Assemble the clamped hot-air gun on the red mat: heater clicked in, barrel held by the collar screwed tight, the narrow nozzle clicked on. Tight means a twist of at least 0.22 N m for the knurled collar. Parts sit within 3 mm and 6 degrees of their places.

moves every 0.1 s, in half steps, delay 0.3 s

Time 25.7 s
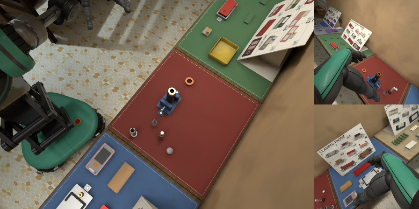C572 R398611230573565519505524403096t515488623i521606624m504606625r487607622l472604602e305619201 L469613352540560431411508455096t515512623i521394624m504394625r487393622l472396602e412663409

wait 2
Li501500500r500511501l500502501
Li502500500m501500500r500542494l502524507
Li502500500m502500500r502563467l506554496
Lr503549448l507560468
Lr502521458l505536455
Ll501510466
Ll500499485
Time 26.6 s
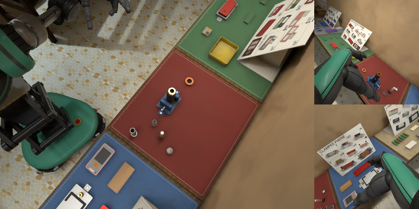C572 R398611230573565519505524403096t515488623i521606624m504606625r487607622l472604602e305619201 L469613352540560431411508455096t515512623i523395624m506394625r489458589l477452596e412663409

Li500502501r500499495
L507502493t500494501i500509501m500506500r500499496l501499497
L520506480t500489501i500514501m500512500
L536514464502498502500t500488501i501512500m500512500l500500499
L552520448502496504500t500487500i501510500m500512500
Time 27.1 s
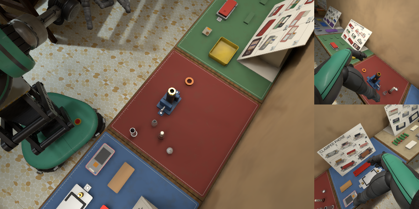C572 R398611230573565519505524403096t515488623i521606624m504606625r487607622l472604602e305619201 L469613351540560431411508455096t515511623i523398625m506395625r490460567l479461560e412662409

L561530437502494504500t500488500i500511500m500512500
L562542430505492506500t500487500i500511500m500512500e530462499
L558552427505492506500t500498500i500500499m500501500e528458499
L552560428502494504500t500489499i500504499m500504499r500500498l501500499
L544570430502494504500t500499500i500503500m501503500r501500500l501500500
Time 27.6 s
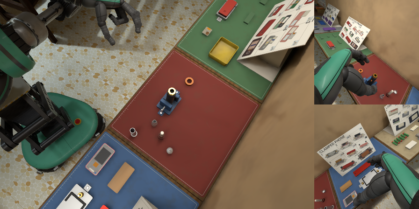C572 R398611230573565519505524403096t515488623i521606624m504606625r487607622l472604602e305619201 L483620337540564434413506452058t515490624i524419626m506416625r490460566l478461560e418655409

L537578433503492506500t500497500m500505500r500500501e538482480
L529582436505492506500t500495500i500502500r500500501e540486477
L523586439504494504500t501483497i499507499m500507498r500500498l500499498e534488480
L517590442503494506500t500497500i500502500m500502500r500500499l500499500e535486476
L514590444503492506500t500506501i500498501m500499501r500500501l500500501e541484469
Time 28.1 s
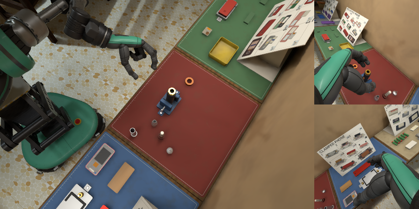C572 R398611230573565519505524403096t515488623i521606624m504606625r487607622l472604602e304619201 L495640318541568439416503447047t515484624i524422625m506421625r490460566l479461559e427648405

L514592444505492506500r500500501e544480467
L514590444505494506500i500498500e547474456
L516584448504494504500e545474455
L519574452502494504500
L518558462
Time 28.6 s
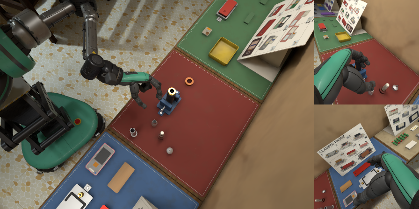C572 R398611230573565519505524403096t515488623i521606624m504606625r487607622l472604602e305619201 L500665302541572444419501442046t515483625i524423626m506422626r490460566l479461560e439643396

L515540472
L510520485
L505506493
hold
hold
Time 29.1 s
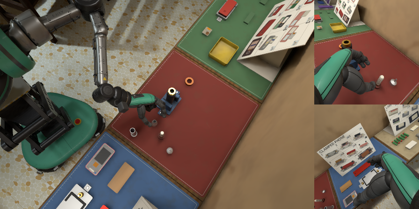C572 R398611229573565519505524403096t515488623i521606624m504606625r487607622l472604602e305619201 L504679293541574446420500439047t515484625i524423625m506422626r490460566l479461560e447636386

Lt500498500m500501500
L503506492t500494500i500506500m500507500
L506516481t500494500i500510500m500511500
L509524473t500495500i500505500m500506500
L511528473502500500500t500495500i500505500m500504500
L513530474t500498500i500501500m500501500
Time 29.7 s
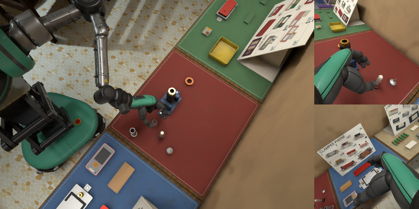C572 R398611230573565519505524403096t515488623i521606624m504606625r487607622l472604602e305619201 L505681291541574446420500439039t515480625i524426625m506426626r490460566l479461560e449635383

L515530476t500496499i500503500m500504499r500500499l500500499
L514524480t500498500i500502500m500503500r499500500l500500499
L510518485t500495500i500505500m500505500l500501500
Li500505500m500505500l500500501
L500502500t499495500i500505500m500505500
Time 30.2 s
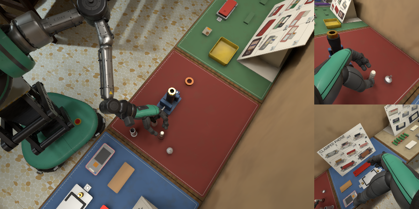C572 R398611230573565519505524403096t515488623i521606624m504606625r487607622l472604602e305619201 L508689284541574447420500439026t516474624i524433625m506434625r490460566l479461559e454631373

Lt499495500i500505500m500505500
Lt500495500i500505500m500505500
Lt500495500i500506500m500505500
Lt500500499i500506500m500500499
Lt500494498i499502499m500503498l501500499
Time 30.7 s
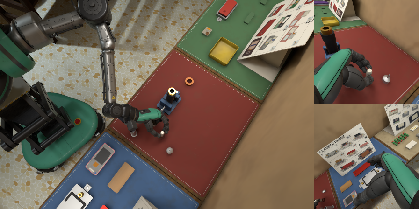C572 R398611230573565519505524403096t515488623i521606624m504606625r487607622l472604602e305619201 L509691283541574447420500439013t515468625i524440626m506441626r490460566l478461560e454630372

L500500500t501487496i499503498m500505498r501500497l501500497
Lt502483495i499505497m500506497
Lt502487497i499505498m500505498r500500497l501500497
Lm500506498r500500497l501500497
Lr500500497
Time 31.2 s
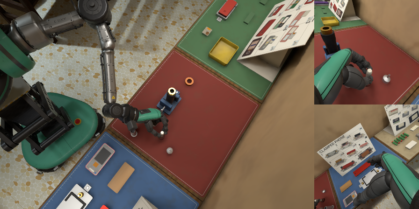C572 R398611230573565519505524403096t515488623i521606624m504606625r487607622l472604602e305619201 L509691283541574447420500439009t515466624i524442626m506443625r490460564l479461558e454630372

L500498500t501488496i499506498m499506497r500500497l500500498
L500490500t501487496r500500497l500500498
L500478500l500500498
L500462502i498507498r500499498l500499498
L503444510m500506498
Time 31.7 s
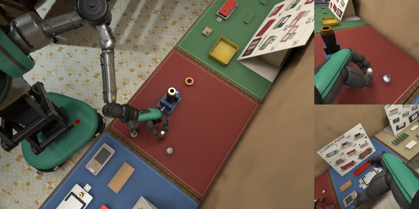C572 R398611230573565519505524403096t515488623i521606624m504606625r487607622l472604602e305619201 L509690283541574447420500439009t516466625i524442625m506443625r490460560l479461554e454630372

L507432529t501486495r499499499
L511426547502502498500i499507497r499499499l500499499
L515424559502504496500
L516426565502506496500t500485495i499508497m500507497r500499499l500499499
L516428567502504496500r500499499
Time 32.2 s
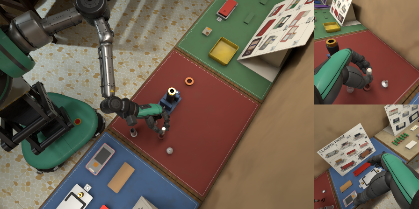C572 R398611229573565520505524403096t515488623i521606624m504606625r487607622l472604602e305619201 L510677287541574447420501440008t516466624i523442626m506443625r490459557l479460552e450632381

L516428567502504496500r500498499
L518430568502504496500
L518436570502502496500
L518460568502502496500
L515488561502502496500
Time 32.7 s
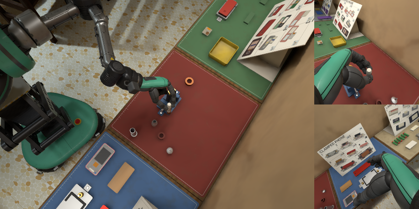C572 R398611230573565520505524403096t515488623i521606624m504606625r487607622l472604602e305619201 L515657305541573446418504444008t515466624i524443625m506443625r490457556l478458551e441644394

L508512537
L504524514e485508512
L500518502
hold
hold
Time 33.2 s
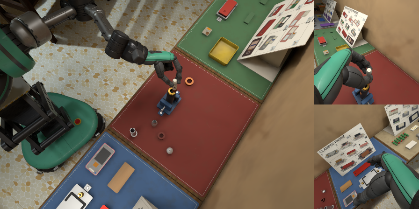C572 R398611230573565519505524403096t515488623i521606624m504606625r487607622l472604602e305619201 L518652320542573446417507445008t515466624i524443625m506443625r490457556l478458551e434651399

hold
L500500500505500506500
L500502500509500511500
L500504498512500513500
L500504498512500513500
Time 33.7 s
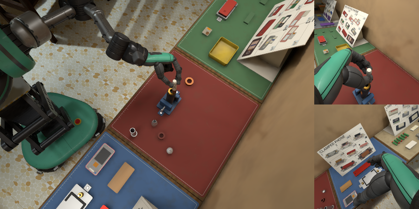C572 R398611230573565519505524403096t515488623i521606624m504606625r487607622l472604602e305619201 L518654320541574447417507445008t515466624i524443625m506443625r490457556l478458551e434650399

L500504500507500509500
L498504500
L498506500m499508496
L500506500
L500504500
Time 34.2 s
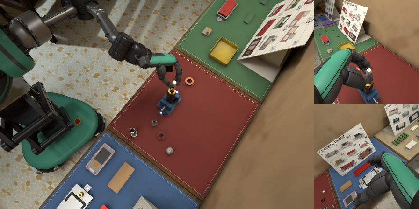C572 R398611230573565519505524403096t515488623i521606624m504606625r487607622l472604602e305619201 L518655320534581453416503446008t515466624i524443625m506443625r490457556l478458551e438647397

hold
hold
hold
L500508502t501481493i498509497m500510495
L500516500t501480493
L500520500t501479492i498510496m500511495
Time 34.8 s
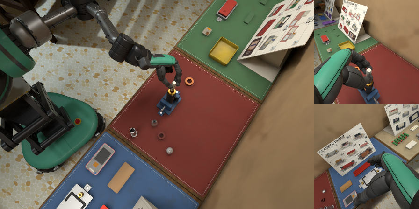C572 R398611230573565519505524403096t515488623i521606624m504606625r487607622l472604602e305619201 L518656320534581453416503446008t515466624i524443625m506443625r490457556l478458551e437647397

L498518500
L498518500
L498518500
L500524500
L502528500
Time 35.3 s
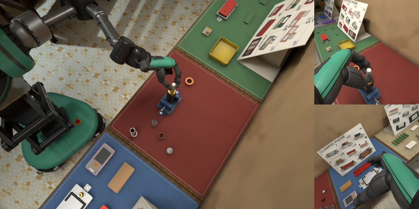C572 R398611230573565519505524403096t515488623i521606624m504606625r487607622l472604602e305619201 L518660320534581453416504445008t515465624i524443625m507443625r490457556l478458551e436648398

hold
Lt501479492m499511495
hold
hold
L502512500
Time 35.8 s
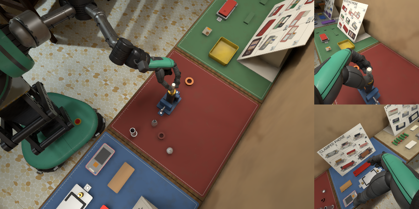C572 R398611230574565519505524403096t515488623i521606624m504606625r487607622l472604602e305619201 L518661320536580452416505446008t517465624i525442625m507442625r490457556l478458551e436649398

L502500500
L502494500
L502488500
L500488500
hold
hold
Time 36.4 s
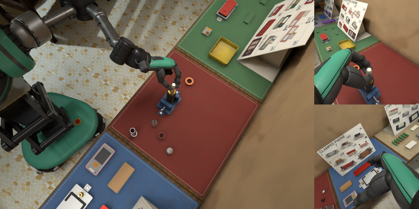C572 R398611229573565519505524403096t515488623i521606624m504606625r487607622l472604602e305619201 L518660320534582453416503446008t516465624i524443625m507443625r490457556l478458551e437649397

L500492500t502483494i498507497m499508496
L498494500t501494498i499502499m500503499
Lt501500500i500499500m500499500
Lt500501500i500499500m500498500
Lt500501500i500498500m500498500
L498498502t500502500i500498500m500498500
L493486509t500505500i500494500m500494500r500501501l500501501
L483472514t500510500i500490500m500489500r500501502
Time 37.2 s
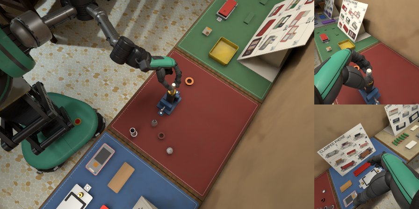C572 R398611230573565519505524403096t515488623i521606624m504606625r487607622l472604602e305619201 L518659320534581453416504446012t515468625i524441625m507441626r490457556l478458551e437648397

L465468510500502500500t500510500i500489500m499489500r500502506l501502505
L445476498498504500500r500501504l501501504e485512510
L433510476498506500500e482512514
L429544458496510500500t500500499r500502503l500500502e481514510
R500500500 L432564451496512500500t500501500i500499500m500499500r500502503
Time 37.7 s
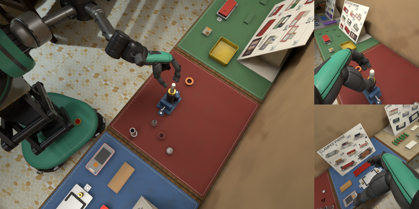C572 R398611230573565519505524403096t515488623i521606624m504606625r487607622l472604602e305619201 L512654322534581452416504446034t515478625i524429625m507429626r490459560l479460554e434651399

L436570451496514500500r500501503l500500502
L436572455496514502500l500500502
L436572455494512501500r500499501
L438574455494512501500r500499501l500500502e491498509
L442572452496514500500r500499501e504488502
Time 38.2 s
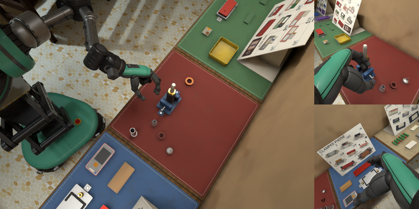C572 R398611230573565519505524403096t515488623i521606624m504606625r487607622l472604602e305619201 L494667310529579446411502455039t515480624i524427625m506427626r490461564l478461557e429655402

L452568453496512500500l501500501e517484492
L467562458496508500500e530478480
L484548466
L497532476500502502500
L503514488
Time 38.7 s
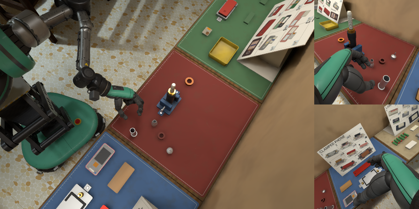C572 R398611230573565519505524403096t515488623i521606624m504606625r487607622l472604602e305619201 L479686297523577440407501464039t515480625i524427625m506427626r490460566l479461560e432652400

hold
L500498500
hold
L500500498t500496500i500503500m500504500
L503508492t500496499i499501500m500502499
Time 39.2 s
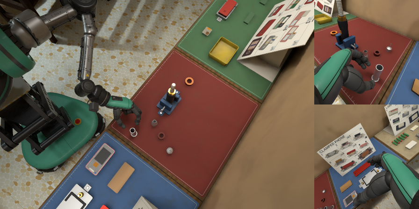C572 R398611230573565519505524403096t515488623i521606624m504606625r487607622l472604602e305619201 L478692293522577440406500466039t515480625i524427625m506427626r490460566l479461560e436649397

L508516483t501491499i499504500m500504499r500500498l500500498
L509522477500500498500t500499500i500501500m500501500r500500501l500501500
L509524475t500497500i500502500m500503500r500500499l500500499
L508522479t500501500i500502500m500501500r500500501l500500501
L506516485t500497500i500505500m500505500
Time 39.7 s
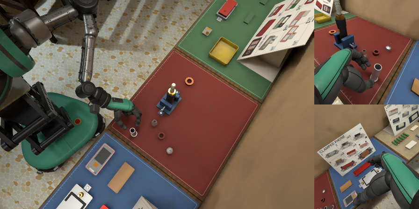C572 R398611230573565519505524403096t515488623i521606624m504606625r487607622l472604602e305619201 L479695290522577440406500466029t515474624i523430625m506430625r490460565l479461559e442644393

L503508494t500497500i500505500
Li500505500m500505500
Lt500497500i500505500m500505500
Lt500497500i500505500m500505500
Lt499497500i500505500m500505500
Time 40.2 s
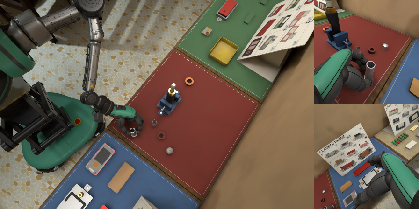C572 R398611230573565519505524403096t515488623i521606624m504606625r487607622l472604602e305619201 L481699286523576439406501466022t515472624i523435625m506435625r490460566l479461560e447638387

Lt499500500i500501500m500501500
Lt500494499i500503499m500502499r500500499l500500499
Lt501488497i499505498m500504498r500500497l500500497
Lt502485496i499506498m500506497l501500497
Lr500500497
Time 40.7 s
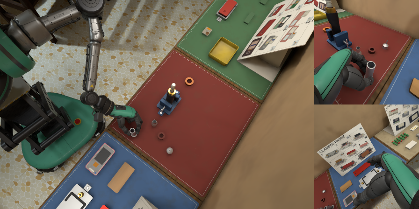C572 R398611230573565519505524403096t515488623i521606624m504606625r487607622l472604602e305619201 L481699286523576439406501466017t515471625i524439626m506440626r490460566l479461560e447639387

Lt501486496i499508498m499508497r500500497l501499498
Ll500500498
Lr500500497l500500498
L498490500m500507497l500500498
L500476500t501485495r500499497l500499498
L504454504
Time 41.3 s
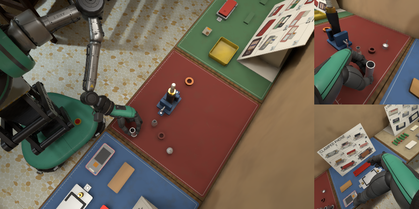C572 R398611230573565519505524403096t515488623i521606624m504606625r487607622l472604602e305619201 L481699286523576440406501466014t515469624i524441626m506441625r490460561l479460555e447639387

L509434509r499499498l500499498
L525422523
L543418537
L551416544502498500500t502486496i498508497r500499499l500499499e467536530
L554416548e478520517
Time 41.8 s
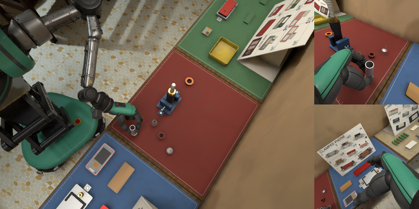C572 R398611230573565519505524403096t515488623i521606624m504606625r487607622l472604602e305619201 L482688287522577440406501466013t515469624i524441626m506441625r490459557l478459552e441645393

L552418548e483516512
L554416548
L554416548500498498500
L554418550
L554420552502498500500
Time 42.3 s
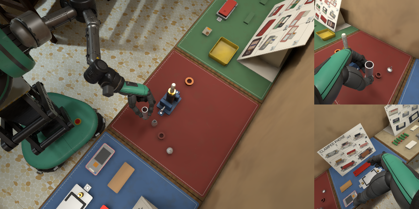C572 R398611230573565519505524403096t515488623i521606624m504606625r487607622l472604602e305619201 L496665300522577441406501465014t516469624i524441626m506441625r490458556l478458551e435652398

L556426552
L556450552502498500500
L554480548
L536508532
L516526516e487510510
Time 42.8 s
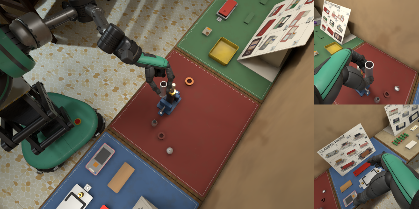C572 R398611230573565519505524403096t515488623i521606624m504606625r487607622l472604602e305619201 L511644314523578441406501465014t516469624i524441626m506441625r490458556l478458551e437650396

L505520506
L498506500500498498500
hold
hold
L502502498508500503500
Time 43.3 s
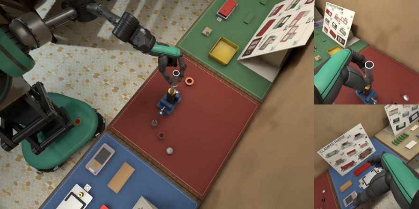C572 R398611230573565519505524403096t515488623i521606624m504606625r487607622l472604602e304618201 L518647320523578442407501464014t516469624i524441626m506441625r490458556l478458551e436651397

L504506498515500504500
L502506498511500505500
L500506500
L500510502
L500512500
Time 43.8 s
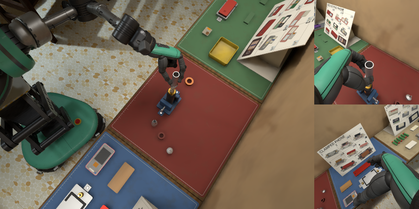C572 R398611230573565519505524403096t515488623i521606624m504606625r487607622l472604602e304618201 L518648320522582447407502464014t516469624i524441626m506441625r490458556l478458551e438649396

L498508500
hold
Lm500506498r500499500
hold
L500502500
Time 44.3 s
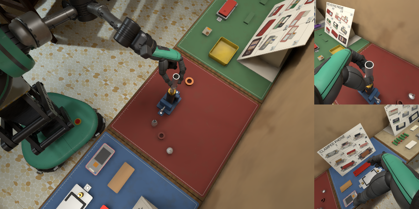C572 R398611230573565519505524403096t515488623i521606624m504606625r487607622l472604602e304618201 L518651320522582447407501464014t516469624i524441626m506441625r490458556l478458551e437650396

L500516500
L500530500
L500540500
L500542500
L498540500
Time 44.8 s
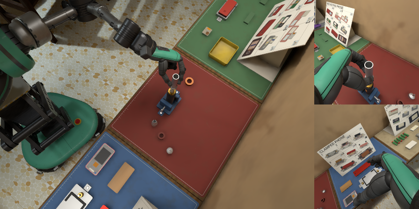C572 R398611230573565519505524403096t515488623i521606624m504606625r487607622l472604602e304618201 L518653320522582447407501464014t516469624i524441626m507441626r490457556l478458551e436651397

L498532500
L498522500
L500512500
hold
L500506502
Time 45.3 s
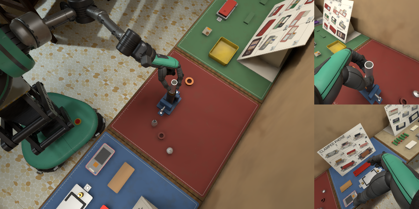C572 R398611230573565519505524403096t515488623i521606624m504606625r487607622l472604602e304618201 L518663320522582447407501464014t516469624i524441626m507441625r490457556l478458551e433654398

hold
hold
L500502502
L500500502
L500500502
L502500504
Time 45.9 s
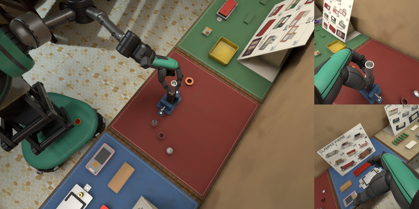C572 R398611230573565519505524403096t515488623i521606624m504606625r487607622l472604602e304618201 L518664320522582447407502464014t516469624i524440626m507441625r490457556l478458551e433655398

hold
L502500500
hold
L500498498
L500500498e498494504
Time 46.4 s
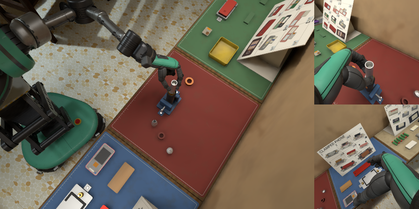C572 R398611230573565519505524403096t515488623i521606624m504606625r487607622l472604602e304618201 L519664320522582447407501464014t516469624i524441626m507441625r490457556l478458551e433655398

L498504500
hold
hold
hold
L500498500t500492498i499504499m500503499
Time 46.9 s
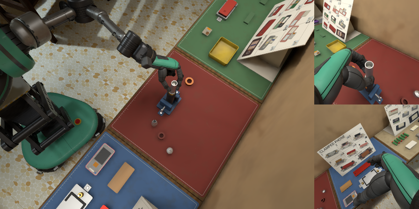C572 R398611230573565519505524403096t515488623i521606624m504606625r487607622l472604602e304618201 L519664320522582447407501464014t516469624i524440626m507441625r490457556l478458551e433654399

L500496500t500499500i500500501m500501500
Lt500501500i500499500m500499500
Lt500501500i500499500m500498500
Lt500502499i500498499m500498499
L498496502t500502500i500497500m500497500
L497488508t500508500i500491500m500490500r500501502l500501503
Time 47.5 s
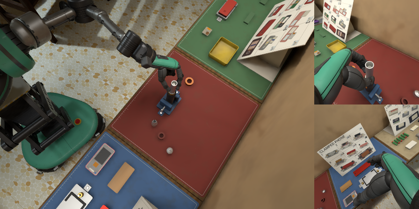C572 R398611230573565519505524403096t515488623i521606624m504606625r487607622l472604602e304618201 L519664320522582447407501464017t516471625i524439626m507439626r490457556l478458551e433654399

L494478517t500512500i500487500m500486500r500502506
L489460529t499508500r500501505l501502506
L493454543502502500500l500501503
L517486546512516501500r500500502l500500503
L543530543524530501500i500499500r500500502l500500502
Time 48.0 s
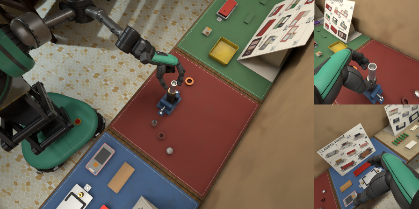C572 R398611230573565519505524403096t515488623i521606624m504606625r487607622l472604602e304618201 L517659324522582447407501464041t515482624i524426626m507425625r490459561l478460555e432655399

L554556536532538500500t500506500i500494500m499494500r500500502
L556562530536542500500i500493500r500500502
L553562526536544498500m500495500l501500501
L553564524536544498500r500501502
L551568524538542500500l500501501
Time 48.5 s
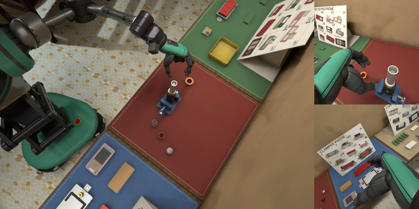C572 R398611230573565519505524403096t515488623i521606624m504606625r487607622l472604602e304619201 L527666335508593463401506492052t515487624i524420626m506419625r490459564l478460558e434653398

L549570523536542500500l500501501
L541568519532538498500
L532562516526530497500
L517550510516518498500
L506536503
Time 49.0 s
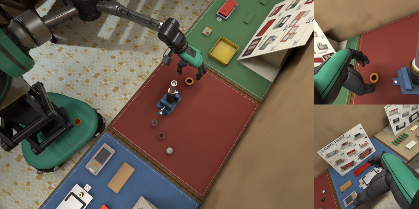C572 R398611230573565519505524403096t515488623i521606624m504606625r487607622l472604602e304618201 L540685342499600493406502533056t515488624i524417626m507418625r490460566l478461560e442642392

L502520502
hold
hold
hold
hold
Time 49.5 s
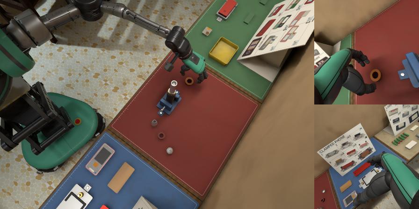C572 R398611230573565519505524403096t515488623i521606624m504606625r487607622l472604602e304618201 L542693343500600500409500540056t515488624i524417626m507418625r490460566l479461560e445639389

L500512500t500497500i500502500m500503500
L500526498i499501500m500501500
L500534498t500492499i499504499m500504499r500500499l500500499
L500536500t500496500i500505500m500505500r499500500l501500500
L500532500498498500500t500496500i500505500m500505500r500500501
L500524500t500497500i500505500m500504500r500500501
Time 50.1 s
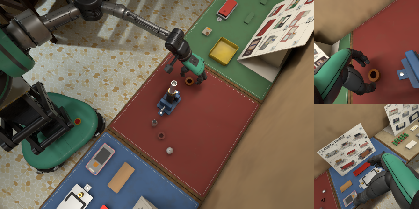C572 R398611230573565519505524403096t515488623i521606624m504606625r487607622l472604602e304618201 L543698343500600500409500540050t515484624i523419625m507420625r490460566l478461560e445639389

L500512500500500500500t500497500i500505500m500505500
L500502500t500497500i500505500m500505500
Lt500497500i500505500m500505500
Lt500497500i500505500m500505500
Lt500501500i500505500m499500500
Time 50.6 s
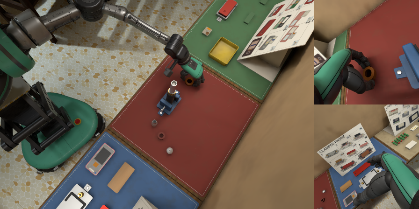C572 R398611230573565519505524403096t515488623i521606624m504606625r487607622l472604602e304618201 L543703343499600500408500540037t515479624i524428625m506428625r490460566l479461560e446638388

Lt500497500i500501500m500501500r500500499
Lt501489498i500503499m500504498r500500497l500500498
Lt501483496i499505498m500507497l500500497
Lt501488497m500505498r500500497
L500490500t501488498i499507499m500507499r500500497l501500497
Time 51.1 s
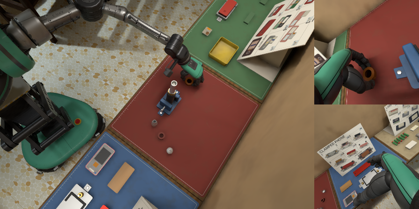C572 R398611230573565519505524403096t515488623i521606624m504606625r487607622l472604602e304618201 L543703343499600500408500540033t515478624i524431626m506430625r490460565l479461559e446638388

L498478500r500500497
L498458498500498500500m500508498r500500497l501499498
L495442494500492500500t501486497i499507498r500500497l500500498
L488430487500482500500l500500498
L482422482500470500500t501484496i499507498r500499498l500500498
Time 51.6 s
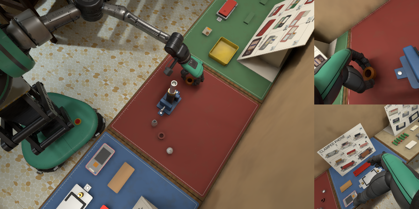C572 R398611230573565519505524403096t515488623i521606624m504606625r487607622l472604602e304618201 L542699343500600500408500539031t515478624i524432626m506431626r490460561l479461555e445639389

L477420476500464500500t501482496i499508498m499508497r500499498l500499498
L477420472500464500500
L475420473500466502500r499499499l500499499
L475420473500464502500l500499499
L475420473500464502500
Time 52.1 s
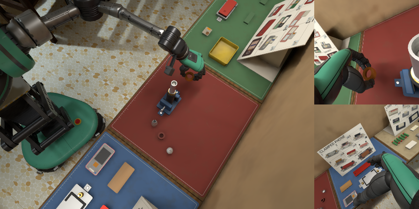C572 R398611230573565519505524403096t515488623i521606624m504606625r487607622l472604602e304618201 L538678338500600499401500514031t515477624i524432625m506431625r490459557l479460552e444640390

L475422473502464502500r500498499l500499500
L475422473502464500500e519456472
L472422471500464500500e520458465
L468428465500466502500
L463436460500466502500
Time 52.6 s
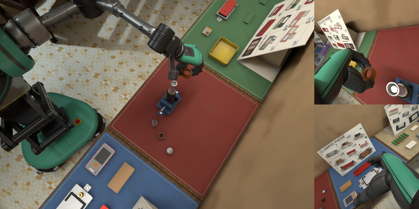C572 R398611230573565519505524403096t515488623i521606624m504606625r487607622l472604602e305619201 L531656331501600499402500480031t515477624i524432625m506431625r490457556l478458551e448630385

L459464454502468502500
L456494453502472502500
L470518467500484502500
L486526485
L496520498
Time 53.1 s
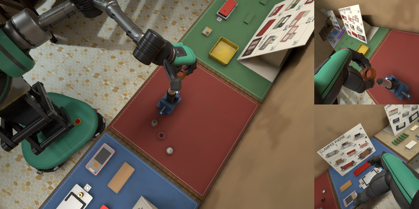C572 R398611230573565519505524403096t515488623i521606624m504606625r487607622l472604602e305619201 L520644320500600500413500451031t515477624i524432625m506431625r490457556l478458551e451620375

L500506502500500500500
L500500500
hold
hold
L500510498502500502500
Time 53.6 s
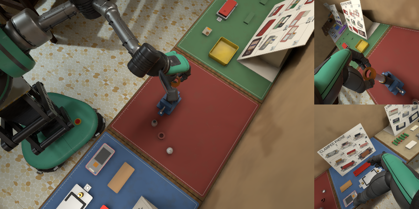C572 R398611230573565519505524403096t515488623i521606624m504606625r487607622l472604602e305619201 L519648319500600500414500449031t515477624i524432625m506431625r490457556l478458551e451620375

L498520498504500502500
L498518498
L500512500
L500508500
L500506500
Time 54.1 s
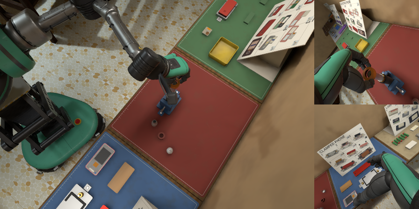C572 R398611230573565519505524403096t515488623i521606624m504606625r487607622l472604602e305619201 L519651318499600502414500449031t515477624i524432625m506431625r490457556l478458551e451620375

L500504500
hold
hold
hold
L498518500
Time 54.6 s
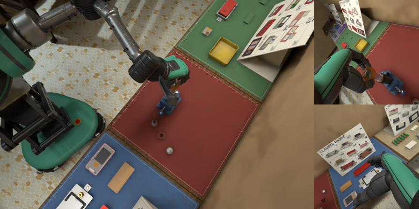C572 R398611230573565519505524403096t515488623i521606624m504606625r487607622l472604602e305619201 L519653318499600502414500449031t515477624i524432625m506431625r490457556l478458551e451621375

L498536500
L500546502
L500546502
L500542500
L500536500
L500526500
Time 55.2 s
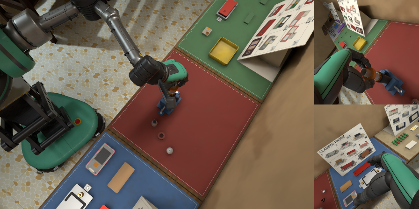C572 R398611230573565519505524403096t515488623i521606624m504606625r487607622l472604602e305619201 L519661318499600502414500449031t515477624i524432625m506431625r490457556l478458551e451624376

L498514500
L498506500
hold
L500502500
hold
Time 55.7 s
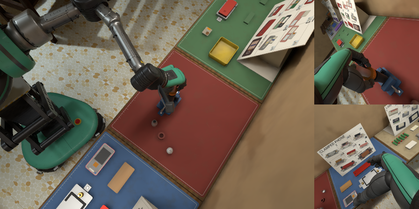C572 R398611230573565519505524403096t515488623i521606624m504606625r487607622l472604602e305619201 L519668318499600502414500449031t515477624i524432625m506431625r490457556l478458551e451625377

L500502500500508500500
L500502500500548500500t502482495i499509498m500509497
L498502500500590500500
L498502500500610500500
L498504500500614500500
L498502500498612500500
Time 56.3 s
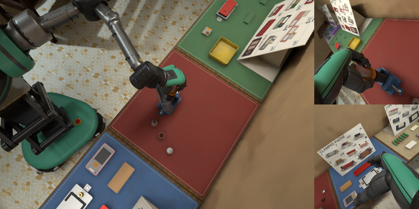C572 R398611229573565520505524403096t515488623i521606624m504606625r487607622l472604602e305619201 L519668318500600502404500471030t515477624i524432625m506431625r490457556l478458551e448631384

L498502500498610500500e484522520
L498504500498610498500
L498502500498610500500
L500502502498610500500
L500504502498610500500
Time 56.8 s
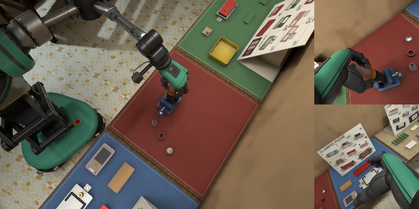C572 R398611230573565519505524403096t515488623i521606624m504606625r487607622l472604602e305618201 L518668318501600501427500568030t516476624i524432625m506431625r490457556l478458551e443640391

L500502504500610500500e547428416
L500502504500610500500t500484496i499508498m500508498
L500502500498586500500t500493499i499504499m500504499
L500500500500550500500t500501500i500501500m500501500
L500500500500530500500t500501500i500499500m500499500
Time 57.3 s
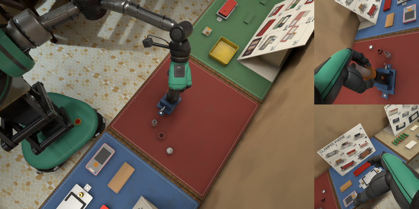C572 R398611229573565519505524403096t515488623i521606624m504606625r487607622l472604602e305619201 L518668318501600499521501598030t516476624i524432626m506431625r490457556l478458551e453625373

L500502502500524500500t500501500i500498500m500498500
L500502502500522500500t500502500i500498500m500498500
L500500500502522500500t500504500i500497500m500496500
L500498500502522500500t499504500i500495500m500495500r500502503l501502502
L498498500500520500500t499502500m500497500r500502506l501503503
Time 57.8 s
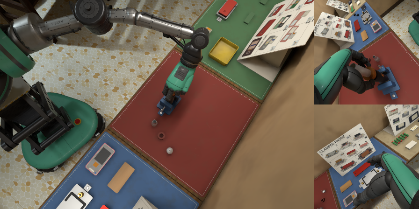C572 R398611230573565519505524403096t515488623i521606624m504606625r487607622l472604602e305619201 L518669318500600497559502581035t516479624i524429626m506429625r490457556l478458551e457623358

L498500500500520500500r500500505l500502505
L496504500500520502500r500500503
L498500500502516500500r500500502l501500503
L500496498502510498500r500500502l501500502e501512460
Lr500500502
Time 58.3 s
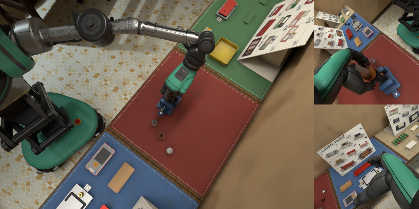C572 R398611230573565519505524403096t515488623i521606624m504606625r487607622l472604602e305619201 L518669319500600497574502568044t515482624i524424626m506424626r490459561l478461555e459626346

Lr500500502l500500502
Lm501500500
L502496500500498500500r500501501e497494506
L502494498500490498500r500501501e498470538
Re500498500 L500500502500480500500
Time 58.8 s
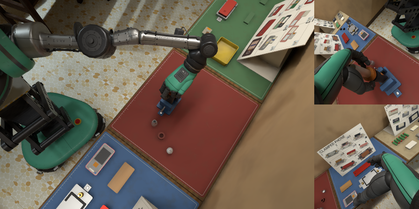C572 R398611230573565519505524403096t515488623i521606624m504606625r487607622l472604602e304618201 L518668318500600497578502563044t515482624i524424626m506424626r490459565l479461559e459628340

L497502506500476502500e493466561
L498508504500476502500
L502498498498476500500
L500502500500476500500
L500498502500476500500e493500543
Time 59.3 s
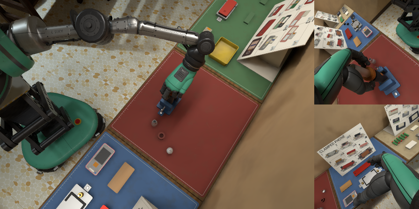C572 R398611230573565519505524403096t515488623i521606624m504606625r487607622l472604602e304618201 L518669319500600498568501573044t515482624i524424626m507424626r490460566l479461559e458621353

L500498502500476500500
L502500500500476500500
L502498502500450500500
L500500504502414500500
L498500502500398502500
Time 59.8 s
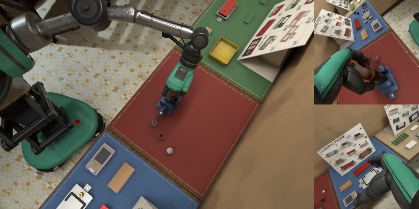C572 R398611230573565519505524403096t515488623i521606624m504606625r487607622l472604602e305619201 L518669319500600499549501587044t515482624i524424626m507424626r490460566l479461559e455620364

L498500498498398500500
L499500494498398500500e469618560
L501498492498396500500
L502498500500394500500i500501500
L500498500502392500500
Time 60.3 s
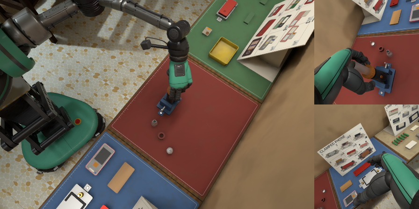C572 R398610230573565520505524403096t515488623i521606624m504606625r487607622l472604602e305619201 L518669319499600500471500596044t515482624i524424626m507424626r490460566l479461559e445638388

L498498500502388500500
L498498500502386502500
L498502502504386502500
L498500504504386502500e532378442
L500500504504388502500
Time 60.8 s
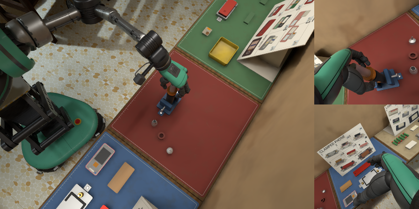C572 R398611230573565519505524403096t515488623i521606624m504606625r487607622l472604602e304618201 L518668318499600498403499524043t515482624i524424626m507424626r490460566l479461559e445640389

L500500500502388502500
L500498500502388502500t500495501i500506500m500506500
L500498500502388502500
L498498498502410502500t500495500i500506500m500506500
L498500498502454502500t500499500i500506500m500506500
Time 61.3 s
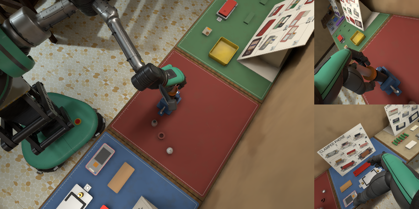C572 R398611230573565519505524403096t515488623i521606624m504606625r487607622l472604602e305618201 L518669319499600498432498427043t515482624i524425626m507425626r490460566l479461559e452613367

L498500500t500496499i500503499m499502499
Lt501489498i499505499m499504498r500500499l500500499
L498500498500500500500t502481496i498507498m499507497r500500497l501500497
Lt502479495i498510497m500508497
Lt502481495r500500497l501499497
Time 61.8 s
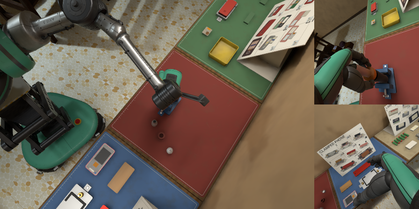C572 R398611230573565519505524403096t515488623i521606624m504606625r487607622l472604602e305618201 L518669318499600499477499403033t514478625i524431626m506431626r490460566l479461559e454610355

L500498502500522500500r500500497
L500498502500566500500l500500498
L500498502500598500500r500500497l500500498e481524601
L500498502500610500500
L500498502500612500500r500499497l500499498
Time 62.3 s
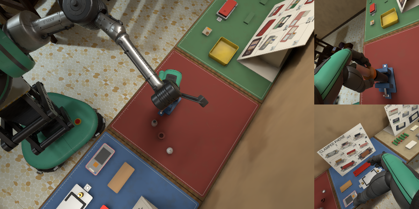C572 R398611229573565520505524403096t515488623i521606624m504606625r487607622l472604602e304619201 L518669318499600500465499406030t515476624i524431625m506431625r490460561l479460555e453611361

L500498500498612500500
L500498500498610500500
L500498500498610498500t499482495r499499499l500499499
L498498502500612498500e477590527
L498498502500612498500
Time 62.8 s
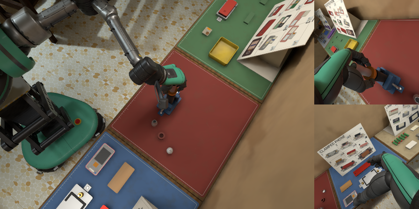C572 R398611230573565520505524403096t515488623i521606624m504606625r487607622l472604602e305619201 L518669319498600500401498483030t516476624i524431625m506432625r490459557l479460552e447633387

L498500502500610500500r500499499l500499499
L498500502500610500500
L498500502500606500500
L498500504500600502500
L501498506500594502500
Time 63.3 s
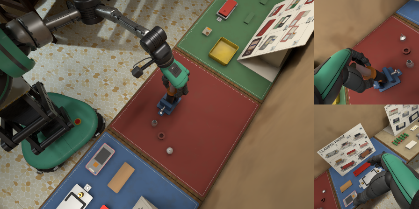C572 R398611230573565519505524403096t515488623i521606624m504606625r487607622l472604602e304619201 L518669318499600501436499577030t515476624i524431625m506431625r490458556l478458551e444643390

L501498506500594502500
L500498502500596502500t501486496i498512497m500510497r500499500
L498498500500582500500t500494499i499506499m500506499
L498498498500560500500t500501500i500501500m500501500r500501500
L498498500500544502500t500501500i500499500m500499500r500501500
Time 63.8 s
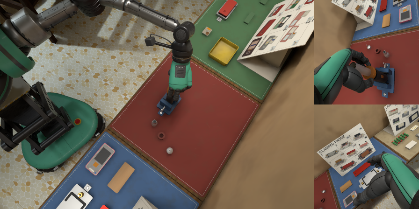C572 R398611229573565519505524403096t515488623i521606624m504606625r487607622l472604602e304619201 L518669319500600500524500597030t514474624i524429626m506429625r490458556l478458551e453619370

L498498500502540502500t500501500i500499500m500498500
L498500500504540502500t500502500i500498500
L496502498502530502500t500503500i500497500m500497499e508548411
L494502497500516502500t500505500i500496499m501496499r500501502l500501501
Li499498499m501498499r500501506l501502505
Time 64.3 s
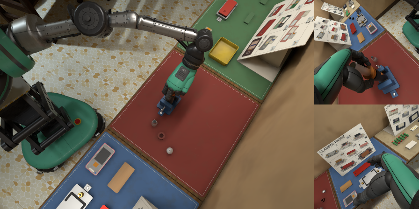C572 R398611230573565519505524403096t515488623i521606624m504606625r487607622l472604602e305618201 L519668319500600499568501573035t514476624i524427626m506427626r490458556l478458551e459624346

Li499500500r500500505l500502504
L498500502502500500500m500501500r500501503l501501505
L500500500t501501500r500500502l501501504
Lr500500502l501501504
L500498500500498500500r500500502l500500502
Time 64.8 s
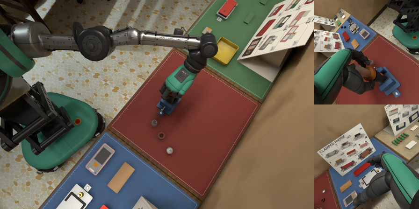C572 R398611230573565519505524403096t515488623i521606624m504606625r487607622l472604602e305618201 L518669319499600499576502566042t514481624i524424625m507424625r490459561l478460555e459628340

L500498502500488500500r500500502l500500501
L500500502500478500500r500500502
L498500502500472500500e492472573
L500498500500470500500r500501501
L500498498498470500500
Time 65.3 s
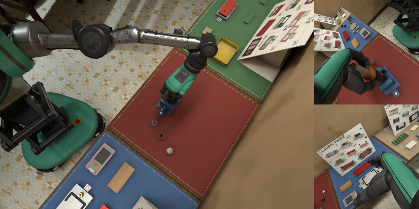C572 R398611229573565520505524403096t515488623i521606624m504606625r487607622l472604602e305619201 L518669318499600500571501570043t515482624i524424625m506425625r490459564l479461559e458623348

L500498498498470498500
L500498500500470498500e488502556
L500498502500464500500
L500500504500434500500
L500502504500406500500
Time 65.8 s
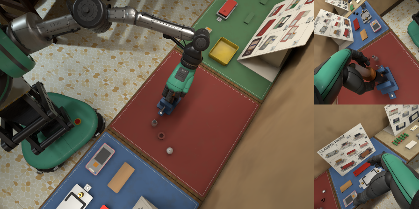C572 R398611230573565520505524403096t515488623i521606624m504606625r487607622l472604602e305619201 L518669318499600500549501587043t515482624i524424625m506425625r490460566l479461559e455620364

L498500500498396498500
L498498496498396498500
L499498494498394498500
L502498496500390500500
L500498500502390500500
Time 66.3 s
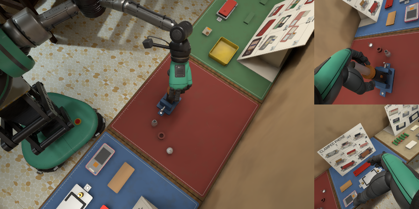C572 R398611230573565520505524403096t515488623i521606624m504606625r487607622l472604602e304619201 L518669319499600500477499597043t515482624i524424626m506425625r490460566l479461559e446636388

L500498500502390500500
L500500502502388500500
L500500502502386500500
L500500502502384500500e532390448
L500502502504382502500i500501500
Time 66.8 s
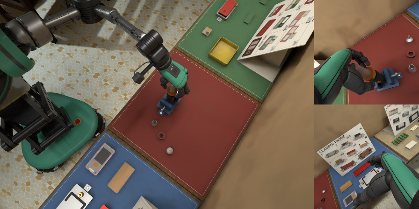C572 R398611230573565519505524403096t515488623i521606624m504606625r487607622l472604602e304618201 L518668318499600499405499530043t515482624i524424626m506425625r490460566l479461559e445641389

L500502502504384502500t500496500i500505500m500504500e534402397
L500498502502384502500i500505500
L498500500502414502500t500496500i500505500m500504500
L498498498502460502500t500496500i500505500m500504500
L498500500502490502500i500501500m500504500
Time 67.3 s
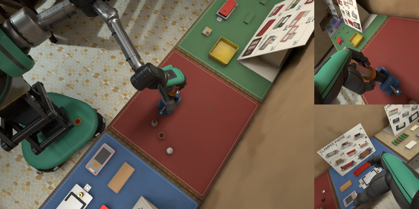C572 R398611230573565519505524403096t515488623i521606624m504606625r487607622l472604602e305618201 L518669318500600499429499430038t515480624i524428626m506427625r490460566l479461559e453615369

Lt500501500i500502499m500501500
Lt501493499i499505499m500503499r500499499l500500499
L498500500500530500500t501486497i499509498m500506498r500500497l500500497
L498500502500578500500t502482496i498511498m499508497l501500497
L498500502500606502500r500500497
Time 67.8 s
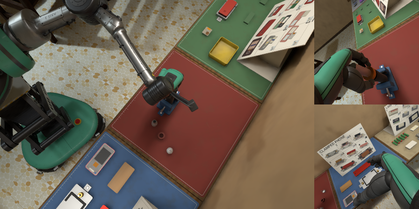C572 R398611230573565519505524403096t515488623i521606624m504606625r487607622l472604602e304618201 L518669318499600500452499412034t515478624i524430625m507429625r490460566l479461559e454613363

L498500502500614502500t501482495i499511497m500509497r500500497l501499498
L500500500500616500500t499483496i499512497r500500497l501499498
L500500500498616500500r500500497l500500498
L498500500498614500500m500508498r500500497l500500498
L498502500498612500500e480560520
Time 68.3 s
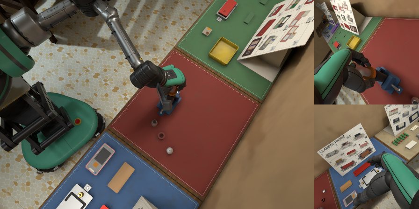C572 R398611230573565520505524403096t515488623i521606624m504606625r487607622l472604602e304618201 L518669318498600500403498475030t517476624i524431626m506431625r490460561l479460555e447630385

L498502500498610500500t500482495r500499498l500499498
L500502502498610500500
L500502502498608500500
L500502502500604500500t502482495r499499499l500499499
L500502504500602502500e533396440
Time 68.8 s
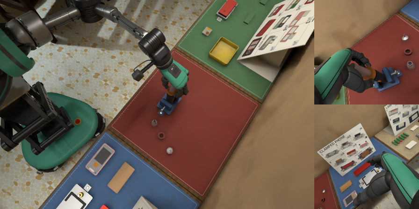C572 R398611230573565519505524403096t515488623i521606624m504606625r487607622l472604602e304618201 L518669318499600501431498573030t514476624i524432625m506431625r491460558l479460552e444642390

L501500506500604502500
L500500502500602500500t501487497i498509498m500507498r500499499
L500500500498578500500t500496499i499503499m500503499r500499500
L500500500500552500500t500501500i501500500m500499500r500501500
L498500500502538500500t499501500i500499500
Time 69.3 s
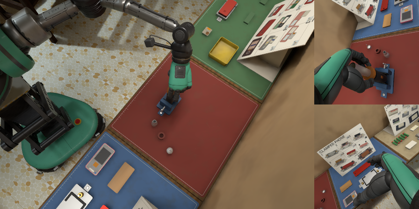C572 R398611229573565519505524403096t515488623i521606624m504606625r487607622l472604602e304618201 L518669318499600500523500597030t515475624i524431626m506430625r490459556l478458551e453620371

L498500500502534502500t499502500i500499500m500498500
L500500500502534502500t499502500i500498500m500498500
L498502502502534502500t499504500i500495500m500495500r500500502l500501501
L496500500500530500500m500496500r500502503e510546414
L496500498500516500500m500498500r500501505l501502505
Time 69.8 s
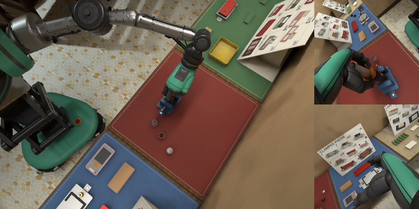C572 R398611230573565519505524403096t515488623i521606624m504606625r487607622l472604602e304618201 L518669318499600499564501577035t515478624i524429626m506428626r490459556l478458551e458623351

Ll501501504
L498498502502500500500i499500500r500500503
Lr500500502l500500502e502502496
L500498500r500500502
Lr500500502l500500502
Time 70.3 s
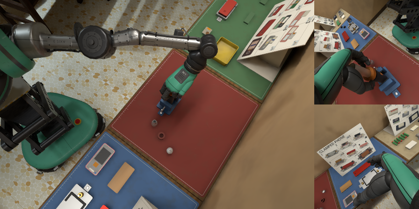C572 R398611230573565519505524403096t515488623i521606624m504606625r487607622l472604602e305618201 L518669318499600499576501565043t515481624i524424626m506424626r490460562l479461555e459628340

Lr500500502l500500502
L502500502500494500500e500490520
L502500502500480500500r500499501l500500501e500472566
L500500502500470500500r500499501l501500501
L498496500498466500500
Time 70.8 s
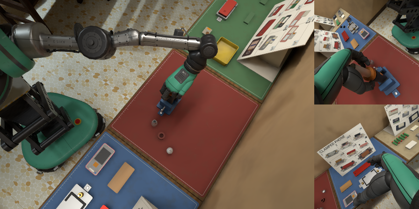C572 R398611230573565519505524403096t515488623i521606624m504606625r487607622l472604602e305619201 L518669318499600500575501566043t515482624i523424626m506424626r490461565l478461558e459628341

L498498500500464500500
L500498498500464498500
L502498500498460498500
L502500502500434500500
L500502504500406500500
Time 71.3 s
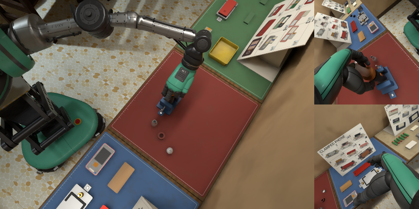C572 R398611230573565519505524403096t515488623i521606624m504606625r487607622l472604602e304619201 L518669318499600501553500585043t515482624i523424626m506424626r490460566l479461559e456622362

L498500500498396498500
L498498496498396498500
L500498496500396498500
L500496498500394498500
L500498500500392498500
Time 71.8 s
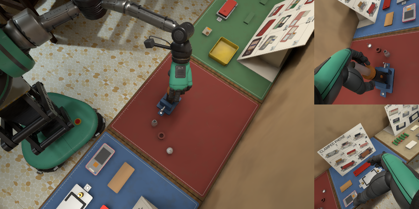C572 R398610230573565520505524403096t515488623i521606624m504606625r487607622l472604602e304619201 L518669319498600501480499598043t515482624i523424626m506424626r490460566l479461559e446634387

L500498502502390498500
L500500502502388500500
L502500500502388500500
L502500500502390500500
L500500502504388500500e538416431
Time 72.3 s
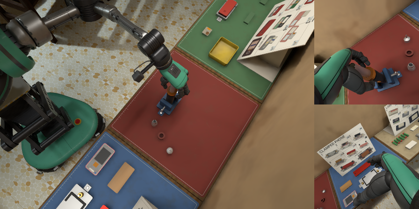C572 R398611230573565519505524403096t515488623i521606624m504606625r487607622l472604602e304618201 L518669318499600499406499535043t515482624i523424626m506424626r490460566l479461559e444640390

L500500504504388502500
L500500502502388502500t500499501i500503500m500502500
L500498502502388502500t500496501i500506500m500505500
L498500500504392502500t500495500i500506500m500505500
L498498498504426502500t500494500i500506500m500505500e512474416
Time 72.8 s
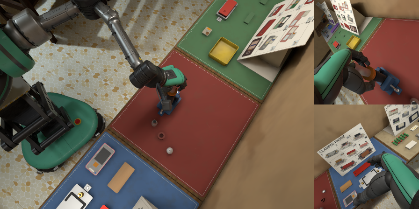C572 R398611230573565519505524403096t515488623i521606624m504606625r487607622l472604602e305619201 L519669318499600498423499437043t515482624i523424626m506424626r490460566l479461559e453620372

L498498498502470502500t501498500i500506500m500505500
L498498500t501497499i500503499m500502499
Lt501490497i499506498m500505497r500500498l500500498
L498498498500504500500t502482495i499508497m500508497r500500497
L498498500500538500500t501481495i499510497m500509497r500500497l500500497
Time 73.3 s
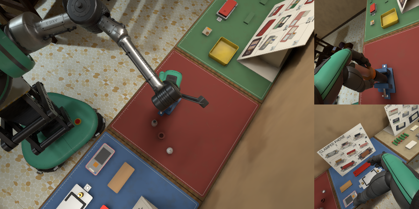C572 R398611230573565519505524403096t515488623i521606624m504606625r487607622l472604602e305618201 L519669318499600500477500403033t515478625i524431626m506429626r490460566l479461559e455614356

L498498502500582500500r500500497
L498498502500606500500r500500497l501500498
L498498500500612500500r500500497l501499498
L498498500500612502500r500500497l500499498
L498498500498612500500
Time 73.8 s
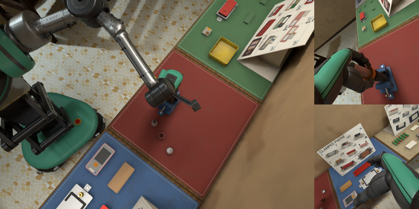C572 R398611229573565520505524403096t515488623i521606624m504606625r487607622l472604602e304619201 L518669318499600500440499420030t515476624i524431625m506430625r490460562l479461556e453617370

L498500500498612500500r500499497l500500498
L498500500498612500500
L500500500498612500500l500499498e477556527
L500500502498612500500
L500500502498610500500i498509498r499499499l500499499
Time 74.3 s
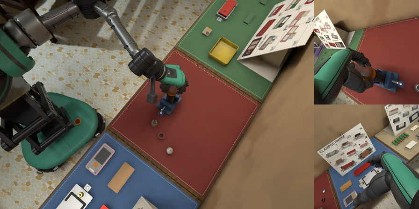C572 R398611230573565520505524403096t515488623i521606624m504606625r487607622l472604602e304619201 L518669318498600500401498513030t515476624i524431625m506430625r490459558l479460553e445640390

L500500500498608500500
L500500502498606500500
L500500502498606500500r500498499e536410444
L502500504500608500500
L502498504500610500500t501483496
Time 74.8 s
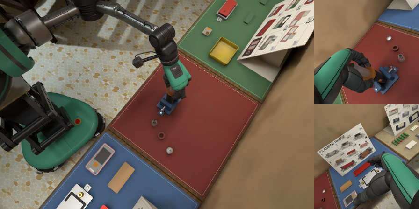C572 R398611230573565519505524403096t515488623i521606624m504606625r487607622l472604602e304618201 L518669318498600501462499592030t515476624i524432625m506430625r490458556l478458551e446634387

L502498500498590500500t500492498i499505499m500504499r500501500
L500498498498560500500t499501500i500501500m500501500
L498498500500540500500t498501500i500500499m500499500
L498498500502534500500t498502500i500499500m500498500
L500500500502534502500t499502500i500499500m500498500
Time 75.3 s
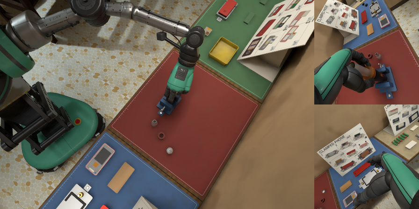C572 R398611229573565519505524403096t515488623i521606624m504606625r487607622l472604602e305619201 L518669318499600499549501587031t517476624i524430626m506430625r490457556l478458551e456621361

L500500500502534502500t499503500i500498500m500497500
L496502498502524500500t500504500i500496500m500497500r500501504l500501501
Li500496500l501502505e501516472
Li500498500r500501507l500501504
Lr500501505l500501502
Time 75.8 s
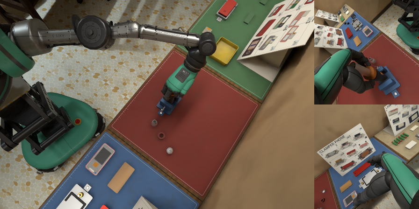C572 R398611229573565519505524403096t515488623i521606624m504606625r487607622l472604602e305619201 L519669318499600499574501567039t515480624i524427625m506426625r490458556l478458551e459628341

Lr500501504l500500502
Lr500500502
L500500502500488502500r500500502e497472547
L500500502500476500500l500500502
L498500504500470500500
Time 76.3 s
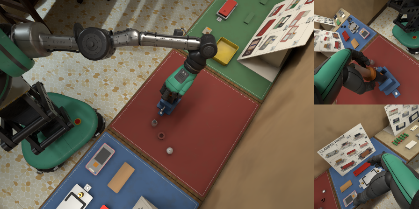C572 R398611230573565519505524403096t515488623i521606624m504606625r487607622l472604602e304618201 L518669318499600499575501566043t515482624i524424626m506425625r490460564l478460556e459629339

L500498502500470500500e491486563
L500500500500470500500l501500501
L502500498500470500500
L500500500498472500500
L500500502500464498500l500501501
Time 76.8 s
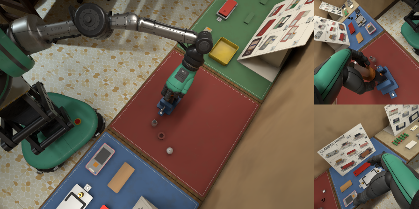C572 R398611230573565519505524403096t515488623i521606624m504606625r487607622l472604602e304619201 L518670319499600500558501581043t515482624i524424626m506425625r490460566l478460558e457622358

L501500506502434498500
L500500504500406500500
L498500500498396500500
L498500496498394500500
L497498494500394498500
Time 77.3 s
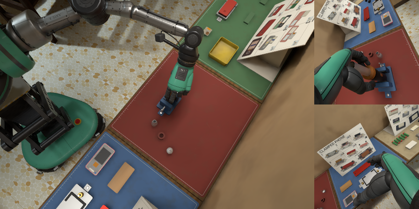C572 R398611229573565520505524403096t515488623i521606624m504606625r487607622l472604602e305619201 L519670319499600502516499599043t515482624i524424626m506425625r490460566l479461560e450625379

L500496496500392498500
L500496498502390500500
L500498500502390500500
L500500502504388500500
L500502504504386502500
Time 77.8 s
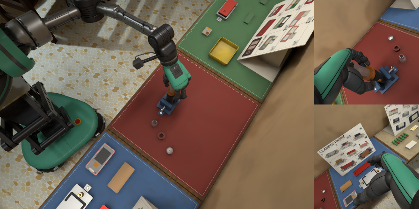C572 R398611230573565519505524403096t515488623i521606624m504606625r487607622l472604602e304619201 L518670318498600499425499566043t515482624i524424626m506424625r490460566l479461560e443644391

L500500504504384500500e534394446
L500498504504382500500i500501500
L500498502504382500500t500495500i500505500m500505500
L500498502504384502500i500505500
L500500500504414502500i500506500m500505500
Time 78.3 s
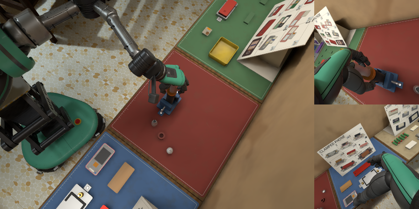C572 R398611230573565519505524403096t515488623i521606624m504606625r487607622l472604602e305619201 L518670318499600498406498466043t515482624i524424626m506424625r490460566l479461560e450624380

L498498498504460502500t500501500i500506500m500505500
L498498500i500506500m500501500
Lt500496499i499503499m500502499
Lt501488498i499505498m500505498r500499498l500499498
L498500498500528500500t501481496i498508497m500508497r500500497l501500497
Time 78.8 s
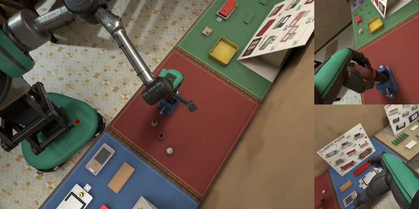C572 R398611229573565519505524403096t515488623i521606624m504606625r487607622l472604602e305619201 L518670318499600500452500412034t515479624i524431626m506430626r490460566l479461560e454613362

L498500500500572500500i498510497m500509497r500500497l501499497e486534574
L498500502498600500500t501483496i499511497m500510497r500500497l501499497
L498500502498606500500r500500497
L498500500500608500500t500483496r500500497l500500498
L498500498500608500500t499483496r500500497l500500498
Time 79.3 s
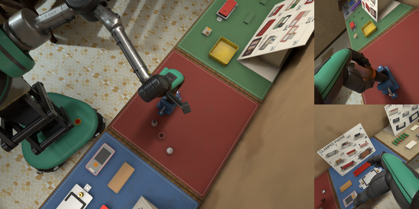C572 R398611229573565520505524403096t515488623i521606624m504606625r487607622l472604602e305619201 L518670318499600500425499434031t516476624i524431625m506430625r490460563l479460557e451619375

L496500500500608500500e471596544
L496500500498608500500r500499497l500499498
L498502502498608500500
L498502502498608500500
L498502500498606500500i498510498r499499499l500499499
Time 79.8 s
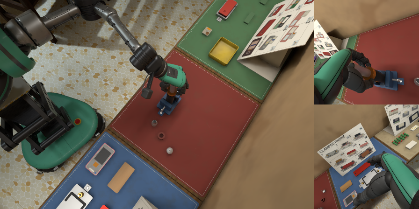C572 R398611230573565519505524403096t515488623i521606624m504606625r487607622l472604602e304618201 L518670318499600501404498529030t515476624i525432625m507430625r490460559l479460553e444643390

L498502502498604502500
L498502504498602502500e529398458
L501502506500602502500t503483496i499509498r500498499
L500500504500600500500t501490498i499505499m500506498r500499500
L502500504498598500500t500499500i500501500m500501500r500501500
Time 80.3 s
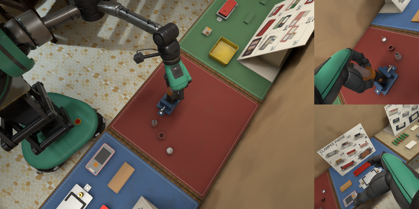C572 R398611230573565519505524403096t515488623i521606624m504606625r487607622l472604602e304619201 L518670318499600500474499596030t514476624i524432625m507430625r490458556l478458551e447631386

L500500502498588502500t499501500i500500499m500499500
L498500498500550502500t499503500i500500499
L498500498500516500500t499503500i500499500m500499500
Lt499503500i500498500m500498500
Lt500504500i500494500m500495500r500500503l500501501
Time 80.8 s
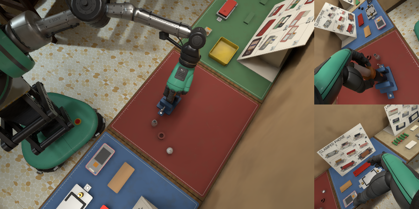C572 R398611229573565519505524403096t515488623i521606624m504606625r487607622l472604602e305619201 L518670318499600499556501583034t515478624i524430625m506429626r490459556l478458551e457620358

Lt501503500m500497500r500501504l501502505
L500500498500498502500t501501500m500498500r500499505l500501503
L500500500502470502500i499499500r500501505l501502503e491504545
L500500502502432500500r500501505l501502503
L500498504500410498500
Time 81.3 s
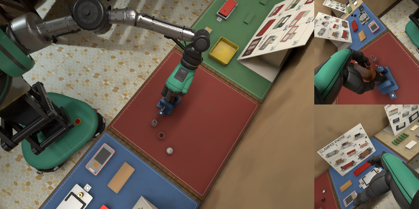C572 R398611230573565519505524403096t515488623i521606624m504606625r487607622l472604602e305619201 L518670318499600499558501582043t514482624i524424625m507425626r490459560l478460554e457621358

L498498500500400498500r500500502l500500502
L498500496500396500500
L499500492498396498500r500500501l500500501
L501498494500396498500l500500501e472586537
L502496498500394498500
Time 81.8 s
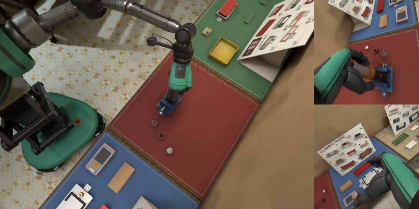C572 R398610230573565520505524403096t515488623i521606624m504606625r487607622l472604602e305619201 L518670319498600501490498599044t515482624i523424625m507424626r490460565l479462558e447631386

L500496500502390498500
L500498500502388498500
L500500500502386498500
L500500500502384500500
L500500500504384500500e535386436
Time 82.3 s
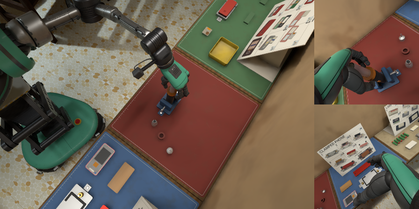C572 R398611230573565519505524403096t515488623i521606624m504606625r487607622l472604602e304618201 L518670318498600500410498544044t515482624i523424625m507424626r490460566l478461559e444642390

L500498502504384500500
L500500500504384502500t500498500i500501500m500502500
L500498500504384502500t500495500i500505500m500506500e529440384
L498498498502388500500
L498500498502424500500t500495500i500505500m500506500
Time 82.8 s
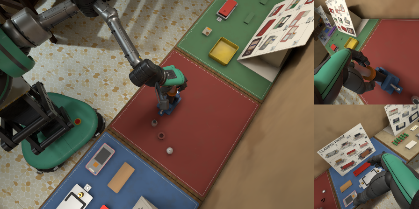C572 R398611230573565519505524403096t515488623i521606624m504606625r487607622l472604602e305619201 L518670318499600499419499441043t515482624i523424625m507424626r490460566l478461559e452617372

L498500498502470502500t500501500i500505500m500506500
Lt501499500i500501500m500502499
Lt501492498i500503499m499505498r500500499l501499499
L498500498500502500500t502483496i499506498m499507497r500500497l501499497
L500500498500534500500t502481495i499508498m499509497
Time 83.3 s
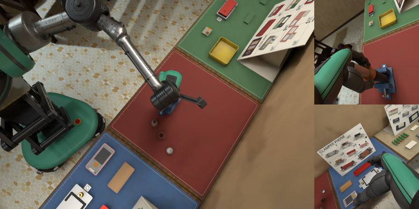C572 R398611230573565519505524403096t515488623i521606624m504606625r487607622l472604602e305618201 L518670318499600500474500403034t514479624i524430626m507430626r490460566l478461559e455613356

L500500500500576502500t502483496r500500497l501500497
L498498500498598500500i499509498m500510497r500500497
L500500500498604500500t501483496r500500497l500500498
L500500500498604500500t500483496r500500497l500500498
L500500498498602500500
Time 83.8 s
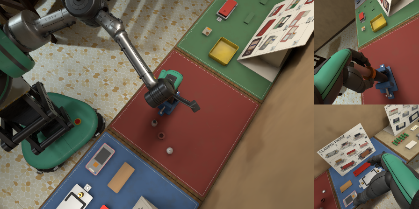C572 R398611229573565520505524403096t515488623i521606624m504606625r487607622l472604602e304619201 L518670318498600500440499420031t516475624i524430625m505430625r490460562l479461556e452616369

L500500498498602500500r500499497l500499498
L498500498500604500500
L498502498500604498500
L498502500498602500500m501509497r500499499l500499499e484542516
L498502500498602500500
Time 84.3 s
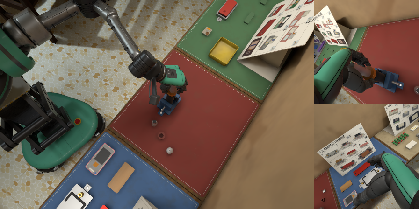C572 R398611230573565520505524403096t515488623i521606624m504606625r487607622l472604602e305619201 L518670318498600500400498505030t515476624i523430625m505431625r490460558l479460553e445639389

L500502498500600500500
L500500498500568498500r499499499l500499499
L500498498498528498500
hold
hold
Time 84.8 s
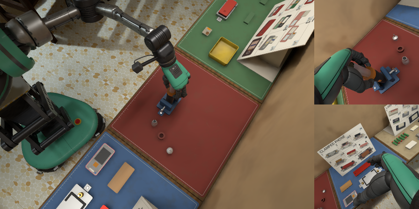C572 R398611230573565519505524403096t515488623i521606624m504606625r487607622l472604602e304618201 L518670318499600500444499583031t515477624i524431625m506431625r490459557l478459551e444641390

L498500498502516502500
L498500498502530502500t502472491i499511497m500512495r500499500
L498500498502536500500t503467488i498514496m500515494
L498500500500538500500t503465487i498515496m499516494
L498498500500538500500i498515496
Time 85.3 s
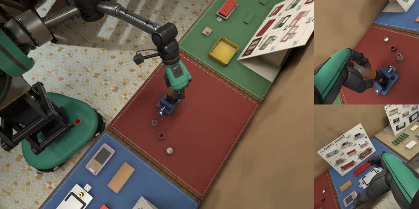C572 R398611230573565519505524403096t515488623i521606624m504606625r487607622l472604602e304618201 L518670318499600500457500590031t515477624i524431625m506432625r490458556l478458551e445638389

L498500498502536500500
L500500498502536500500t502469489i498514496m501515494r500500499
L500500500500538502500t502468488i498515496
L498500500500538502500t502469489i498514496m500514495
L498498500500536500500t501475492i498511497m500511496
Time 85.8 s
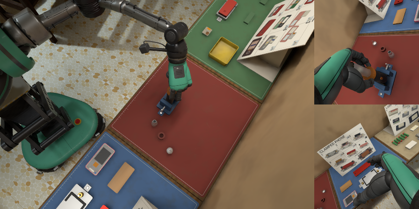C572 R398611230573565519505524403096t515488623i521606624m504606625r487607622l472604602e304618201 L518670318499600500490500600029t515476624i524432625m505432625r490457556l478458551e448627383

L498498500500536500500
L498500500500536500500m500512496
L500500500500536500500
L500498500500538500500
L498498500500538500500
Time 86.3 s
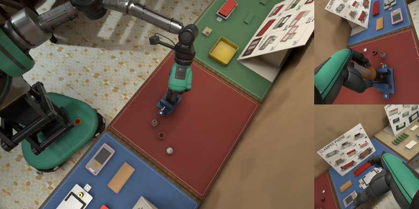C572 R398611230573565519505524403096t515488623i521606624m504606625r487607622l472604602e304618201 L518670318499600500525500597030t514476624i524431625m507431625r490457556l478458550e453620372

L498498498500536500500t501476493
L498498500502536500500t502472491i498513497m500514495
L498498500502538500500t501469489i498515496m500515494
L498500500502538502500t501466487i498517495m500516493
L494500499500534502500
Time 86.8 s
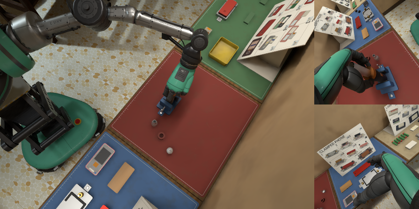C572 R398611230573565519505524403096t515488623i521606624m504606625r487607622l472604602e304618201 L518670318499600499556501583030t516476624i524431625m506432626r490457556l478458550e457621356

L492498499500522500500t499467487m500516494e504534443
Lm500514495
hold
Lt496465487i499515496
L498496500500500500500
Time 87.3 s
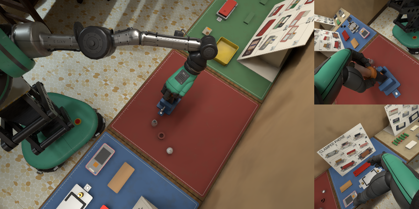C572 R399611229573565519505524403096t515488623i521606624m504606625r487607622l472604602e305619201 L518670318499600499576501565029t519477624i523432625m506434625r490457556l478458550e459629339

hold
L496498500
hold
Lt496470490i498512496m500511496
L492504501500502502500t497487497i499505499m500505499
Lt500501500i500499500m500499500e501498522
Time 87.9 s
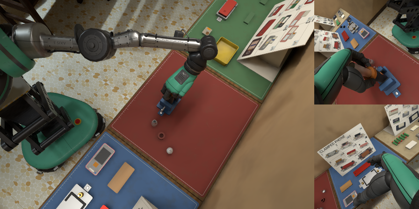C572 R398611230573565519505524403096t515488623i521606624m504606625r487607622l472604602e305618201 L518670318499600499576501565029t518477624i524433625m506434625r490457556l478458550e459629339

L496500502
L500498502502500498500t501499500i501496500m500497500e500498520
Lt501499500i500496500m500497500e502498520
Lt501502499i500495500m500495500r500500501
Lt499505499i500493500m500492500r500501502l500501501
Lt498504499r500502506l501502505
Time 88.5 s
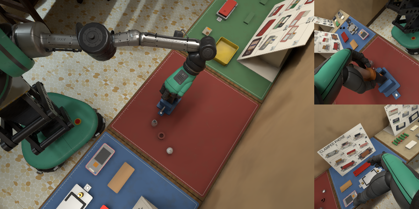C572 R398611230573565519505524403096t515488623i521606624m504606625r487607622l472604602e304618201 L518670318499600500577501564035t518481625i524431625m506432625r490457556l478458550e459629343

L500498502t497501500r500501504l501503505
Lr500501506l501502505
Lm501499500r500501505l500500503
Ll500500503
Lt500499500r500500502
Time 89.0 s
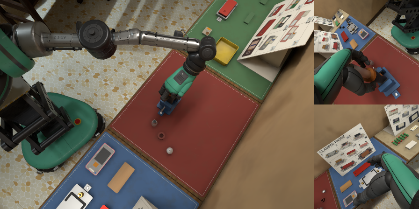C572 R398611230573565519505524403096t515488623i521606624m504606625r487607622l472604602e305619201 L518670318499600500576501564047t516485624i524423625m506423625r490459561l479461555e459629343

hold
Ll500500501
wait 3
L504498502500478500500
L506496501500458500500
L502496502500450500500e484484603
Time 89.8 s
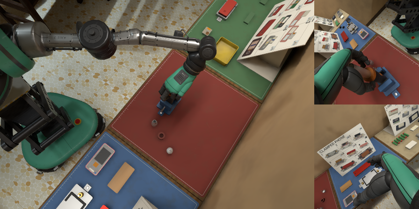C572 R398611230573565519505524403096t515488623i521606624m504606625r487607622l472604602e305619201 L518670318499600500576501564046t515484624i524423625m507422625r490460566l478461559e459629343

L500498500498448500500
L498500500498432500500
L500500500500408500500
L500500502498392498500t500495500i500504500m500505500
L500498502498388498500
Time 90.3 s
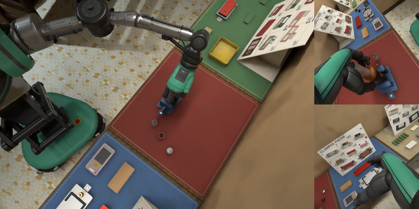C572 R398611230573565520505524403096t515488623i521606624m504606625r487607622l472604602e304618201 L519670318499600501537500593046t515484624i524423625m507422625r490460566l478461559e455627368

L500494498496410498500i500504500m500505500
L500494496496454496500t500497500i500504500m500505500
Lt500497500i500504500m500505500
L500500500500498500500t499500500i500504500m500505500
Lt500501500i500504500m499500500
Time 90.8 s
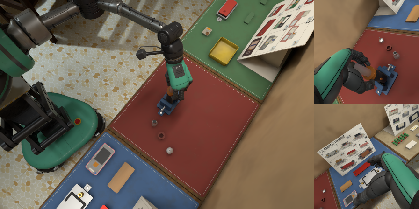C572 R398611230573565519505524403096t515488623i521606624m504606625r487607622l472604602e304618201 L519670318499600499458500591036t515479624i524428625m507429625r490460566l478461559e445636389

Lt500497499i499500500m500502499
Lt501489498i499503499m500505498r500500498l501500499
Lt501486498i499505499m500507498r500500497l501500497
L498500502i499506499r500500497
L498500502i499507499m499507498r500500497l501500497
Lt501488497m499508497r500500497
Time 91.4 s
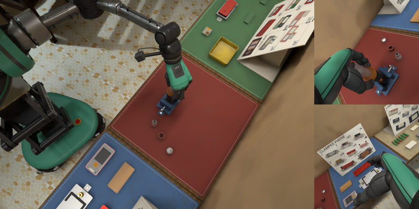C572 R398611230573565519505524403096t515488623i521606624m504606625r487607622l472604602e304618201 L519670318499600499458500591032t515477624i524431625m507431625r490460564l479461558e445636389

Lt501487497i499508498m500509497r500500497l501499498
Lt501486497r500500497l500500498
L500500502500502500500t502483496i499510498m500510497l500500498
L500500502500514500500t503472491i499515496m499515494r500499498l500499498
L498500502502528500500t503469489i498517495m499517493
L498500500502536500500t503468488i498518494m499518493r500499498l500499499
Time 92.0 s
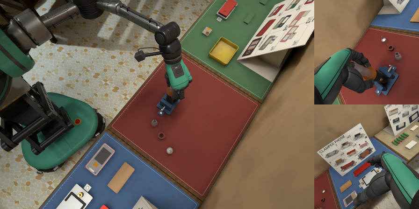C572 R398611230573565519505524403096t515488623i521606624m504606625r487607622l472604602e304618201 L519670318499600499458500591031t515477624i523431625m506432625r490460559l479460554e445637389

L498500500500538500500t502469489r500499498l500499499
L498500500500538500500t500469489
L496500500500538500500t497469489m501516494r499499499l500499499
L496500500500530500500
L494500501500520500500t494469488i498519494r499498499
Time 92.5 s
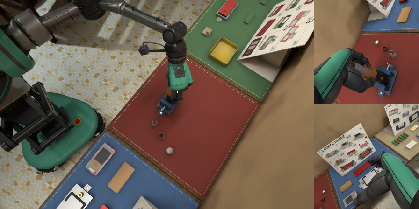C572 R398611230573565519505524403096t515488623i521606624m504606625r487607622l472604602e305618201 L519670319499600500484500599028t520475624i524431625m504434625r490459557l479459552e448632384

L498498500500494500500
Lt491468488r500499500
hold
hold
hold
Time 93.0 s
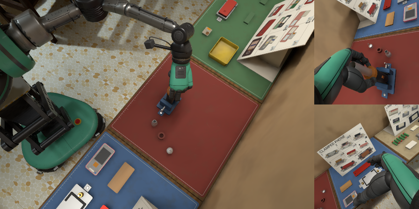C572 R398611230573565519505524403096t515488623i521606624m504606625r487607622l472604602e304618201 L519670318500600500495500600028t521475624i524431625m505434625r490457556l478458551e449631382

Lt496481494i499511497m501509496
Lt499497500i500502500m500502500
Lt500501500i500499500m500499500
Lt499501500i500499500m500498500
Lt499501500i500498500m500498500
Lt499502500i500498500m500498500
Lt497507500i500493500m500491500r500502502l500501502
Lt496511500i500488500m501484499r500503504l500501503
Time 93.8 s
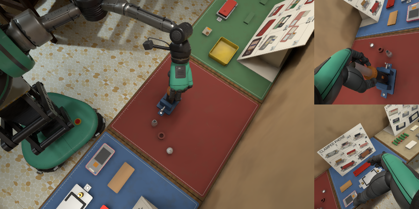C572 R398611230573565519505524403096t515488623i521606624m504606625r487607622l472604602e304618201 L519670318500600500496500600033t521478624i524429625m504432626r490457556l478458551e449631382

Lt496511500i499489500m502485499r500502507l501502506
Li499494500m501493500l500501504
Lt498503500r500501503l500500503
Lr500500502l500500502
Lt499500500r500500502
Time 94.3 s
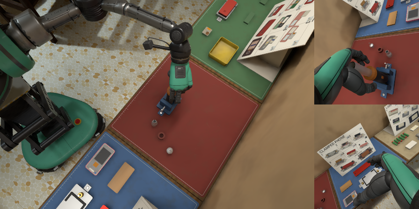C572 R398611230573565519505524403096t515488623i521606624m504606625r487607622l472604602e304618201 L519670318500600500496500600060t516490624i524416626m506415625r490460563l478460556e449631382

Lm501500500r500500502
Ll501500501
Lr500500501
L500494500500490500500l500501501
L498480500500466500500l500501501
L498464500500442500500
L498450500498426498500
L500440498498420498500
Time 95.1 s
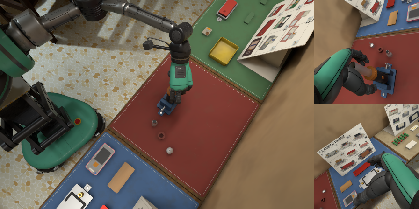C572 R398611230573565519505524403096t515488623i521606624m504606625r487607622l472604602e304618201 L519669318500600500490500599061t515491624i523416626m507416625r490460566l478461559e448632385

L499428494500418500500
L500436480496424502500t500496500i500504500m500505500
L498474448487442506500t500495500
L497514424479460508500t500495500i500505500m500505500
L498538416475470511500t500496500i500505500m500505500
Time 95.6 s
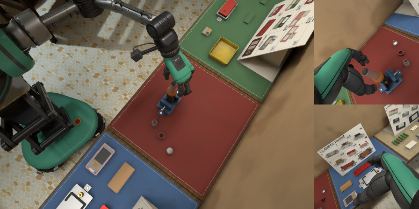C572 R398611230573565519505524403096t515488623i521606624m504606625r487607622l472604602e304618201 L519653318500600499427501569061t515491624i523416626m507416625r490460566l478461560e445635389

L497552418473474511500t500496500i500505500
L495560424471474509500t500499500i500501500m500501500
L496568432471472509500t500490499i500505499m500505499r500499498l500500499
L497576440471474509500t499500500i500501500m500501500r500499500l501500500
L496586448471474509500t499500500r500500501
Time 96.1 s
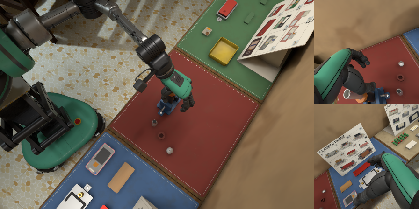C572 R398611230573565519505524403096t515488623i521606624m504606625r487607622l472604602e305618201 L518660296495597478408504538046t515484624i523424626m507424625r490460566l478461560e448631384

L495592456471474509500t500503500m500498500e507512487
L496590464471474509500
L498580466477478507500
L498562468484486504500
L497546476492492503500e514486468
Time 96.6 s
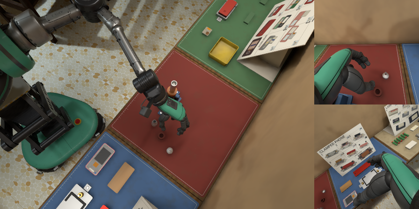C572 R398611230573565519505524403096t515488623i521606624m504606625r487607622l472604602e305619201 L517682281495587452401502513043t515482624i523425626m507425625r490460566l479461560e451632379

L498528484
L499510492
L500504500500500500500
L500498500
hold
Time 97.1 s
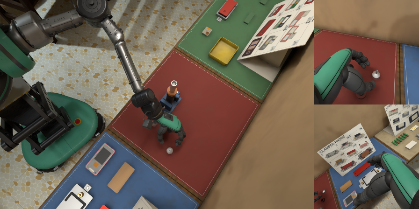C572 R398611230573565519505524403096t515488623i521606624m504606625r487607622l472604602e305619201 L517695273498582443400500504043t515482624i523425626m507424625r490460566l479461560e454630373

L500502498t500496500i500504500m500504500
L501510490i500502500m500501500r500500499
L502520482t500499500e509486473
L503528477500498500500t500499500i500501500m499500500e510484465
L501526478t500495499i500504499m500503499r500500499l500500499e512486460
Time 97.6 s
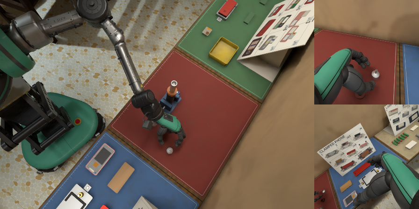C572 R398611230573565519505524403096t515488623i521606624m504606625r487607622l472604602e305619201 L517695273498582443400500504039t515480624i523427626m507426625r490460566l479461560e454630371

L500524482t500497500i500504500m500503500r500500501l499500500e507492471
L501514488t500497500i500505500m500504500r500500501l500500501e506498479
Lt500498501m500504501l500500501e503494488
Lt500497500i500505500m500504500
Lt500496500i500505500m500504500
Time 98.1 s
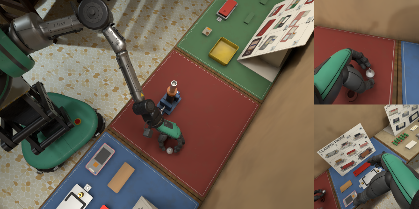C572 R398611230573565519505524403096t515488623i521606624m504606625r487607622l472604602e304619201 L518702267498582443400500503032t515476624i523431625m506429625r490460566l478461559e457627363

Lt500496500i500505500m500505500
Lt500496500i500505500
Lt500501500i500500499m500505500
Lm500505500
Lt500496499i500503499m500501499l500500499
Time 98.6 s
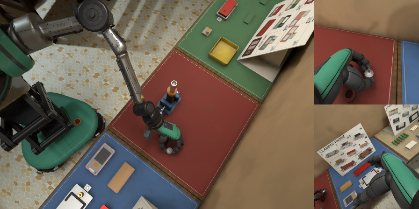C572 R398611230573565519505524403096t515488623i521606624m504606625r487607622l472604602e304618201 L518702267498582443400500503022t515473624i524437626m506435625r490460566l478461560e457626362

Lt500488497i499506499m500502498r500500498l501500498
Lt501487497i499506499r500500497l501500497
Li499506499m500503499r500500497
Li499507499m500504499r500500497l501500497
L500498500t501489497i499507498r500500497
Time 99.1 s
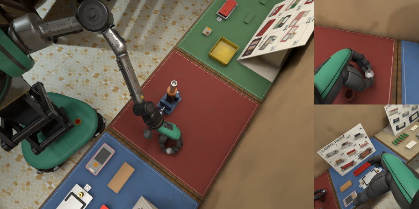C572 R398611230573565519505524403096t515488623i521606624m504606625r487607622l472604602e304618201 L518702267498582443400500503019t515472624i524438625m506437625r490460565l479461559e457626362

L500488500t501488497i499508497m499505498r500500497l501499498
L500474502r500500497l500500498
L500452504500498500500t501488497i499506498m500506497l500500498
L499432512500496500500r500499497l500500498
L499418526500492500500t501487496i499506498m500507497l500499498
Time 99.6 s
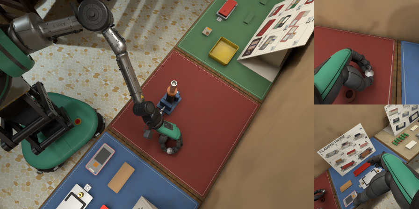C572 R398611230573565519505524403096t515488623i521606624m504606625r487607622l472604602e304618201 L518701267498582443400500503016t515470624i524441625m506437625r490460561l479460555e457625363

L501410540500488498500t501486496
L499408546500486498500i498507498r499499499l500499499
L500410548500488498500l500499499
L500410550500488498500
L500410552500488498500r500499499l500499499
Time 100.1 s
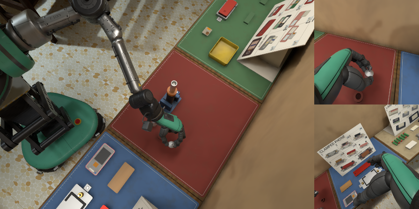C572 R398611230573565520505524403096t515488623i521606624m504606625r487607622l472604602e304618201 L518680274503582442400501495016t515469624i524441625m506437625r490459557l479460552e452624376

L499412559500486500500
L500420566500486500500
L499430577500488498500
L500440585500488498500
L501450593500486498500
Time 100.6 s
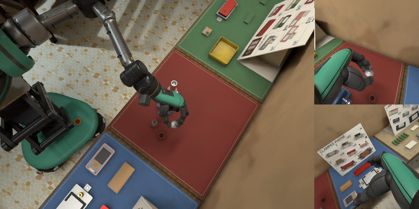C572 R398611230573565520505524403096t515488623i521606624m504606625r487607622l472604602e304618201 L518656289511581443401502483016t515470624i523441625m506437625r490458556l478458551e446634387

L501464593500486498500
L500486585500488498500e476554515
L502506568500492500500
L503522540
L502524516502498500500
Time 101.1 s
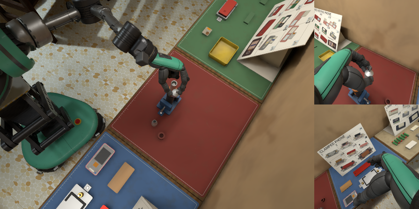C572 R398611230573565520505524403096t515488623i521606624m504606625r487607622l472604602e304618201 L518643312520580444404504472016t515470624i523441625m506437625r490458556l478458551e440651393

L500516504
hold
hold
hold
hold
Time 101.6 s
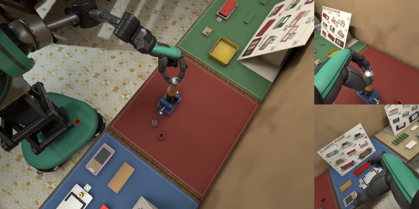C572 R398611230573565519505524403096t515488623i521606624m504606625r487607622l472604602e305618201 L518648320521581445405504469016t515470624i523441625m506437625r490458556l478458551e437657394

L500498500
L500498498
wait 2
L498500502491500493500
L496504502484500484500
L494506505484500480500
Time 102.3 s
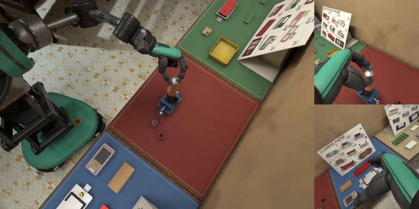C572 R398611230573565519505524403096t515488623i521606624m504606625r487607622l472604602e305618201 L518647320521581445405504469016t515470624i523441625m506437625r490458556l478458551e438656394

L494506503484500482500
L496504500489500489500
hold
hold
L500500502t500487496i499508497m500507498r500499500
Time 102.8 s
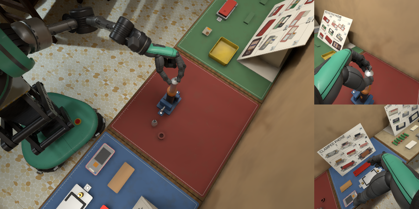C572 R398611230573565519505524403096t515488623i521606624m504606625r487607622l472604602e304619201 L518648320532569435406513468016t515470624i523441625m506437625r490458556l478458551e431668394

L500502502
L500502502
L500502500500500498500
L500506500
L500508500
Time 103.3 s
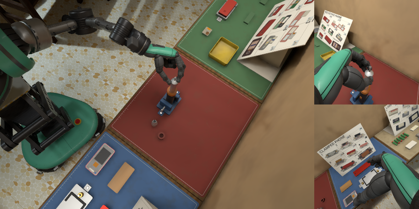C572 R398611230573565519505524403096t515488623i521606624m504606625r487607622l472604602e304618201 L518649320532568435406513468015t514470624i524441625m506437625r490457556l478458551e430668394

L500508502
L500506502
hold
hold
L500512500
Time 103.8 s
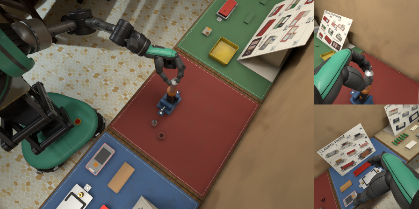C572 R398611230573565519505524403096t515488623i521606624m504606625r487607622l472604602e304618201 L518650320533568434406514468015t515469624i524442625m506437625r490457556l478458551e429670394

L500522500
L500526500
L500526498
L502530498
L502532500
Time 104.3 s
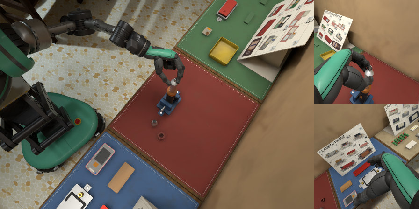C572 R398611230574565519505524403096t515488623i521606624m504606625r487607622l472604602e304618201 L518652320534567434407515468015t515469624i524441625m506437625r490457556l478458551e428671394

hold
Lt500487496i498507498
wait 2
L504512498
L504502498
L504496498e508484503
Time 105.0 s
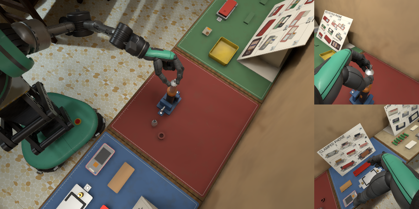C572 R398611230574565519505524403096t515488623i521606624m504606625r487607622l472604602e304619201 L517653320534567434407516468015t517468623i525440625m507437625r490457556l478458551e427672394

L502492500
L500492500
Lt502485496
hold
hold
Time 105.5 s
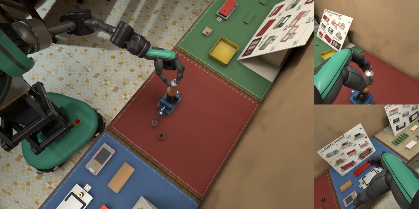C572 R398611230573565519505524403096t515488623i521606624m504606625r487607622l472604602e304618201 L518652320533568435406514468015t515469624i524442625m506437625r490457556l478458551e428670395

L500496500t501492498i499502499m500503498
L500498500t500500499i500499500m500500499
L500500500t500501500m500499500
Lt500501500i500498500m500498500
Lt501501500i500497500m500498500
L498498500t501502500i500497500m500497500
L493488511t501509500i500489501m500492500r500501502l500501503
L489474523t500513500i500484501m500488500r500502506
L480462539t500509500r500501505l501502506
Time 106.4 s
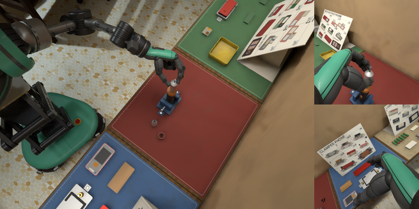C572 R398611230573565519505524403096t515488623i521606624m504606625r487607622l472604602e304618201 L518652320533568435406514468021t515472624i524439625m506435625r490457556l478458551e428670395

L472458554500498504500l501501503
L464464571499496510500r500500502
L457472581498494514500r500500502l500500502
L459480579496494517500r500500502e485508506
L464486569498496516500r500500502
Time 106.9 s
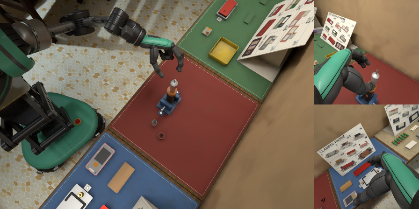C572 R398611230573565519505524403096t515488623i521606624m504606625r487607622l472604602e304618201 L513644330532569435407512467047t515484624i524423626m506422625r490459562l479460556e426673395

L472492552499496512500l500500502
L482494534r500501501
L492498517r500501501
Lr500501501
hold
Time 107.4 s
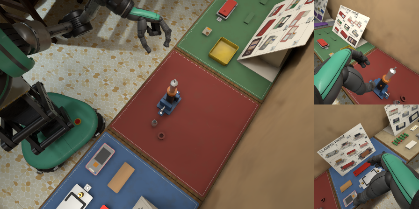C572 R398611230573565519505524403096t515488623i521606624m504606625r487607622l472604602e304618201 L503640348527570434408500462047t515484624i524423626m506422625r490459565l478460559e422675396

hold
hold
hold
hold
hold
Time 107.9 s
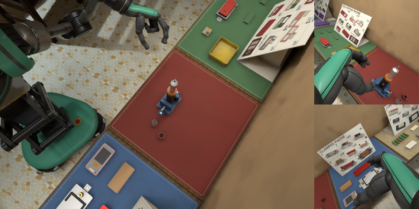C572 R398611230573565519505524403096t515488623i521606624m504606625r487607622l472604602e304618201 L502640349527571435407500462047t515484624i524423626m506422625r490460566l478460559e422675396

hold
hold
hold
hold
hold
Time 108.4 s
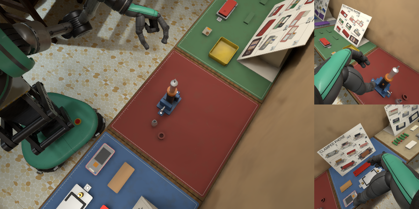C572 R398611230573565519505524403096t515488623i521606624m504606625r487607622l472604602e304618201 L502640349527571435407500462047t515484624i524423626m506422625r490460566l478460559e422675396

done
